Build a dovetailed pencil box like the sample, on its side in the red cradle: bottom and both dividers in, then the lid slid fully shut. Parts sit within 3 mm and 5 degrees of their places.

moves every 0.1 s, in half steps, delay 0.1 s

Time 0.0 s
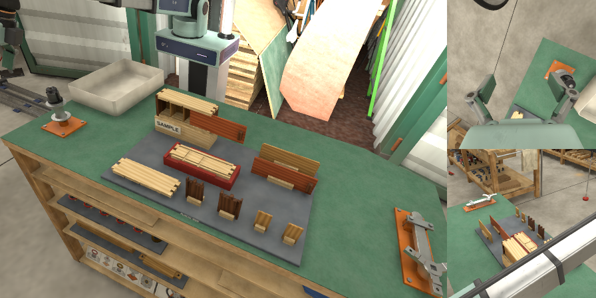C541 R372586399467592478495522598096e401539434

hold
B500503500
B500509500
B500519500
B500528500
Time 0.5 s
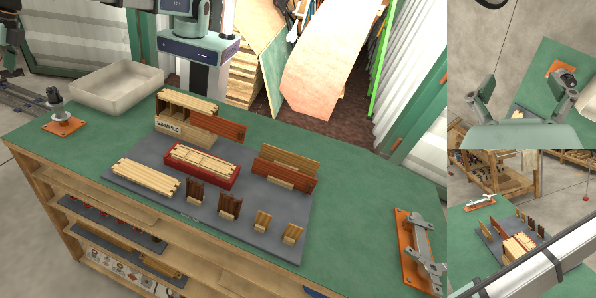C541 R374586398467592478495522598096e403539433

B500537500
B500545500
B500552500
B500557500
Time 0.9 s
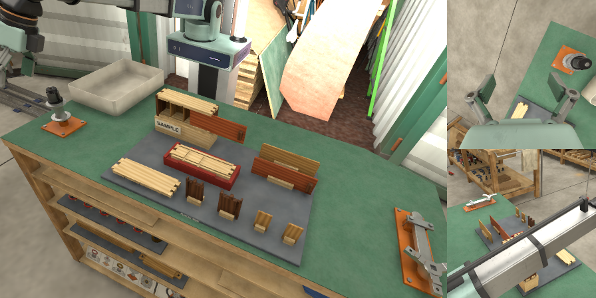C541 R390586392467592478495522598096e417539427

B500561500
B500565500
B500568500
B501568500
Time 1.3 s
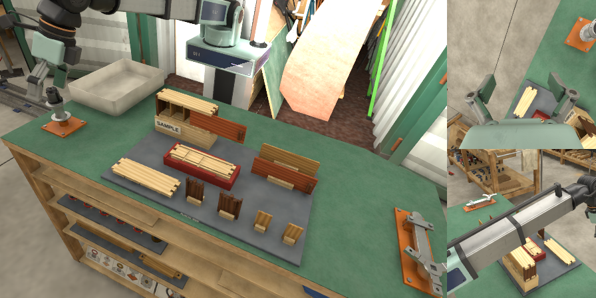C541 R416586381467592478495522598096e442539417

B501567500
B499566500
B500563500
B501559500
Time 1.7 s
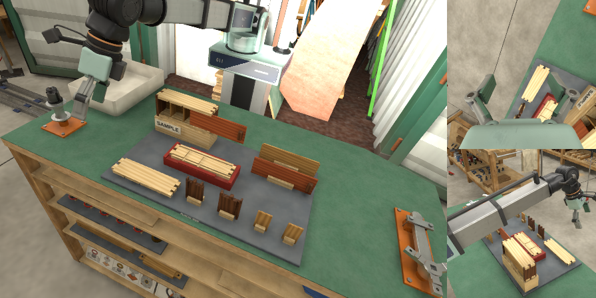C541 R444586369467592478495521598096e469539405

B500553500
B500547500
B500539500
B500531500
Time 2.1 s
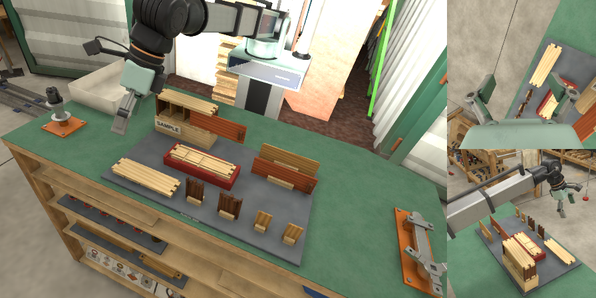C541 R464586360467592478495521598096e491539395

B500522500
B500513500
hold
hold
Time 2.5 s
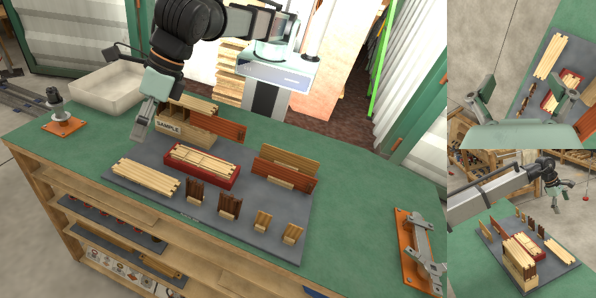C541 R472586356467592478495521598096e501539391

R514512502503506495492 B500500500
R534528502508514488473
R561548506512524479500
R578564507515532472460
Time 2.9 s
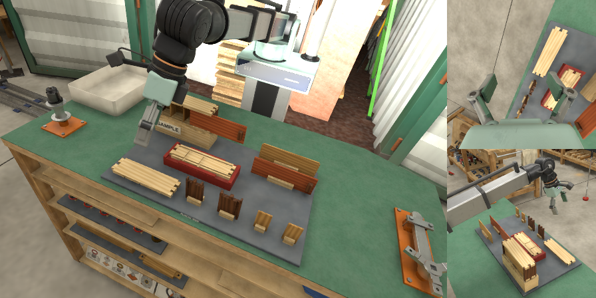C541 R475589357470594482501519598084e502540390

R594576510516540465476
R603584510516542461483
R597588509513542462500
R582588509509536467500
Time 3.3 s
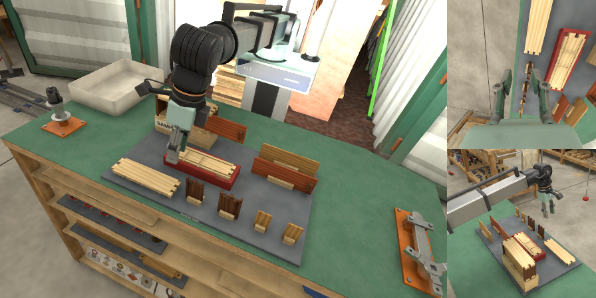C541 R492602358487599496527508596035e507548384

R553578504506524478500
R528564502503512488500
R509538500
hold
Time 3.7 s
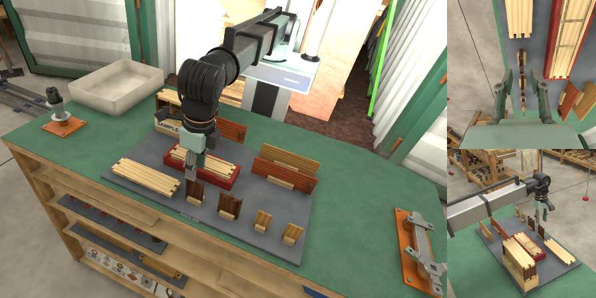C541 R501615359499600500540500592035e510560383

R500504500
hold
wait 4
R500514500
R500530500
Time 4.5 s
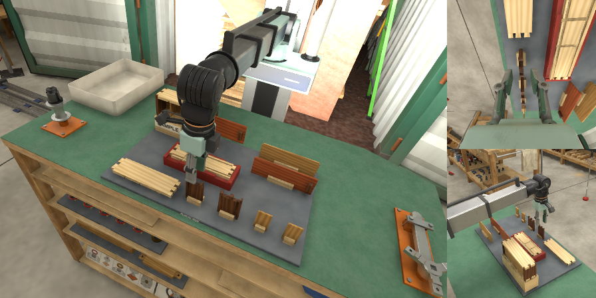C541 R501617359500600500540500592035e510562382

R500546500
R500552500
R500550500
R500540500498498499500
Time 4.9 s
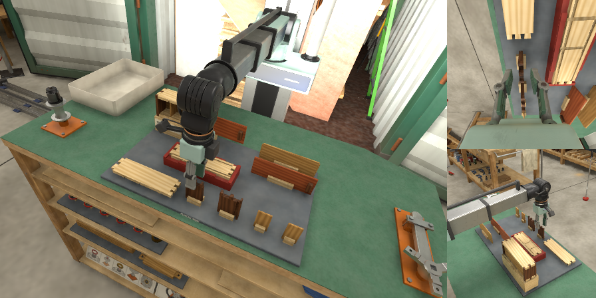C541 R501623359500600500540500592035e510568382

R500526500
R500512500
R500502500500500500500
R500500500500500500465
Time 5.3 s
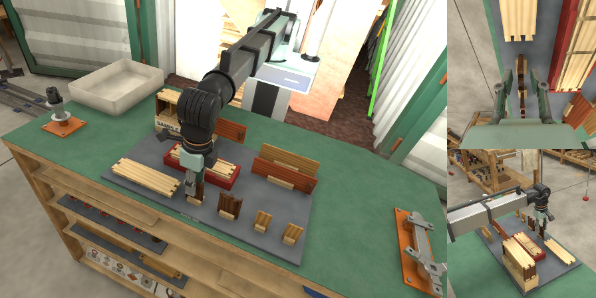C541 R501629359500600499539500592035e510572383

hold
hold
hold
hold
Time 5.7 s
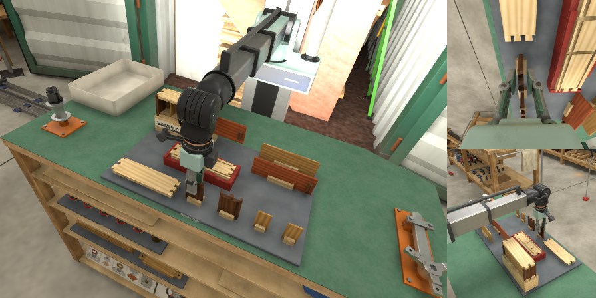C541 R501629359500600499539500592010e510572383

R500500500
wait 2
R500474500
R500448500500502500500
R505418504500508500500
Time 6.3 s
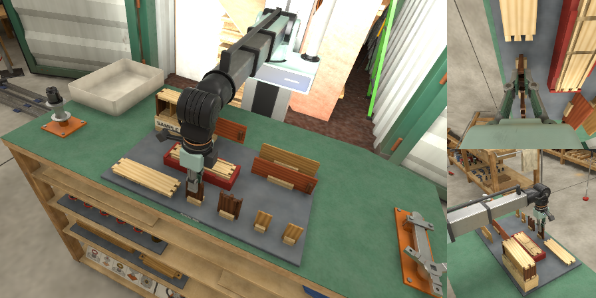C541 R501628359500600499539500592009e510572383

R511410509500520500500
R522426519500540500500
R533456528501560498500
R541484534501572498500
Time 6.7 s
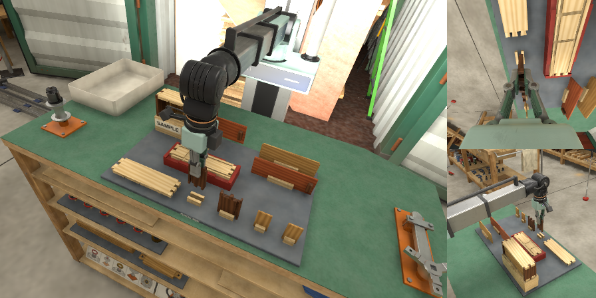C541 R502614361500600499549501587009e511559384

R545496536501576498500
R544500538500578500500
R544500538500578500500
R544502538500578500500
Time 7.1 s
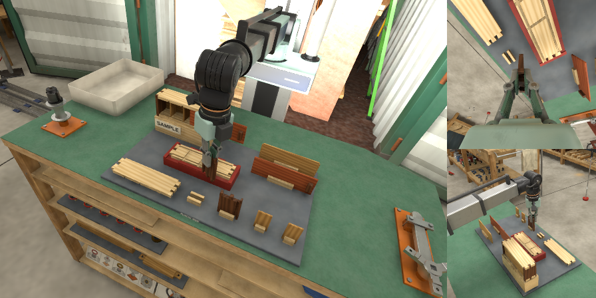C541 R510612367500600499582500557009e518558391

R542502537501578498500
R542502537501578498500
R545502536501576498500
R545502536500576500500
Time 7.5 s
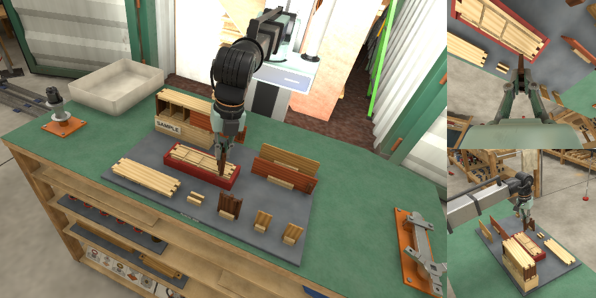C541 R517612373500600499599500513009e525558398

R543506535500574500500
R533516528500560500500
R522524519501540498500
R511522509501522498500
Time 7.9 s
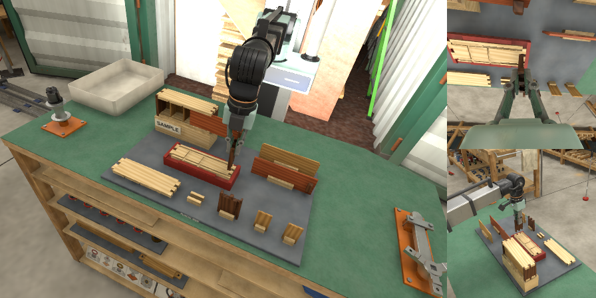C541 R525613380500600499595500470009e532559404

hold
hold
hold
hold
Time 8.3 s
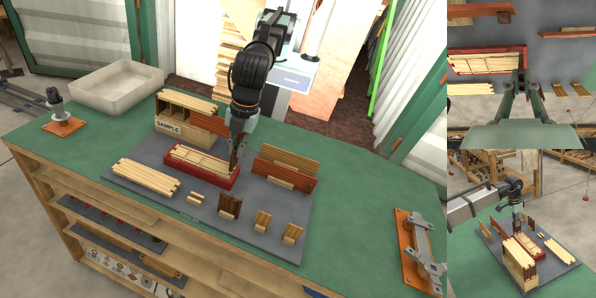C541 R526616381501600499592499461009e533561405

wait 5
R500502500
R500506500501500503500
R500510500
R500512500
R500512500
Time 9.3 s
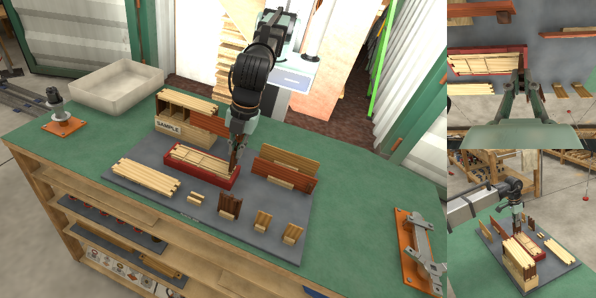C541 R526617381499600500592500461009e533562405

R500512500
R500510500
R497508501
R497508501
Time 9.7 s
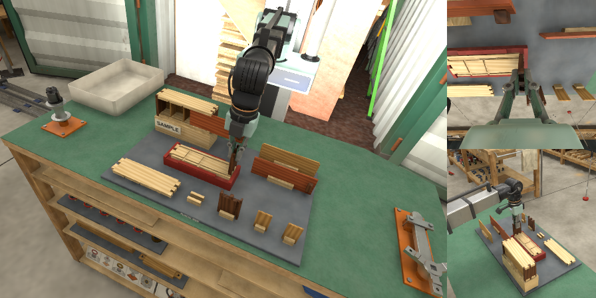C541 R526619381499600500592500461009e533564405

R497510501
R500512500
R500514500
R500512500
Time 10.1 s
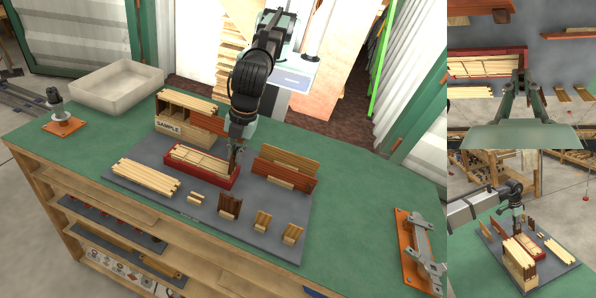C541 R526621381500600500592500461009e533565405

hold
hold
R497502501
R497500501500500500520
hold
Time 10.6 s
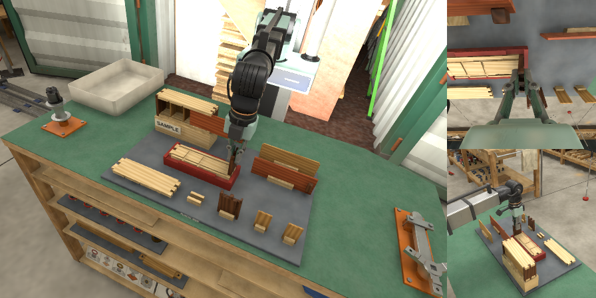C541 R526621381500600500592500461009e533566405

R500500500
hold
hold
hold
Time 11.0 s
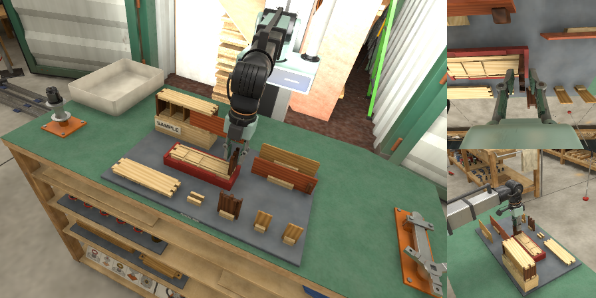C541 R526621381500600500592500461029e533566405

hold
R500474500
R500448500500502500500
R499424493500512500500
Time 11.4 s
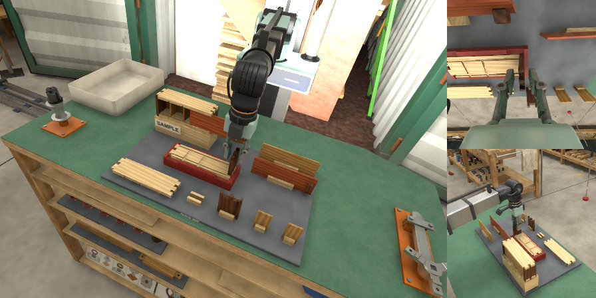C541 R526619381500600500592500461029e533565405

R499420484500524500500
R497444468500544500500
R496474456500562500503
R496496447500574500500
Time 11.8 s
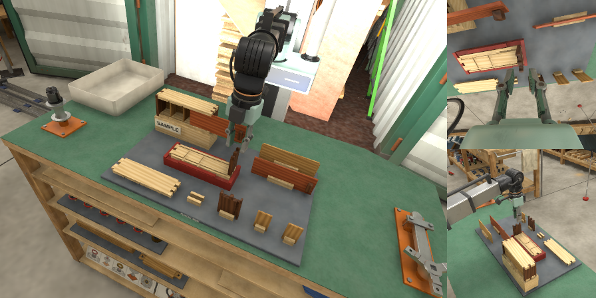C541 R526607377499600500583500445029e533555402

R495506445500578500500
R496506446500578500500
R496508446500578500500
R497508444500580500500
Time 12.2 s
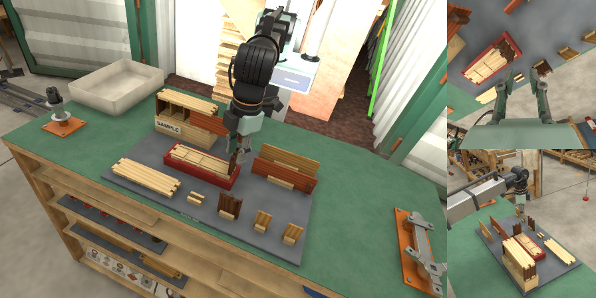C541 R525608368499600500549500413032e532554393

R497508444500580500500
R496508446498580499500
R496508446498578499503
R496512446498578499500
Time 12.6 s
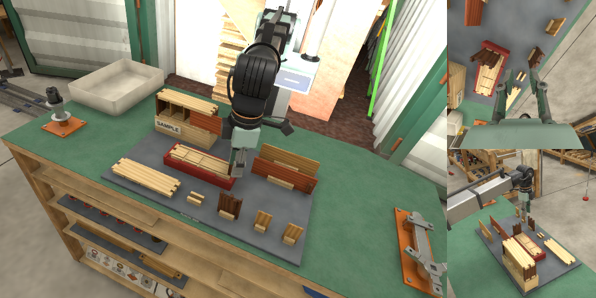C541 R524609358500600500503500400032e531555383

R496520447500574500500
R497534463500554500500
R497542479500532500500
R500534491
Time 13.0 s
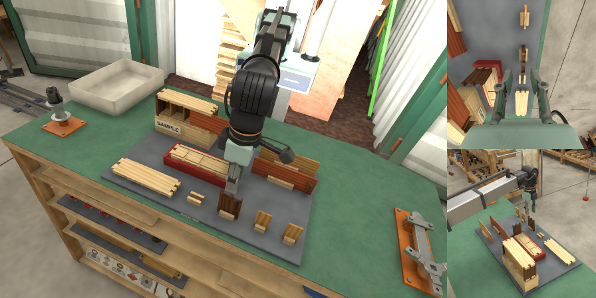C541 R524613350500600500464500407035e530558374

hold
hold
hold
hold
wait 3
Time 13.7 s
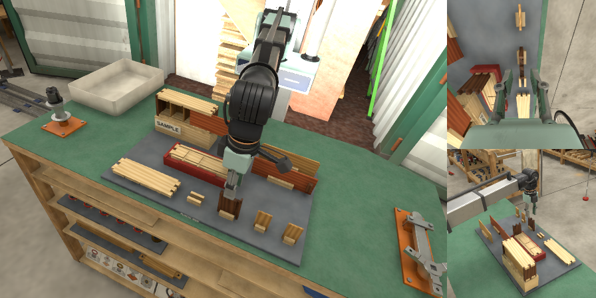C541 R524617349500600500461500408035e530562373

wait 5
R500516500500502500500
R500532500
R500546500
R500552500
R500548500
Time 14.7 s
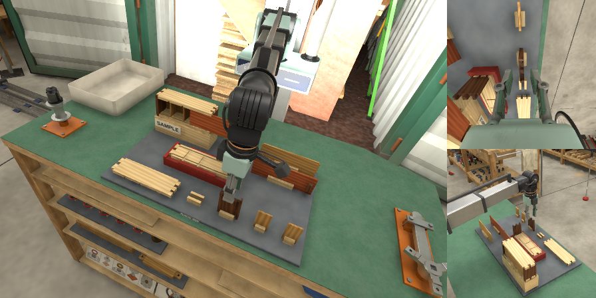C541 R524621349500600500460500408035e530566373

R500540500
R500526500
hold
hold
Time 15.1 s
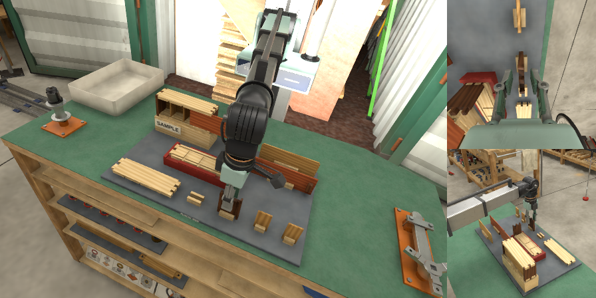C541 R524628349500600500460500408035e530572373

R500500500500500500465
hold
hold
hold
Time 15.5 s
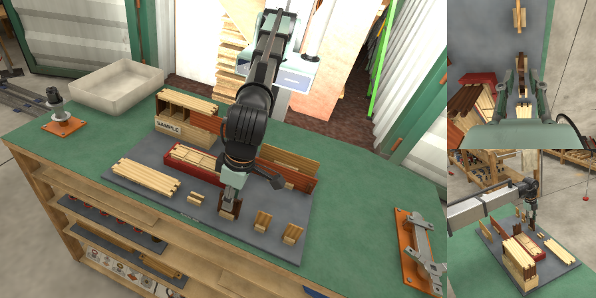C541 R524629349500600500460500408021e530572373

hold
hold
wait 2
R500474500
R499446502
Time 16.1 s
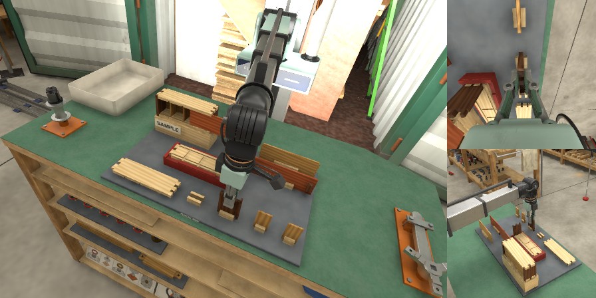C541 R524629349500600500460500408009e530572373

R492416507500492500500
R482408520500482500500
R463426542500460500500
R446458565500440500500
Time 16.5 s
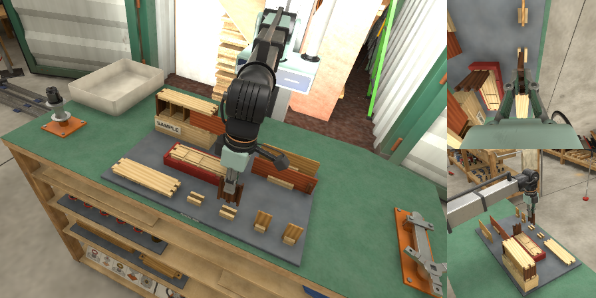C541 R522615351500600500467500406009e529562375

R432484581500426500500
R428498586500422500500
R428500586500420500500
R428502586500420500500
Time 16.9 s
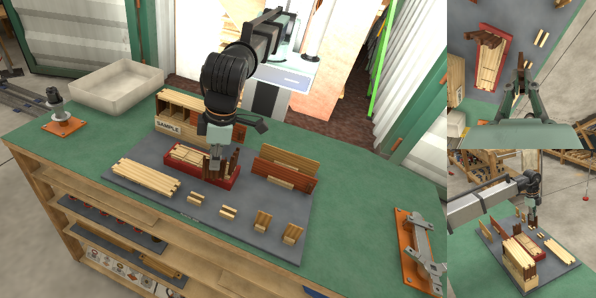C541 R510612365500600500509499400009e519557387

R428502586502420501500
R427502587502420501500
R428502586501420503500
R428502586499420502500
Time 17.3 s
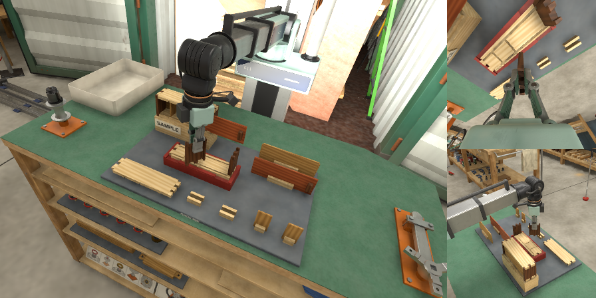C541 R497612380500600500555500416009e509558401

R429502584500422500500
R433506579500426500500
R447516562500444500500
R466524540502462501500
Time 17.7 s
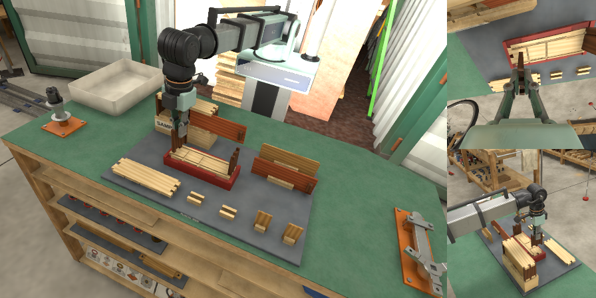C541 R485613395501600499586499450009e498558415

R485522519
hold
R499504502500498500500
hold
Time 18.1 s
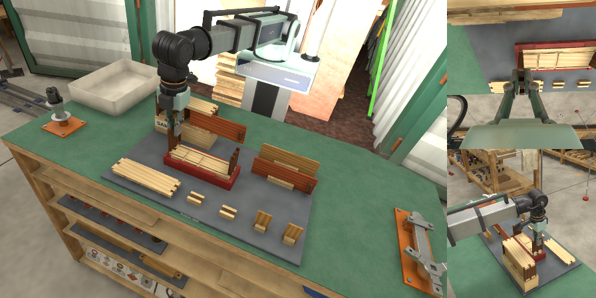C541 R482616398500600500592500460009e495561419

R500500500
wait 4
R498502499
R497506501498500499500
R497510501
R499512502
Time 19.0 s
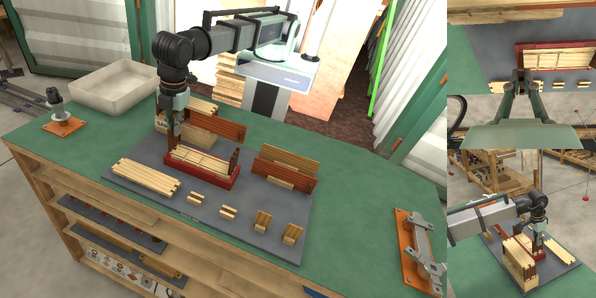C541 R482616398500600500592500460009e495562419

R500512500
R500512500
R500510500
R500508500
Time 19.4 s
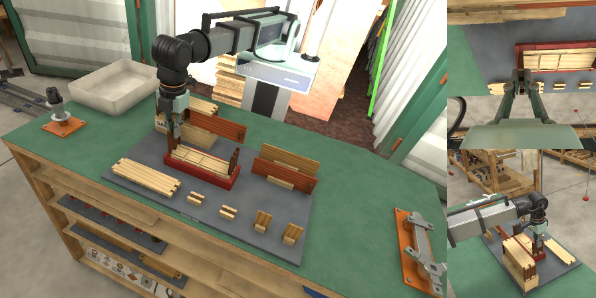C541 R482619398501600499592499460009e494564420

R503508499
R503510499
R500512500
R500514500
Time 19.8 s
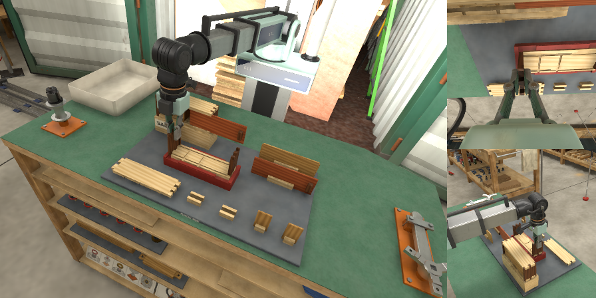C541 R482620398501600499592499461009e495565420

R500512500
hold
R500500500
hold
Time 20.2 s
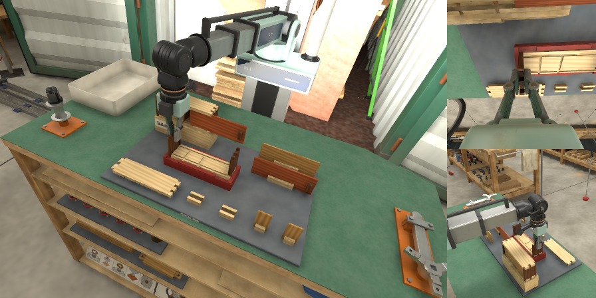C541 R482621398500600499592499461009e495566420

hold
hold
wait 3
R500500500500500500520
hold
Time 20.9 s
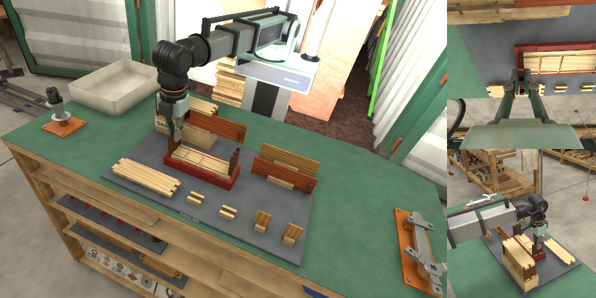C541 R482621398501600499592499461009e495566420

hold
hold
hold
hold
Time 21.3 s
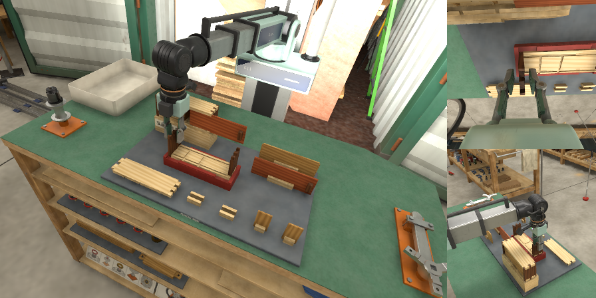C541 R482621398501600499592499461029e495566420

R500472500
R503444499500502500500
R516420499503510497500
R539416496509520495500
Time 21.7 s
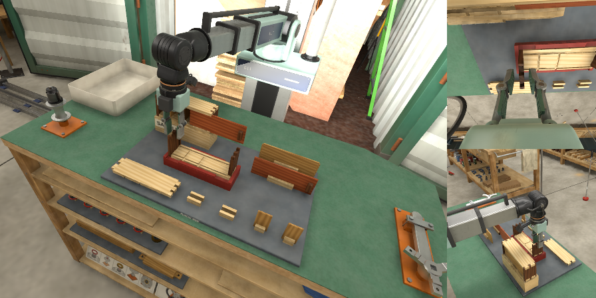C541 R482615398501600499592499460029e495563420

R574438492518540490500
R606464489525556485500
R627484488528568478500
R634490487528572473500
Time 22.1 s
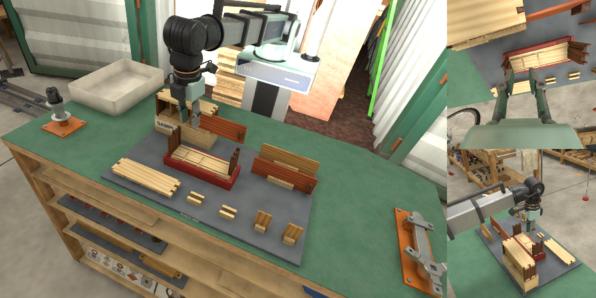C541 R496605397508599509579499438029e501553415

R636492486525572470500
R637492484521572468500
R640496487518572464500
R642502493515574463500
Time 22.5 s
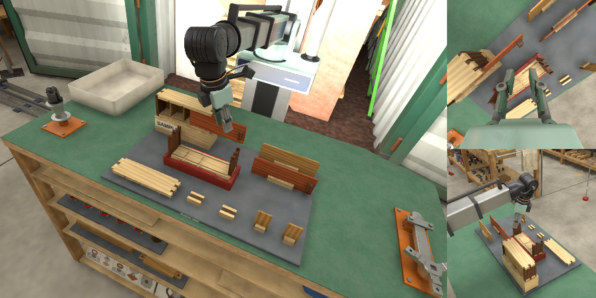C541 R520604394530594514545499411029e511554409

R648510499511572461500
R651516506505572460500
R654524514501570459500
R653528517497568459500
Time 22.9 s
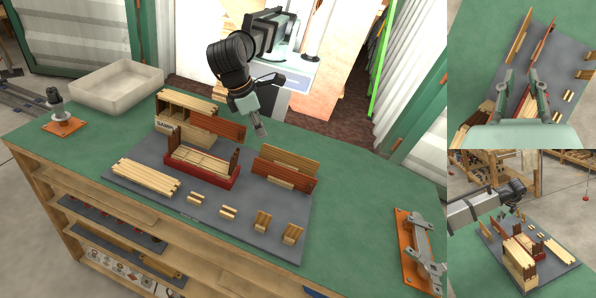C541 R545606394554584501503499400029e522559415

R642536517493564462500
R628544514493558468500
R589552508493540477500
R551554504495522487500
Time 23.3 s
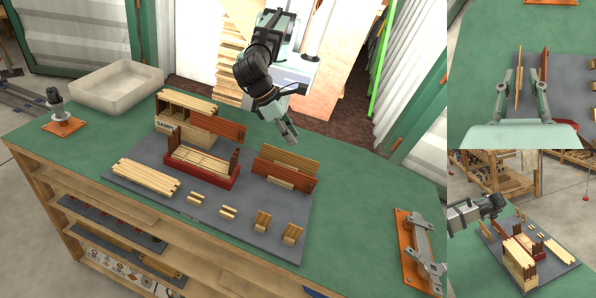C541 R570612397566571477467500406029e537571432

R521540498
R507522499
hold
hold
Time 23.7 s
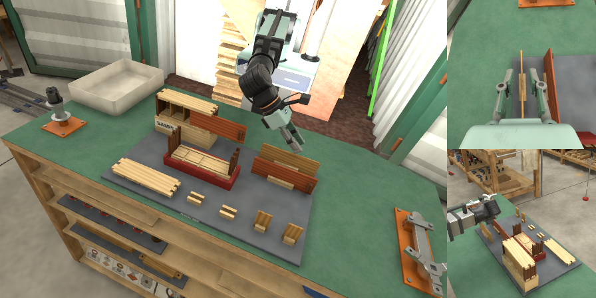C541 R574619397567568472461500408029e542579437

hold
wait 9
R505522498
R509544495500502500500
R513558495
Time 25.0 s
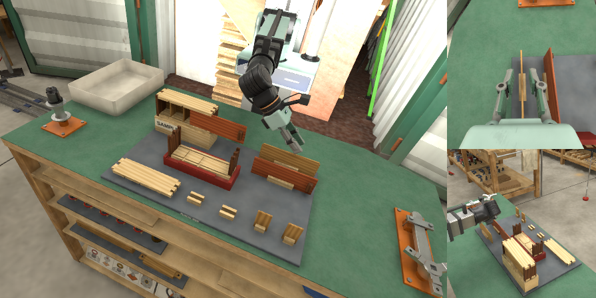C541 R574620397567568471461500408029e542580437

R513554495
R508536497
hold
hold
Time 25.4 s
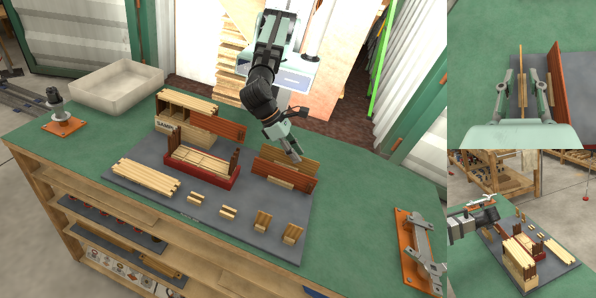C541 R576629396567568471460500408029e544587437

R500502500500500500471
hold
hold
hold
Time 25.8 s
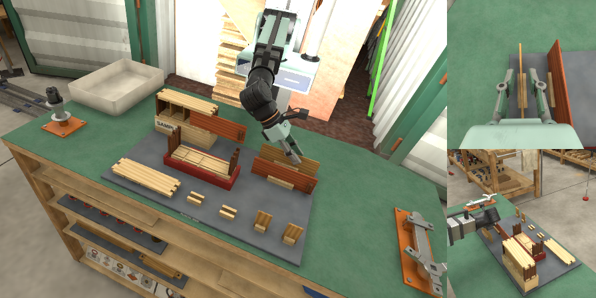C541 R576630396567568471460500408021e544588436

hold
hold
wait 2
R500474500
R498448499
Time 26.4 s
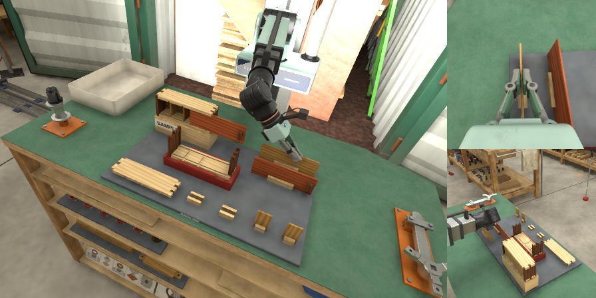C541 R576630396567568471460500408004e544588437

R493418490
R487404476
R471404449
R453410426
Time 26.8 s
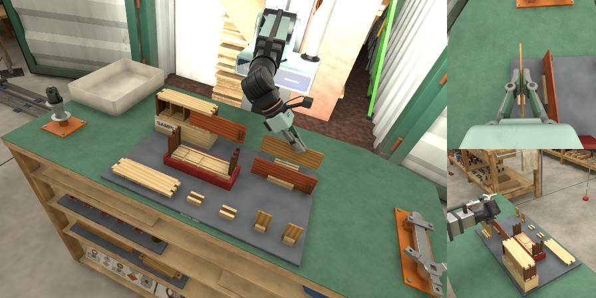C541 R575618394567568471460500408004e543578435

R433422410
R419430412
R398448444
R379466482
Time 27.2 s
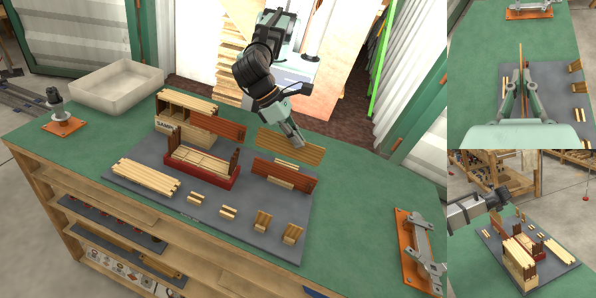C541 R565603381567568471460500408004e534566421

R367482516
R364492537
R365498546
R364500548
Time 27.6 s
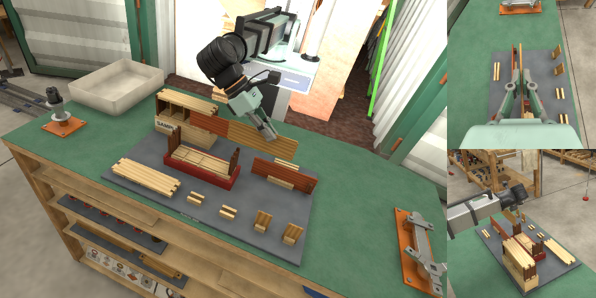C541 R543598380568568471460500408004e515562420

R366502547
R374504544
R400510536
R431514526
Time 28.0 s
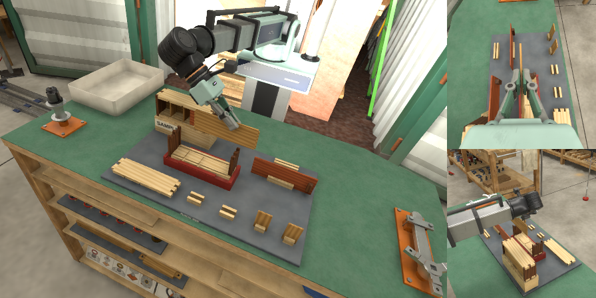C541 R519598388567568470460500408004e495562426

R463514514
hold
hold
hold
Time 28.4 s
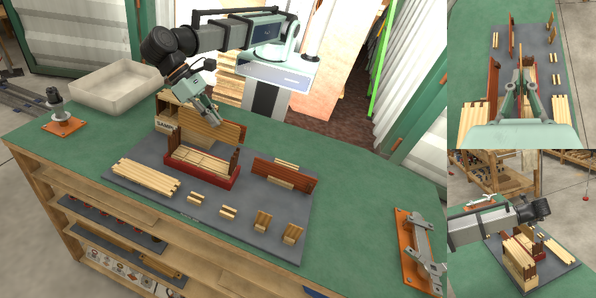C541 R510601392567568471460500408004e487564428

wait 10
R501502498
R503506497
R503510497
R503512499
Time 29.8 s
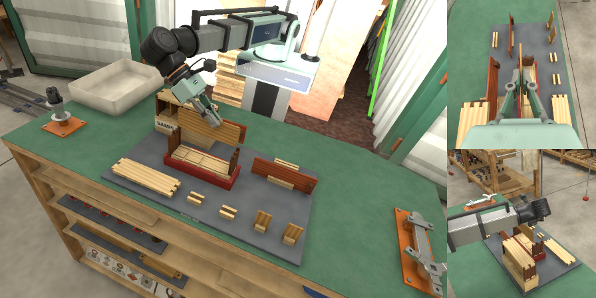C541 R510601392567568471460500408004e487564428

R500514500
R500514500
R500514500
R500514500
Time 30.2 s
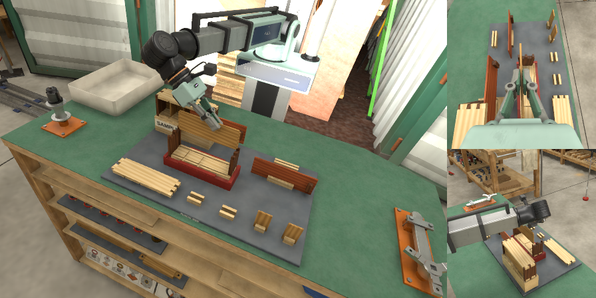C541 R511603391567568471460500408004e487566428

R500514500
R500514500
R500512500
hold
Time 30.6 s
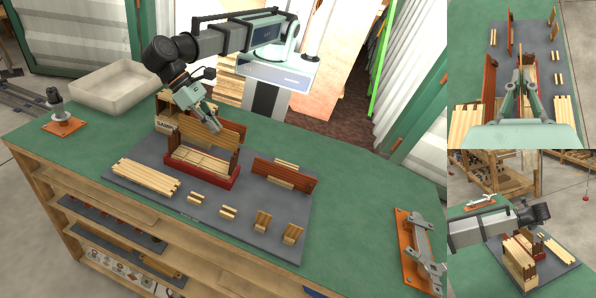C541 R511606391567568471460500408004e487568428

hold
hold
R500512500
R500524500
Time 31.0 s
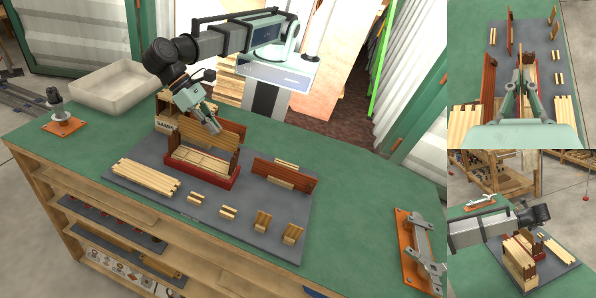C541 R511607391567568471460500408004e487569428

R500536500
R499542502
R499542502
R500540500
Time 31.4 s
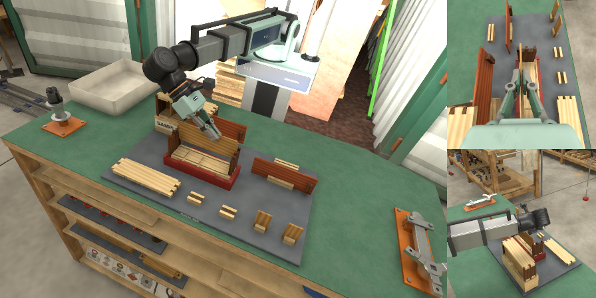C541 R511613391567568471460500408004e487574428

R500534500
R500528500
R500520500
R500514500
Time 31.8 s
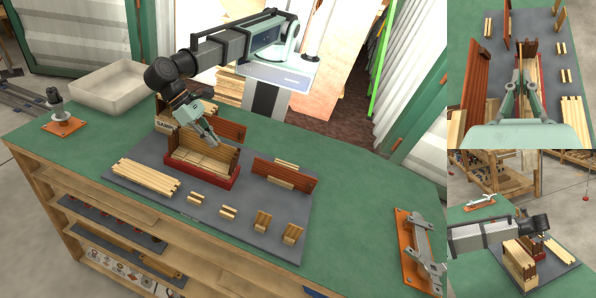C541 R511619391567568471460500408004e487579428

R500510500
hold
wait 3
R500500500500500500514
hold
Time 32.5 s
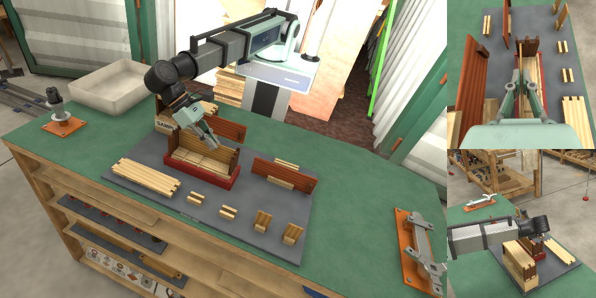C541 R511621391567568471460500408004e487581428

hold
hold
hold
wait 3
R500476500
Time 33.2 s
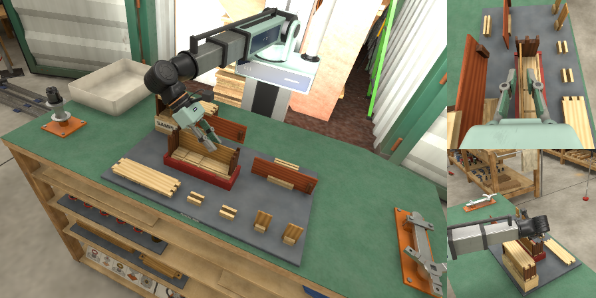C541 R511621391567568471460500408020e487581428

R501450498
R506426492503500503500
R514420478505500509503
R536444446510500522500
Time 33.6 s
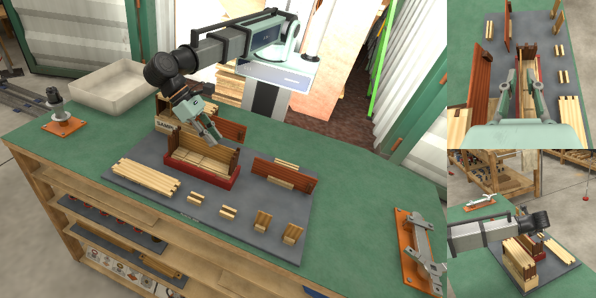C541 R511614391567568471460500408020e487575428

R556476416515500535504
R571502394519500544500
R574512387520500549500
R575514385520500549500
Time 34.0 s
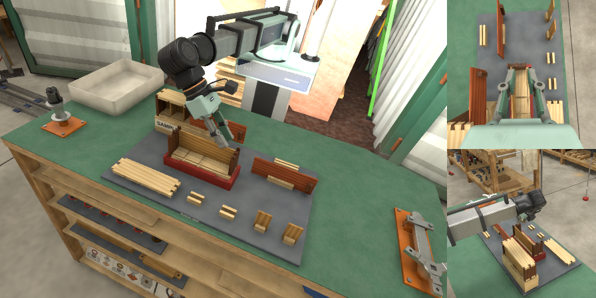C541 R519607379553581477460500408024e501563413

R574514387520500549503
R576514387521500549500
R573514388520500549500
R571522394519500546500
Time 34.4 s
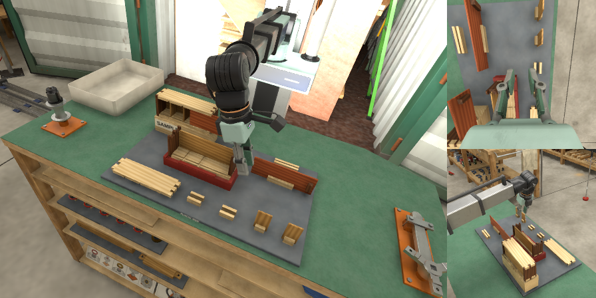C541 R532610359527596489460500408027e524558389

R563530406517500541500
R543542434512500527500
R524546467506500516500
R507534490
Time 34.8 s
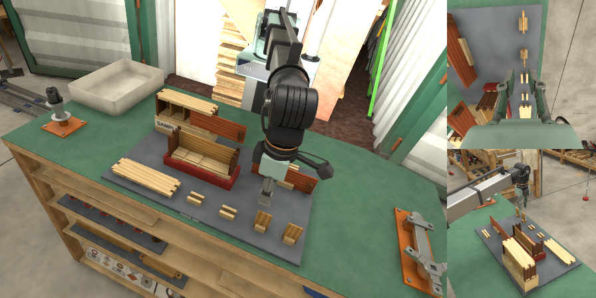C541 R543615342502600499460500408027e545560367

R501516498
hold
hold
hold
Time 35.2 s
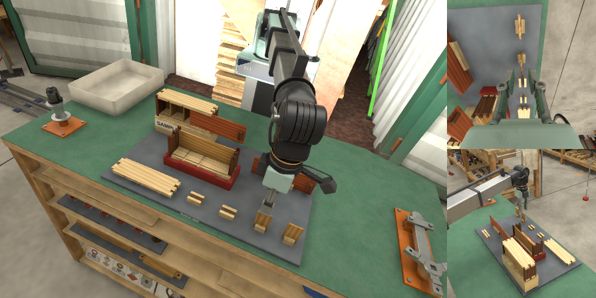C541 R544619340500600500460500408027e548564365

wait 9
R500516500
R502530501
R503546499
R503552499
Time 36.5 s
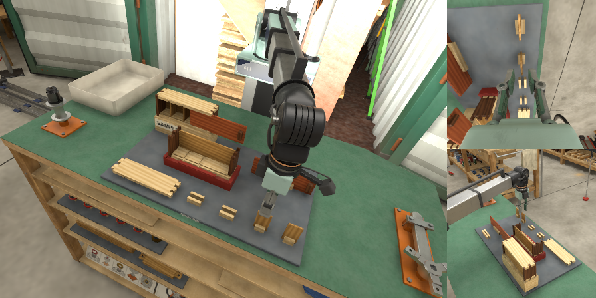C541 R544621340500600500460500408027e547566365

R501548498
R500540500
R500524500
hold
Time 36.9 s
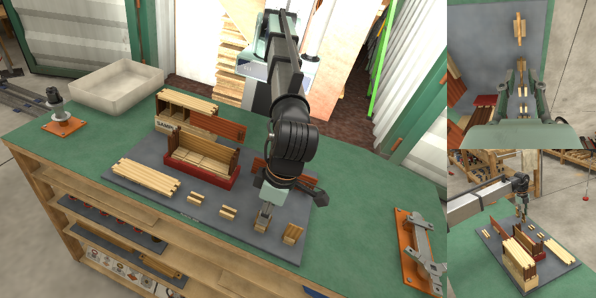C541 R544630340500600500460500408027e548573365

hold
R500500500500500500473
hold
hold
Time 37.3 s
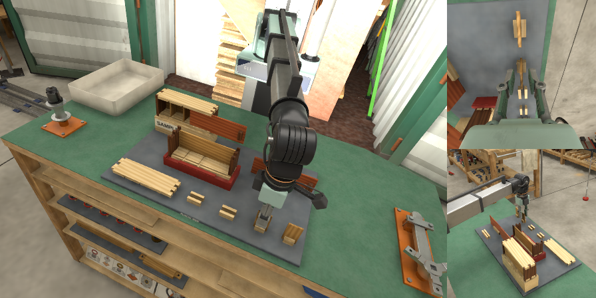C541 R544631340500600500460500408027e548574365

hold
hold
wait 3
R500476500
R499448502500498500500
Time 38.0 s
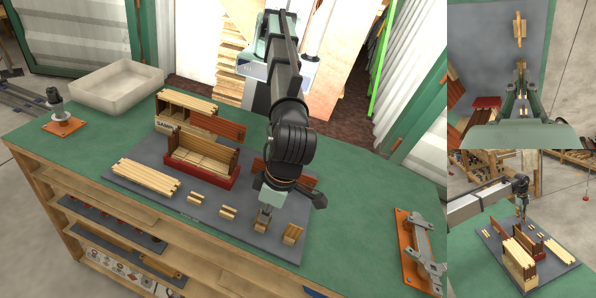C541 R544631340500600500460500408003e548574365

R493418506500494500500
R481406513500484500500
R454422529500464500500
R427448548500444500500
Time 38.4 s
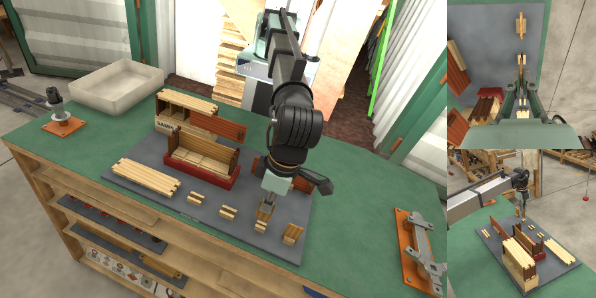C541 R543619341500600500464500407003e547564366

R408472561500430500500
R402486565502424501500
R399492566502422501500
R399494566502420501500
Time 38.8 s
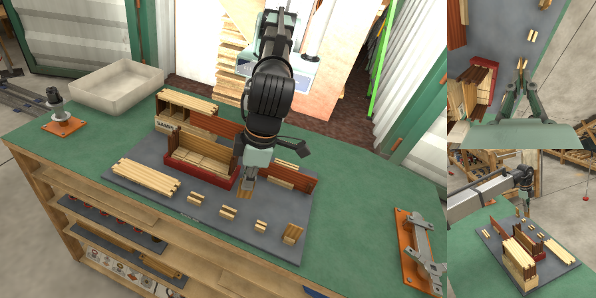C541 R529612351500600500501500400003e534558375

R399494566500420500500
R402494565500420500500
R402494565500422500500
R401494567500422500500
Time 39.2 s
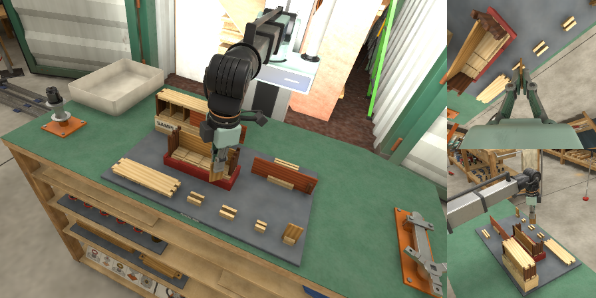C541 R511611362500600500547500412003e519557386

R403494572499422502500
R411498578499424502500
R438504592501438503500
R469512602502456501500
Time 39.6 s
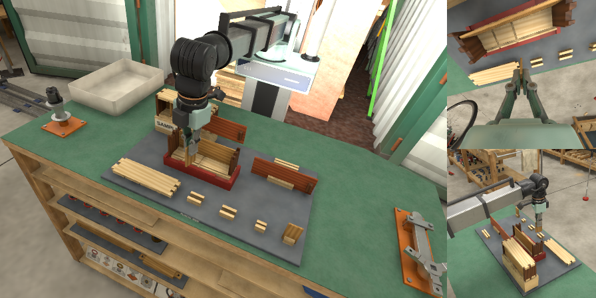C541 R494610375500600499582499443003e505556398

R497516593502476501500
R511514573
R511510543
hold
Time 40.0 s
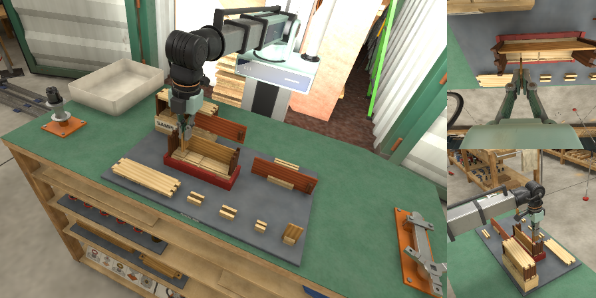C541 R491612391500600500592500461003e503558413

hold
hold
hold
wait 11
R501510503
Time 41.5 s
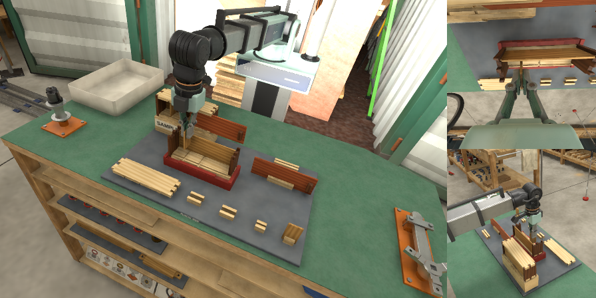C541 R492613393500600500592500461003e504559415

R503520503
R503530503
R503532503
R501530503
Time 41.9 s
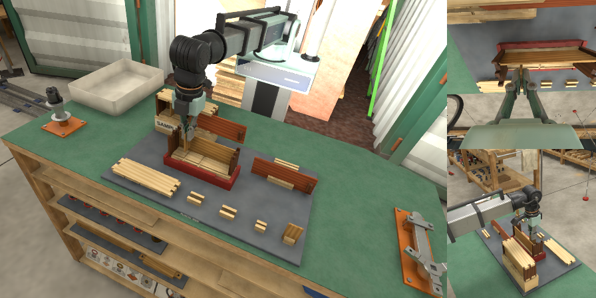C541 R492616393500600500592500461003e504561415

R502524501
R500518500
R500514500
R500512500
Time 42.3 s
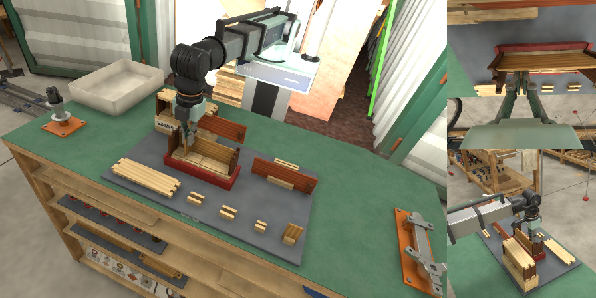C541 R493621394500600500592500461003e504565416

R500510500
R500508500
hold
hold
R500502500
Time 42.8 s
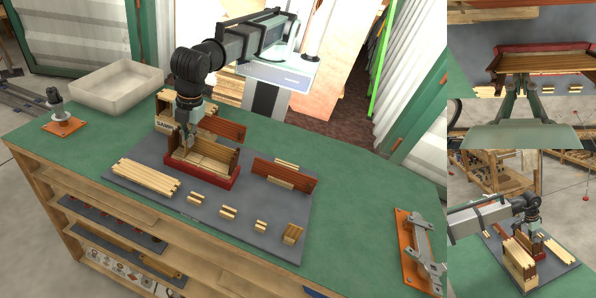C541 R493622394500600500592500461003e504567416

R500500500500500500510
hold
hold
hold
hold
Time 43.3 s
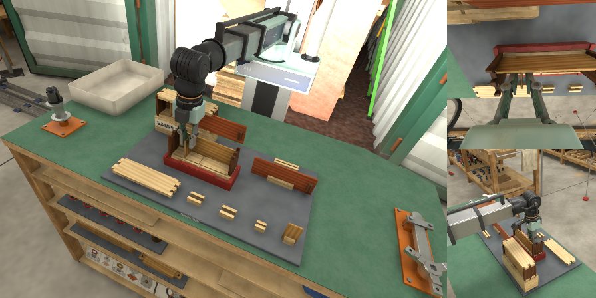C541 R493622394500600500592500461016e504567416

R500500500500500500492
hold
hold
hold
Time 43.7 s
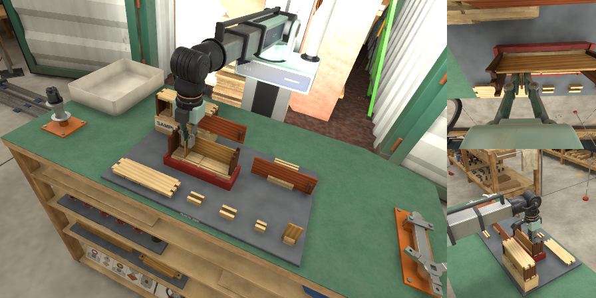C541 R493622394500600500592500461006e504567416

hold
R500500500500500500512
hold
hold
hold
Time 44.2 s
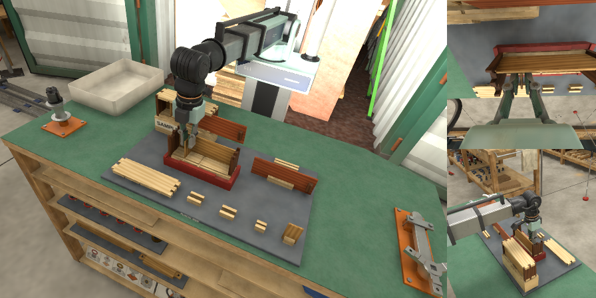C541 R493622394500600500592500461018e504567416

hold
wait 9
R500474500
R501446498
R508420493500506500500
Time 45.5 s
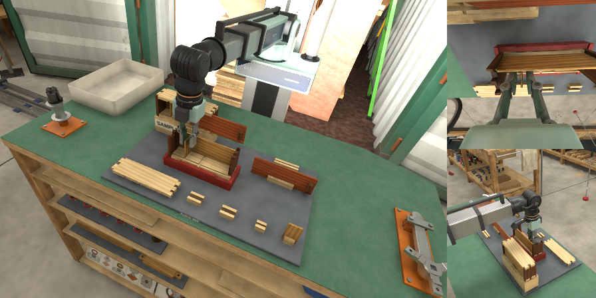C541 R493620394500600500592500461018e504566416

R522416481500514500503
R551440455500534500500
R581472429500552500500
R603498411500566500500
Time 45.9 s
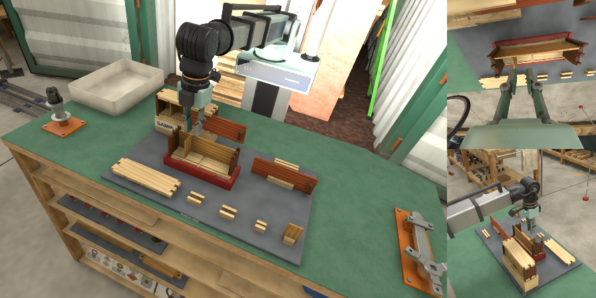C541 R498607389500600500586500449021e507555413

R610508403501570498500
R610510403501572498500
R610508403500572500503
R610508403500574500500
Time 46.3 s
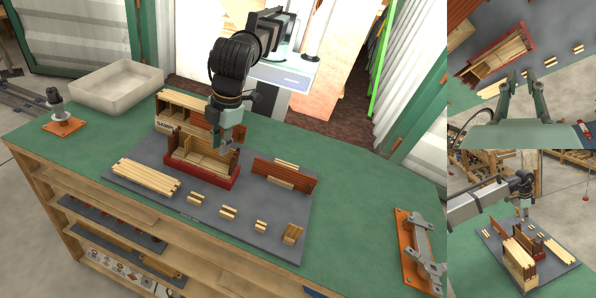C541 R517608372500600500558501418024e522555398

R610508403498574499500
R610510403498574499500
R610510403498572499503
R610510403500572500500
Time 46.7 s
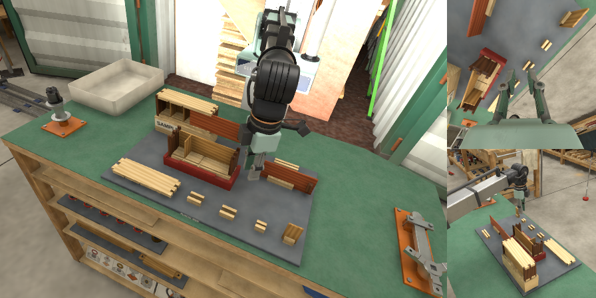C541 R536610355499600500517500401027e539556381

R608510404498572499500
R603516411498568499500
R592524419498562499500
R565538444501542498500
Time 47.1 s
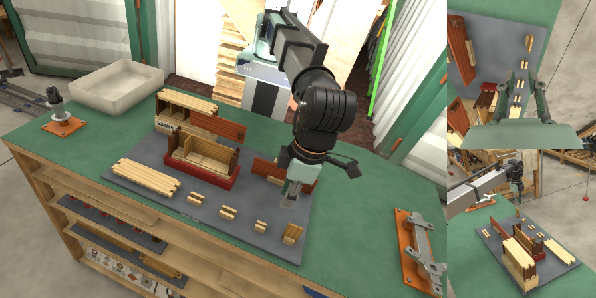C541 R555612339499600500475500403027e555557365

R534548469501524498500
R513538491
hold
hold
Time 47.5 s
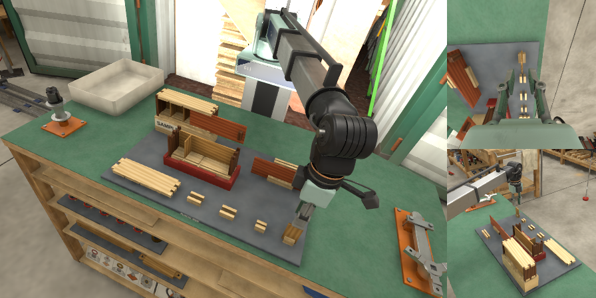C541 R561619333500600501460501408027e562563358

hold
hold
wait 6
R500514500
R498530499
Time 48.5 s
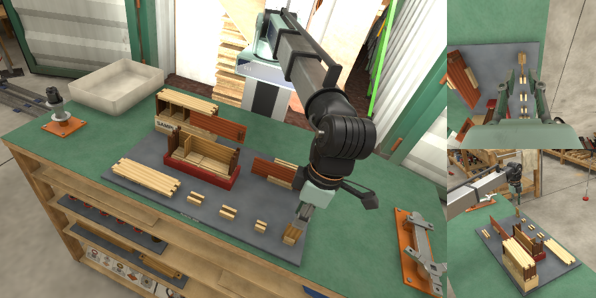C541 R561619333500600500461501408027e562564358

R499546497
R501550498
R501548498
R500540500
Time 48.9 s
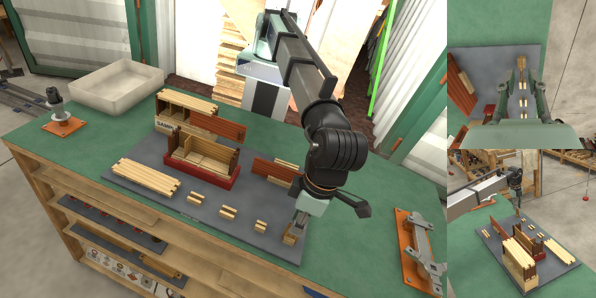C541 R561627333500600501461501408027e562570358

R500524500
R500510500
hold
R500502500499500502473
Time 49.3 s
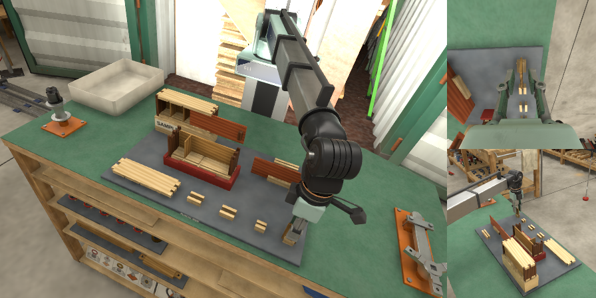C541 R561631333500600501461501408027e562574357

hold
hold
hold
hold
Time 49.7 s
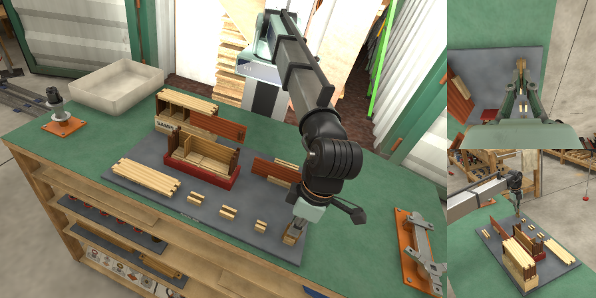C541 R561631333499600500461500408004e563574358

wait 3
R500474500
R499446502
R491416505500494500500
R478406514501484498500
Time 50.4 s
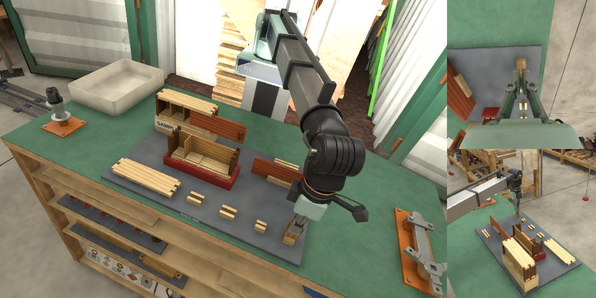C541 R561627333499600500461500408003e563571358

R450422532501464498500
R421448552500444500500
R402472565500428500500
R391486569500422500500
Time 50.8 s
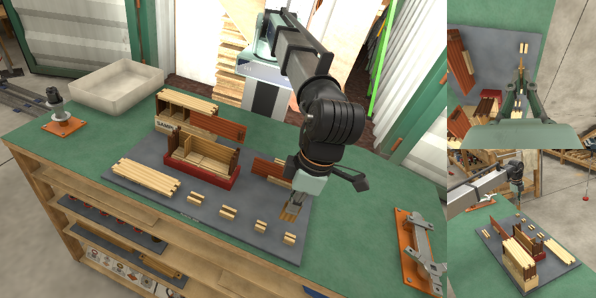C541 R554613338500600500478500402003e556559362

R391492571500422500500
R391494571499422502500
R391494571499422502500
R391494571501420503500
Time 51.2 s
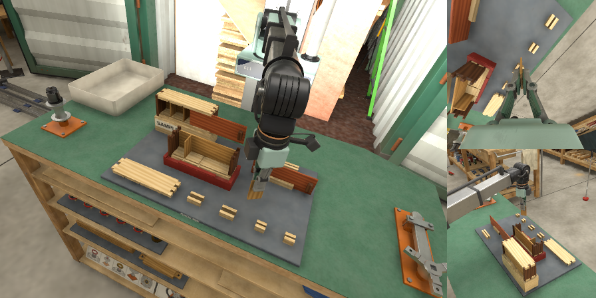C541 R535611350500600500525499403003e539557375

R391494571502420501500
R391494571502420501500
R393496574500422500500
R402498580499426502500
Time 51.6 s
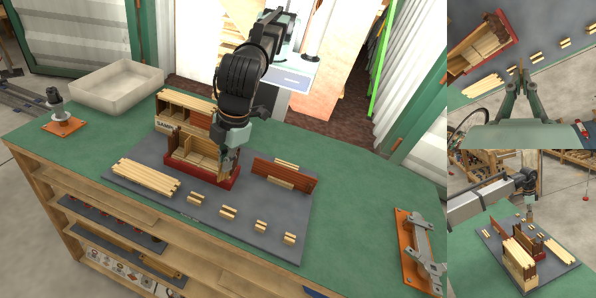C541 R516610362500600500567500426003e523556386

R432506594499440502500
R466512603499456502500
R496516595502476501500
R510514575
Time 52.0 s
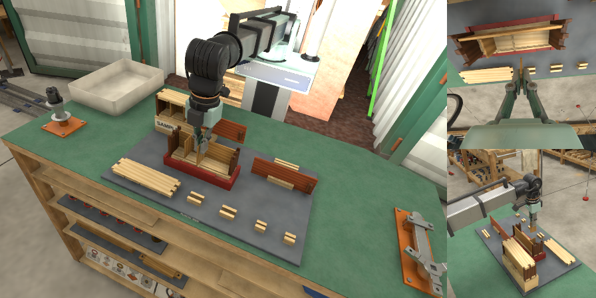C541 R502611378500600499590499456003e512557402

R511510543
R507504519500498500500
hold
R500500500500500500500
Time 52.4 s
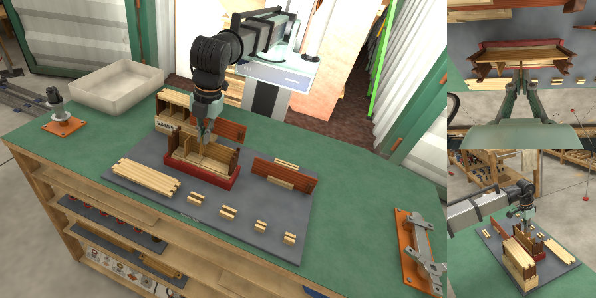C541 R504613388500600499592500461003e514559411

hold
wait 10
R499510502
R501520503498500499500
R501530503
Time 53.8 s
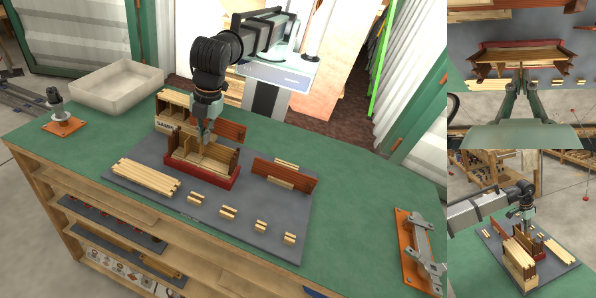C541 R504614388500600499592500461003e514559411

R501532503
R501530503
R501524503
R500518500
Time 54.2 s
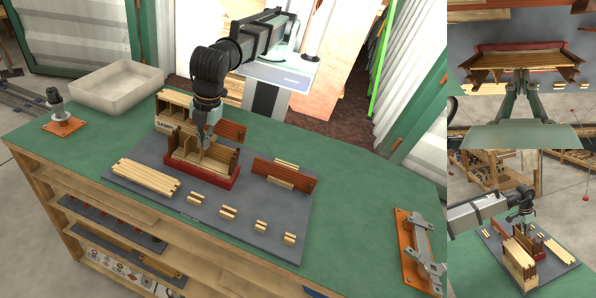C541 R504619389500600499592499461003e514564412

R500514500
R500512500
R500512500
hold
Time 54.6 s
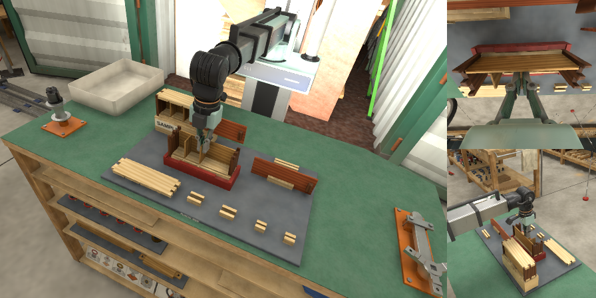C541 R504622389500600499592499461003e514566412

hold
hold
R500502500
R500500500500500500510
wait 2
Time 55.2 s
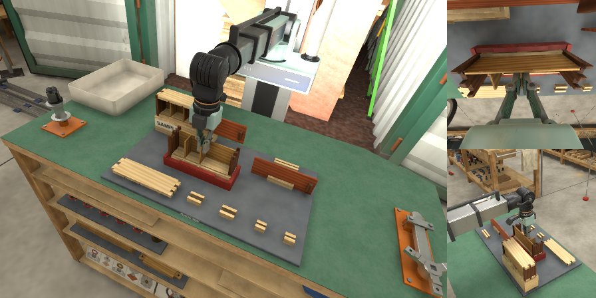C541 R504622389500600499592499461003e514567412

hold
hold
R500500500500500500492
hold
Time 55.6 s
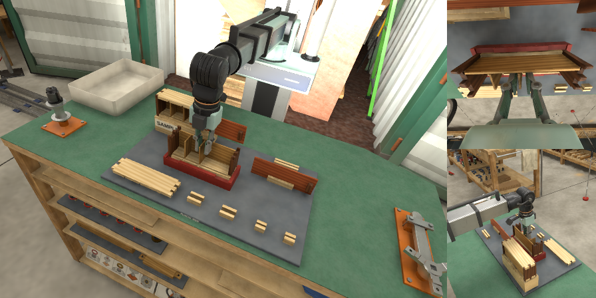C541 R504622389500600499592499461016e514567412

hold
hold
hold
R500500500500500500512
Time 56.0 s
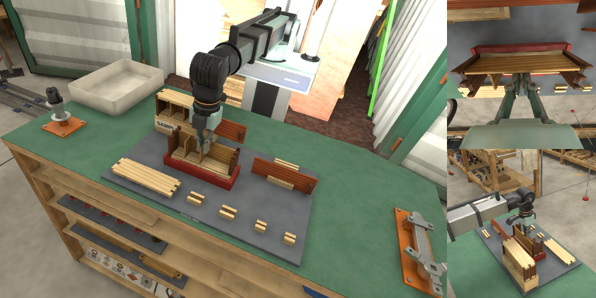C541 R504622389500600499592499461006e514567412

hold
hold
hold
hold
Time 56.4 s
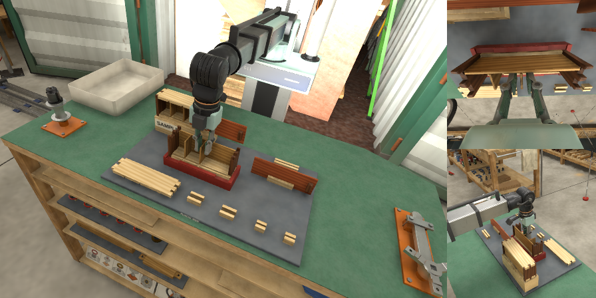C541 R504622389500600499592499461018e514567412

hold
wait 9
R500474500
R500448500500498500503
R495422496503494499500
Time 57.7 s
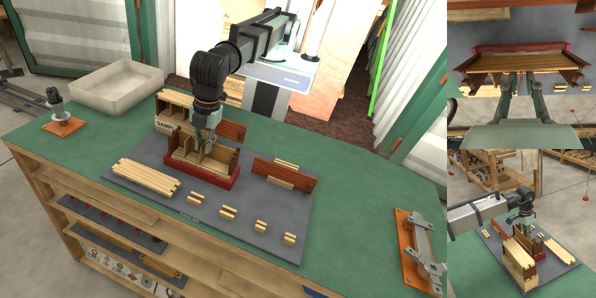C541 R504620389500600499592499461018e514566412

R491416491508484497510
R477438483518466495500
R466470473527450493507
R458494467536438494500
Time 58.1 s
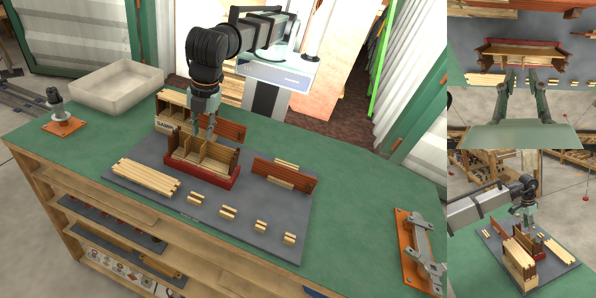C541 R502607387502600505596500473031e512555408

R454504466539434496507
R454506466539434500500
R454506466538434504507
R455506464538434509500
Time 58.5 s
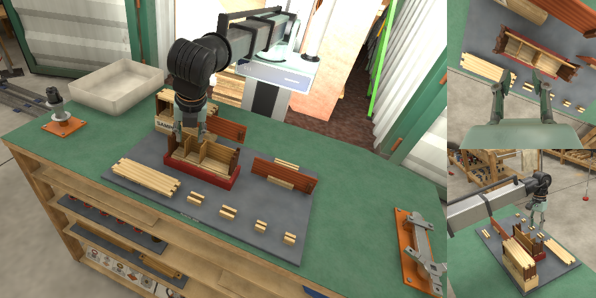C541 R494608381497596528599500512046e505555390

R454504466536434512508
R452508465535434516500
R451512467533432519509
R453522472531432523500
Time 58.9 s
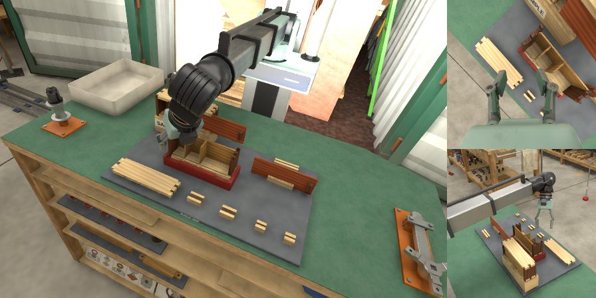C541 R485609375476587542586500550061e507560375

R455534477528432526512
R458550485524434529500
R459560492522436530507
R468558498516446527500
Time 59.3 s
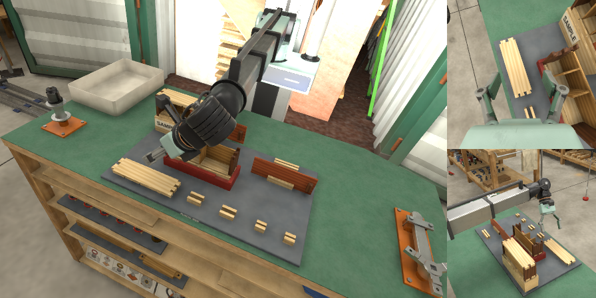C541 R477615371446574540560500580082e515571371

R478546499511460520500
R489528499505476513500
hold
R497504501499496502500
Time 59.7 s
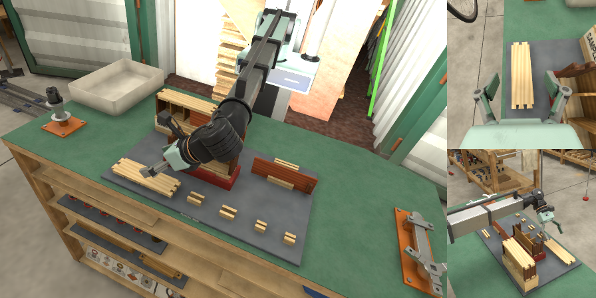C541 R474623371430564531540500592084e521584377

hold
hold
R500500500
hold
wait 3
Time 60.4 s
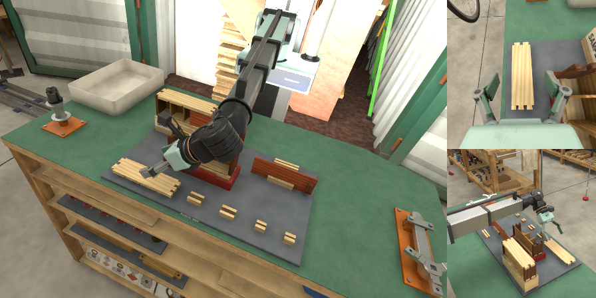C541 R473623371429564530539500592084e521585378

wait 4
R489516504
R478532510
R467546514
R462552516
R462554516
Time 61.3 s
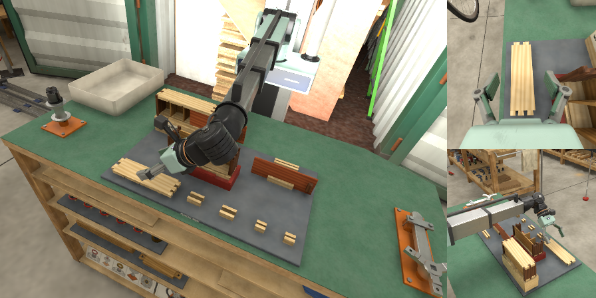C541 R470627372429564530539500592084e518589379

R462556516
R465550515
R470542513
R482528510
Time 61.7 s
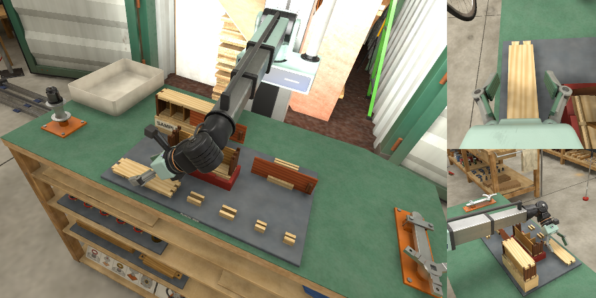C541 R464637375429564530539500592084e512597381

hold
R497502501
R500500500500500500460
R500500500500500500460
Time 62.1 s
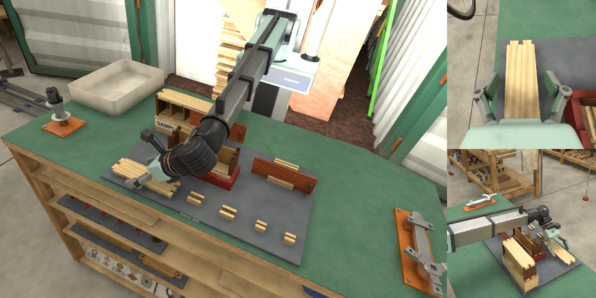C541 R461640376429564530539500592084e510600382

R500500500500500500460
R500500500500500500460
R500500500500500500460
R500500500500500500490
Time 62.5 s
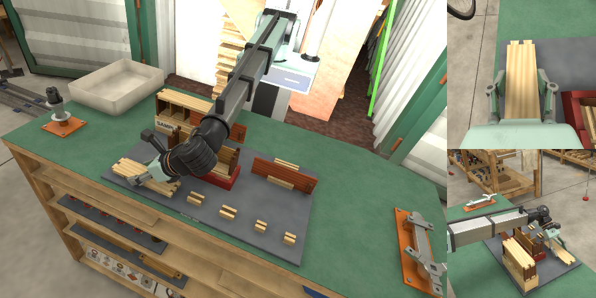C541 R461640376429564530539500592057e510600382

R500500500500500500490
R500500500500500500490
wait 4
R500476500
R500450500
R500416500
R500396500
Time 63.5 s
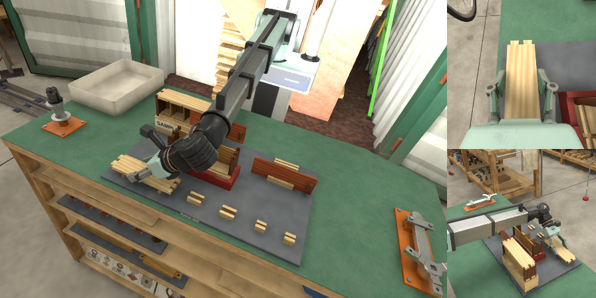C541 R461635376429564530539500592057e510597382

R505382503
R517384506
R552410517
R587442527
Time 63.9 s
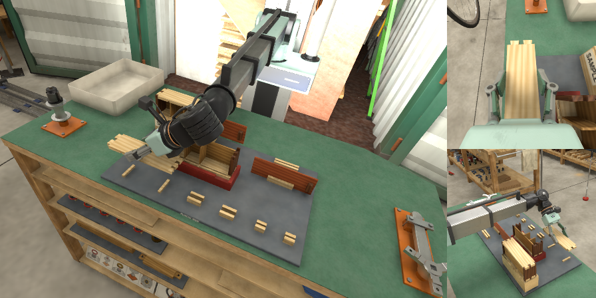C541 R463615377430564530539500592057e511580383

R616470535
R627488539
R629498539
R621502538
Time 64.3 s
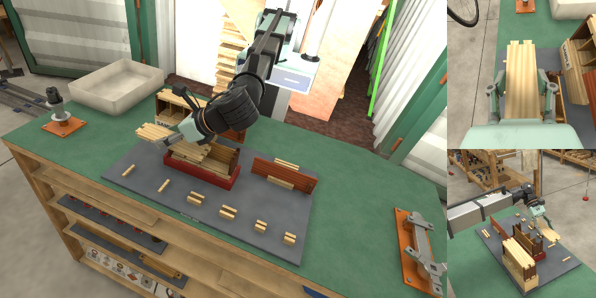C541 R483610382429564530539500592057e527574389

R594512530
R562522519
R529520509
hold
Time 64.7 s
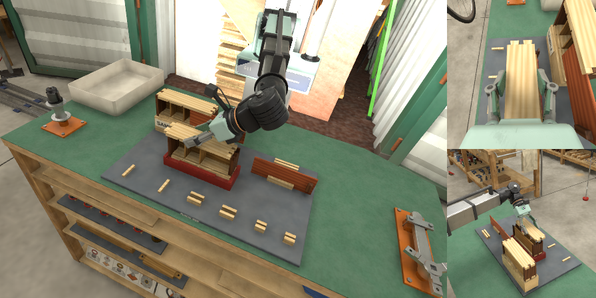C541 R498612387429564530539500592057e543575395

hold
R500500500
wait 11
R501500503
R504502506
R507502510
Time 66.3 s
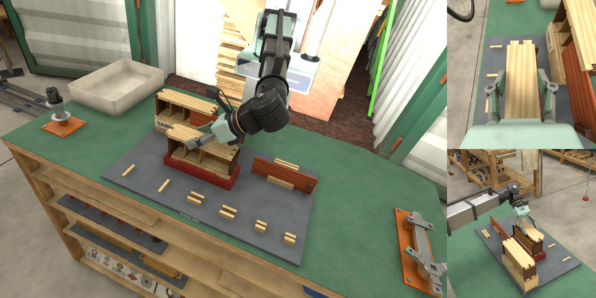C541 R499613388429564530539500592057e544576395

R508502512
R506502511
R504502511
R503502508
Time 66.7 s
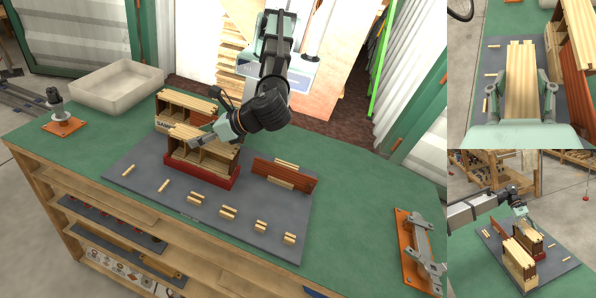C541 R500613390429564530539500592057e545577397

R502504505
R501506503
R500510500
R500510500
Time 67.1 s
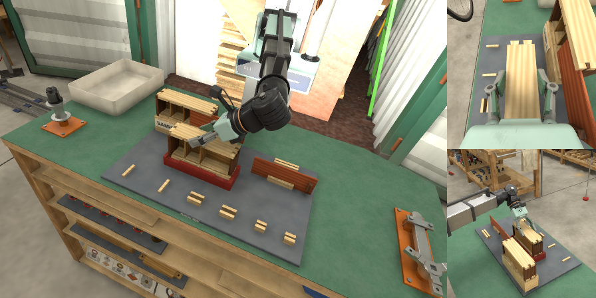C541 R500614391429564530539500592057e545577398

R500510500
R500512500
R500514500
R500514500
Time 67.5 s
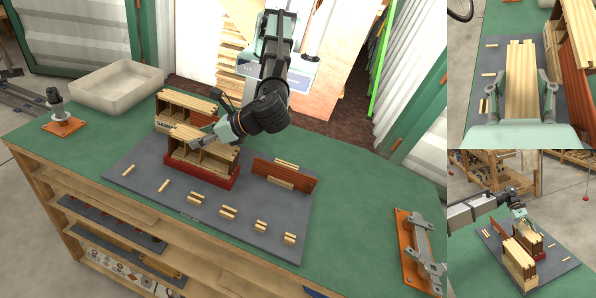C541 R500616391429563530539500592057e545579398

R500500500500500500500
hold
hold
hold
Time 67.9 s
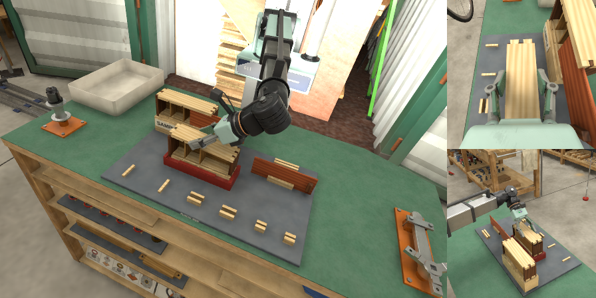C541 R501616391429563531539500592057e546579398

hold
hold
R499490497499500497500
R496482494
R493482486
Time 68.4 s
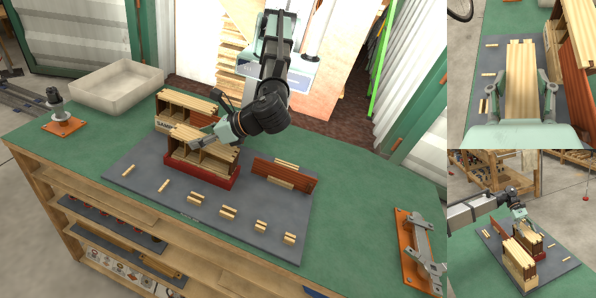C541 R500615391429563530539500592057e545579398

R491488481
R494496484
hold
R499500497
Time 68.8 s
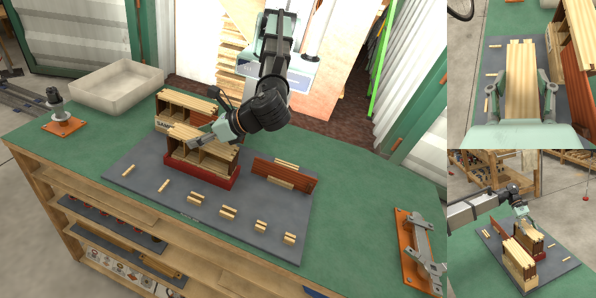C541 R499613388430564530539500592057e544576395

hold
hold
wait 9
R501500503
R504502506499500497500
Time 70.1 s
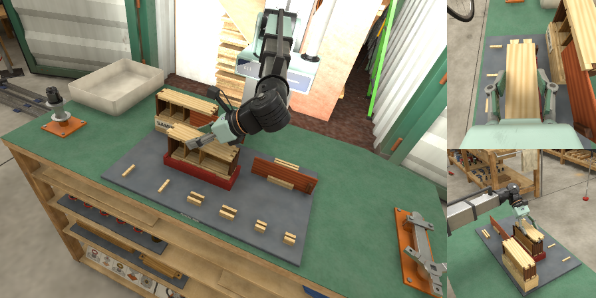C541 R499613388429564530539500592057e544576395

R507502510
R506502511498500495500
R506504511
R504504511
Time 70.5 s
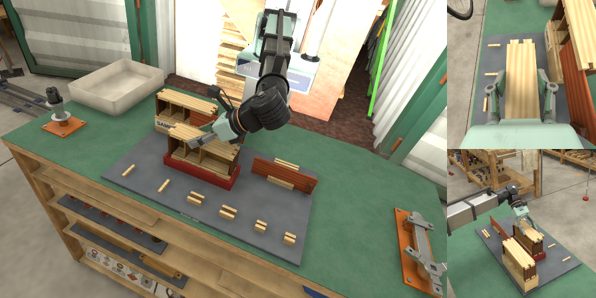C541 R500613389431566530539500592057e544576397

hold
R501504503
R502506501
R500510500
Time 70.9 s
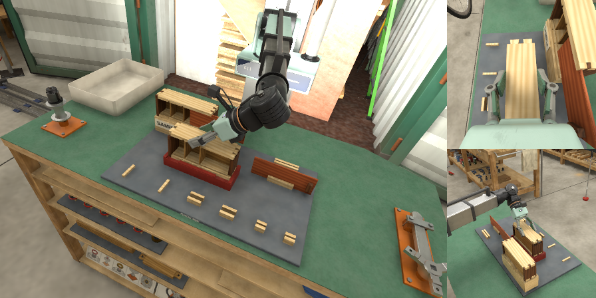C541 R500614390431566530539500592057e544576398

R500510500
R500512500
R500510500
R500510500
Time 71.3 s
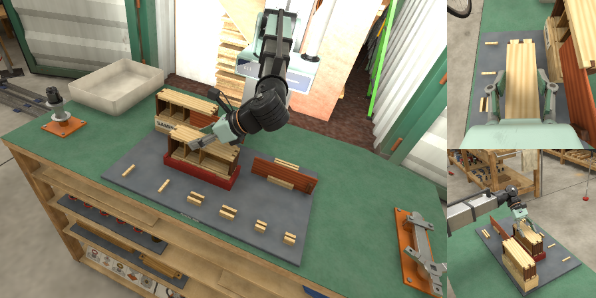C541 R500616390431566530539500592057e544578398

R500510500
R500510500
R500508500
hold
R500500500
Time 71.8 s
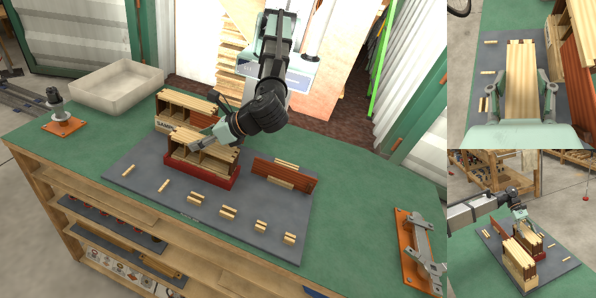C541 R500617390431566529539500592057e544579398

hold
hold
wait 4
R500500500500500500519
hold
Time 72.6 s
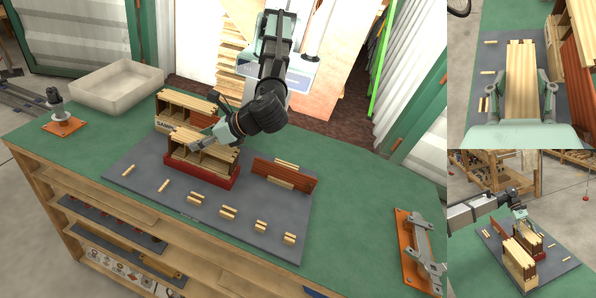C541 R500617390431566529539500592057e544579398

hold
hold
hold
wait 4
R510476498
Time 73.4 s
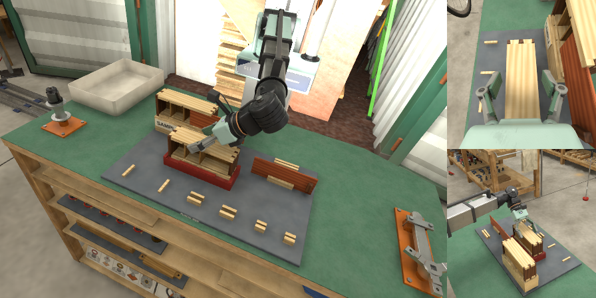C541 R500617390431566529539500592076e544579398

R525454494500500500492
R559446485499500497500
R594458482498500495481
R625478478499500493500
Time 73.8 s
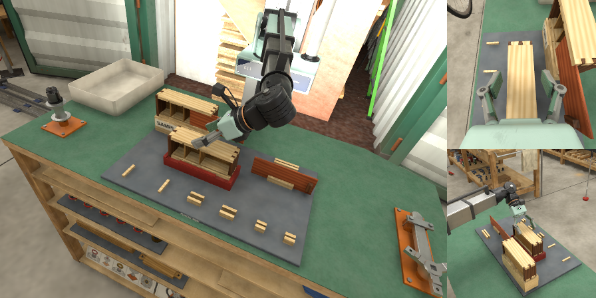C541 R505611389431567529539500592069e548574397

R640494478497500492490
R644502478497500492500
R646506479495500491489
R648506480496502489500
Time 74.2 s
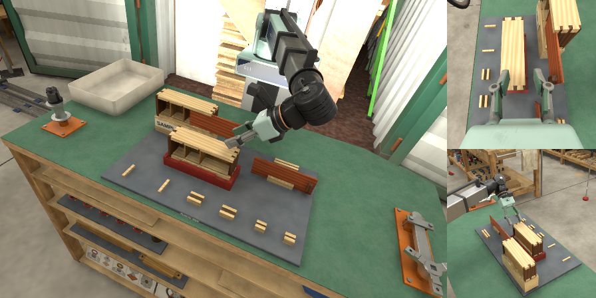C541 R528609385434570528539500592047e566570394

R646510479496502489492
R637522479498500495500
R622536483502500501500
R586550489504500506500
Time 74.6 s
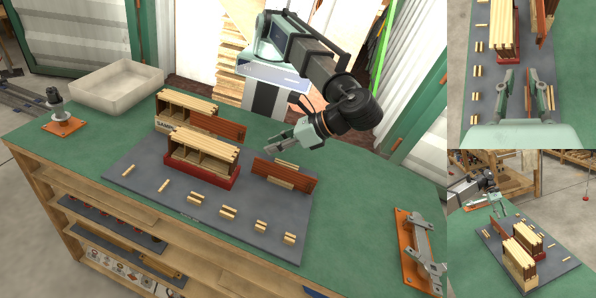C541 R553610382438574526539500592029e586569392

R551550495505500509500
R521536497503500508500
R509518500
hold
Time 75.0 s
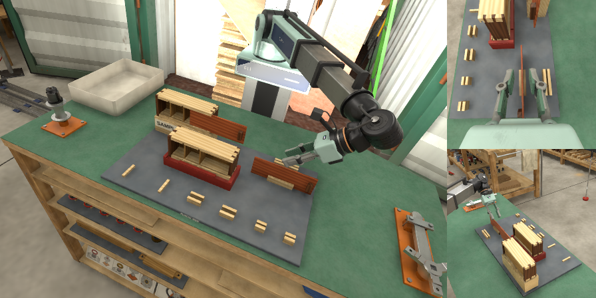C541 R565618380434570528539500592029e598578389

hold
hold
hold
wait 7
R495522502503500508500
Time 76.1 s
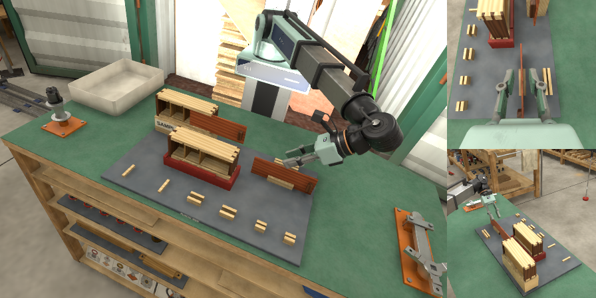C541 R565619380434570528539500592029e598579389

R489542504508500517500
R487556505510500522500
R489552506510500522500
R493536506506500516500
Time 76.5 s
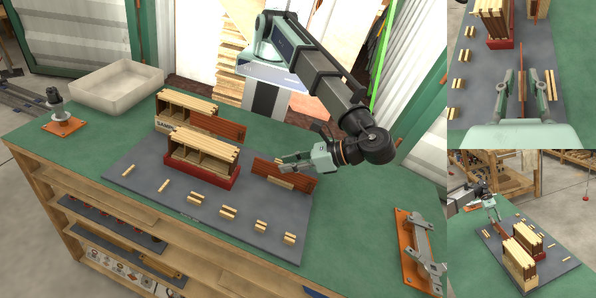C541 R563626381428562531539500592029e600587388

hold
R500504500
R500500500500500500471
hold
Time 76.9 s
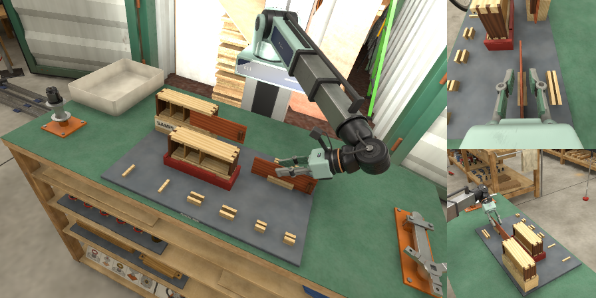C541 R563629381425557532539500592029e601594388

hold
hold
hold
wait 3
R500476500
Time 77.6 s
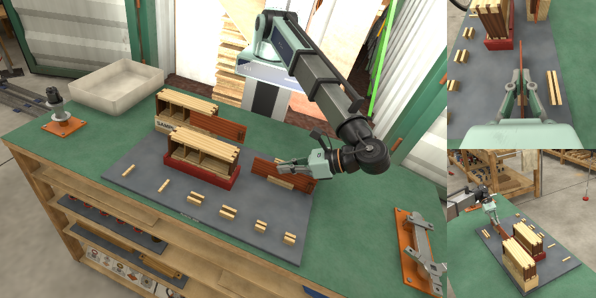C541 R563629381425557532539500592003e601594388

R497452497
R485434484501496503500
R468436468502490505500
R448462450503484508500
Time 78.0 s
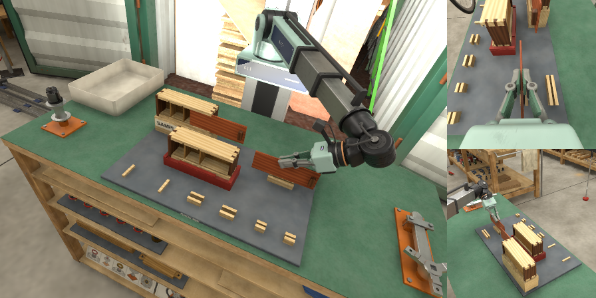C541 R561621380424557531538500592003e600588387

R436490438504482511500
R439508441502482510500
R452510452503484508500
R471506471
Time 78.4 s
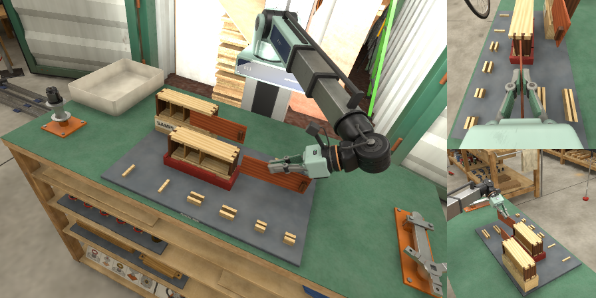C541 R551619370418552524529500596003e595587381

hold
hold
hold
R500500500
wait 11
R498500499
R494502499
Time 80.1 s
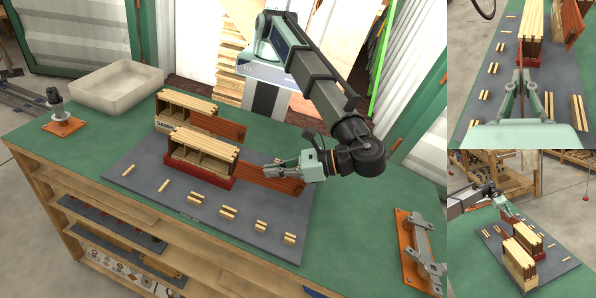C541 R549619367417551522526500597003e593588380

R490504502
R489506504
R492504503
R495504502
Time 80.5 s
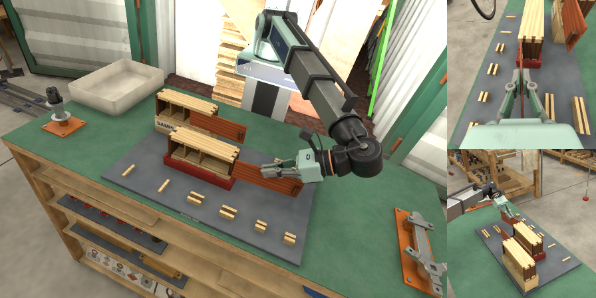C541 R547620368417551522526500597003e591589380

R497504503
R497506501
R499506502
R500508500
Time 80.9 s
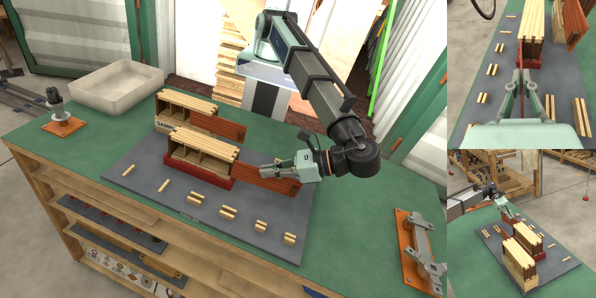C541 R546621368417551522525500597003e591589380

R500506500499500497500
R498502499500500496500
R496498500501500494500
R496496500501500494500
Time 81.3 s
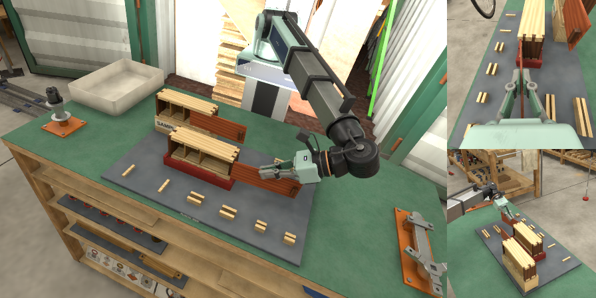C541 R546621368418552522525500597003e590590380

R496496500498500495500
R497496503496500494500
R497496501495502496500
R496496498495506496500
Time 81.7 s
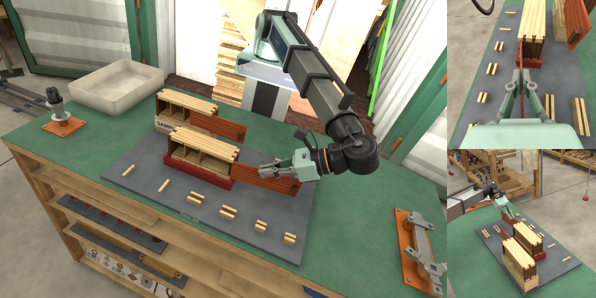C541 R546621368419555521525500597003e589588381

R494498493497510497500
R493498490500514496500
R493498490502514496500
R491500491501514498500
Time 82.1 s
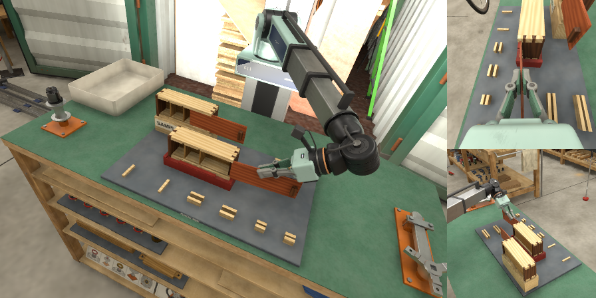C541 R545620367422557526531500595003e587586378

R490500493500514500500
R486500496500512500500
R487500499
R490500502
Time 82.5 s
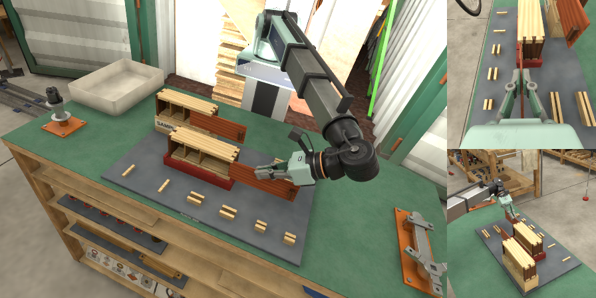C541 R543620366425557532539500592003e584586373

R495500502
R497500501
hold
hold
R489500506
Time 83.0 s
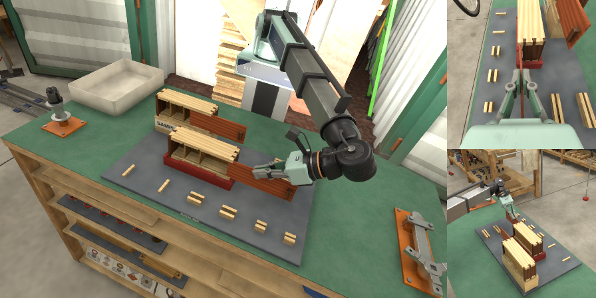C541 R542620366425558532539500592003e583586373

R476500509
R467500514
R465500515
R464500516
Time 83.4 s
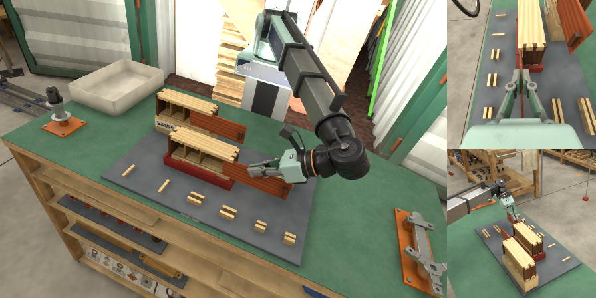C541 R538620368425558532539500592003e580586374

R462500516
R465500515
R470500513
R480500511
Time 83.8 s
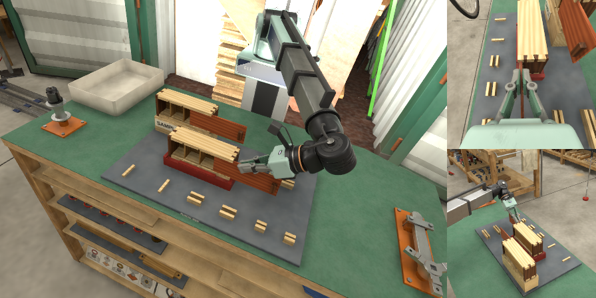C541 R532620371425558532539500592003e575586377

R489500506
hold
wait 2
R500500500500500500512
hold
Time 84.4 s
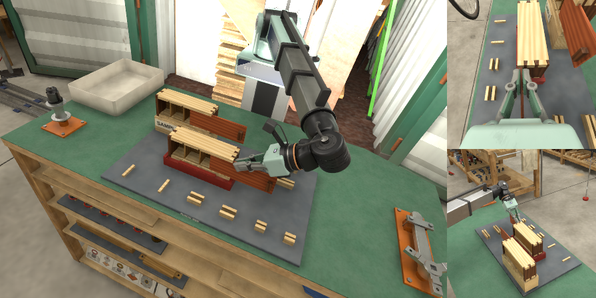C541 R530620372425558532539500592003e572586378

hold
hold
hold
hold
R519482491
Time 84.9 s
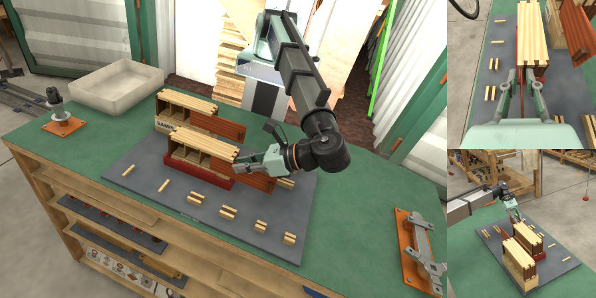C541 R530620372425558532539500592018e572586378

R541466482
R577464467498500495500
R604474455494500489495
R623488447494500484500
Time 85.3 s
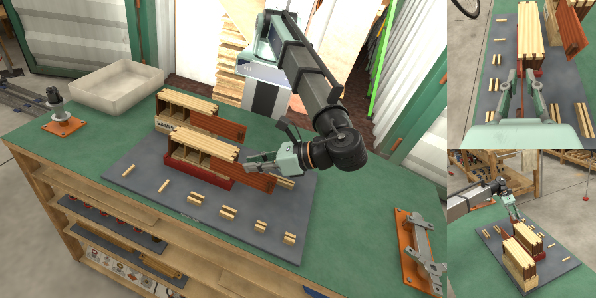C541 R538615368426559532539500592018e577582376

R626504446494500484482
R599536457
R563562474498502499500
R519570491501502503500
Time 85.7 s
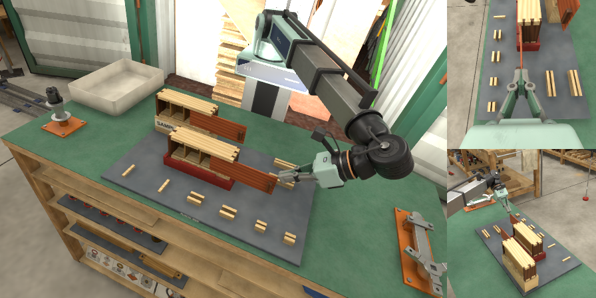C541 R558618359430565530539500592000e593579368

R489556504
R469532514
R458516520
R448504522
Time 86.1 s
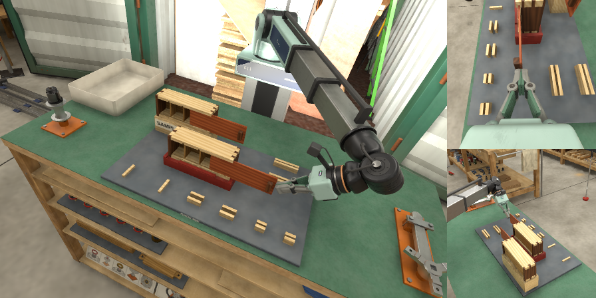C541 R556627360430564531540500592000e594588367

R440500525
R435500527
R434500529
R435500527
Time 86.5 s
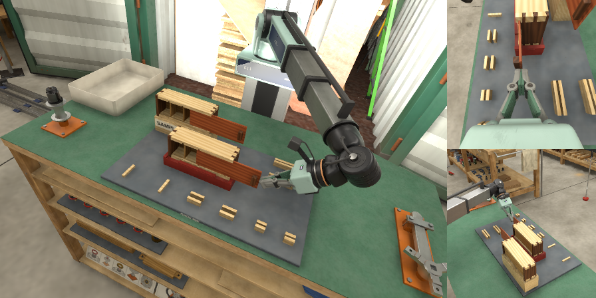C541 R546627365430564531540500592000e585588371

R435500527
R439500527
R445500523
R465498515
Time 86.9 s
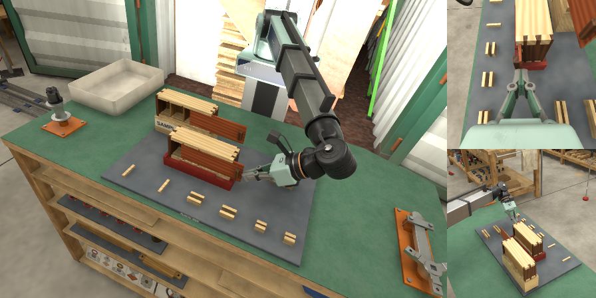C541 R535627369430564531540500592000e575588376

hold
hold
R500500500
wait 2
R497500503
R491500505
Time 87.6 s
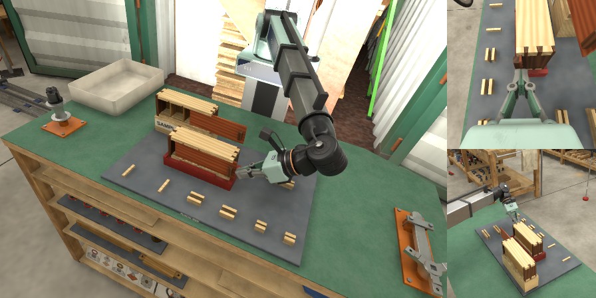C541 R532627371430564530540500592000e571588378

R489500506
R487500505
R489500506
R489500506
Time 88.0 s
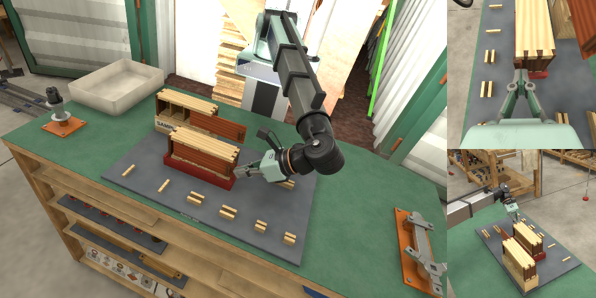C541 R530627371430564530540500592000e570588379

R491500505
R492500503
hold
hold
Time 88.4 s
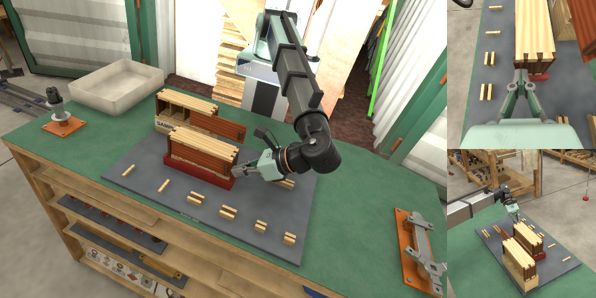C541 R529627372430564530540500592000e569588380

R513488495500500500506
R531472486500500500532
R547440480
R552412478499500497540
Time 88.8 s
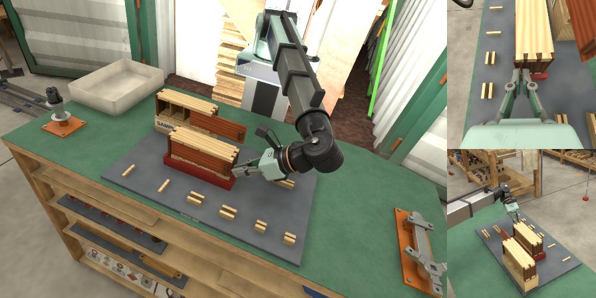C541 R530625371430564530540500592014e570587379

R549394479498500495540
R543390482498500495540
R535406485497500497528
R525430489499500497500
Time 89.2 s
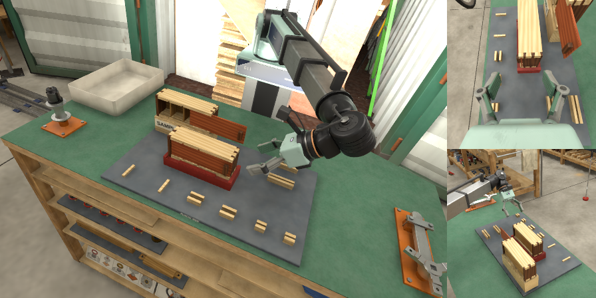C541 R539608367431566530540500592092e577571376

R513460495
hold
hold
hold
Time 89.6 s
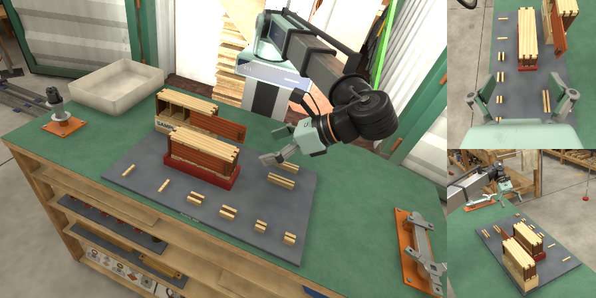C541 R542599366432568529540500592096e580563375

hold
hold
hold
hold
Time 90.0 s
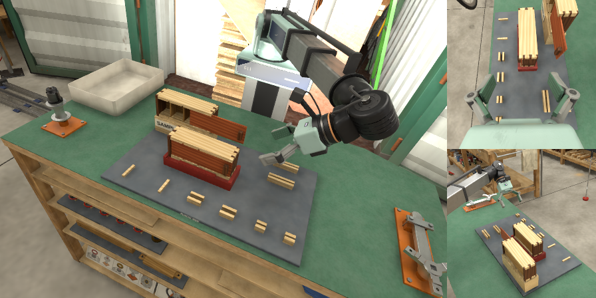C541 R542599366432567529540500592096e580563374

hold
hold
hold
hold
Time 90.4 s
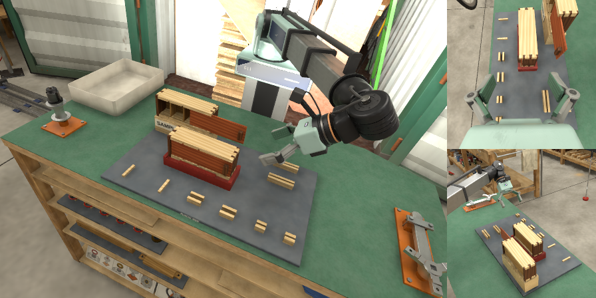C541 R542599366432567529540500592096e580563374

done
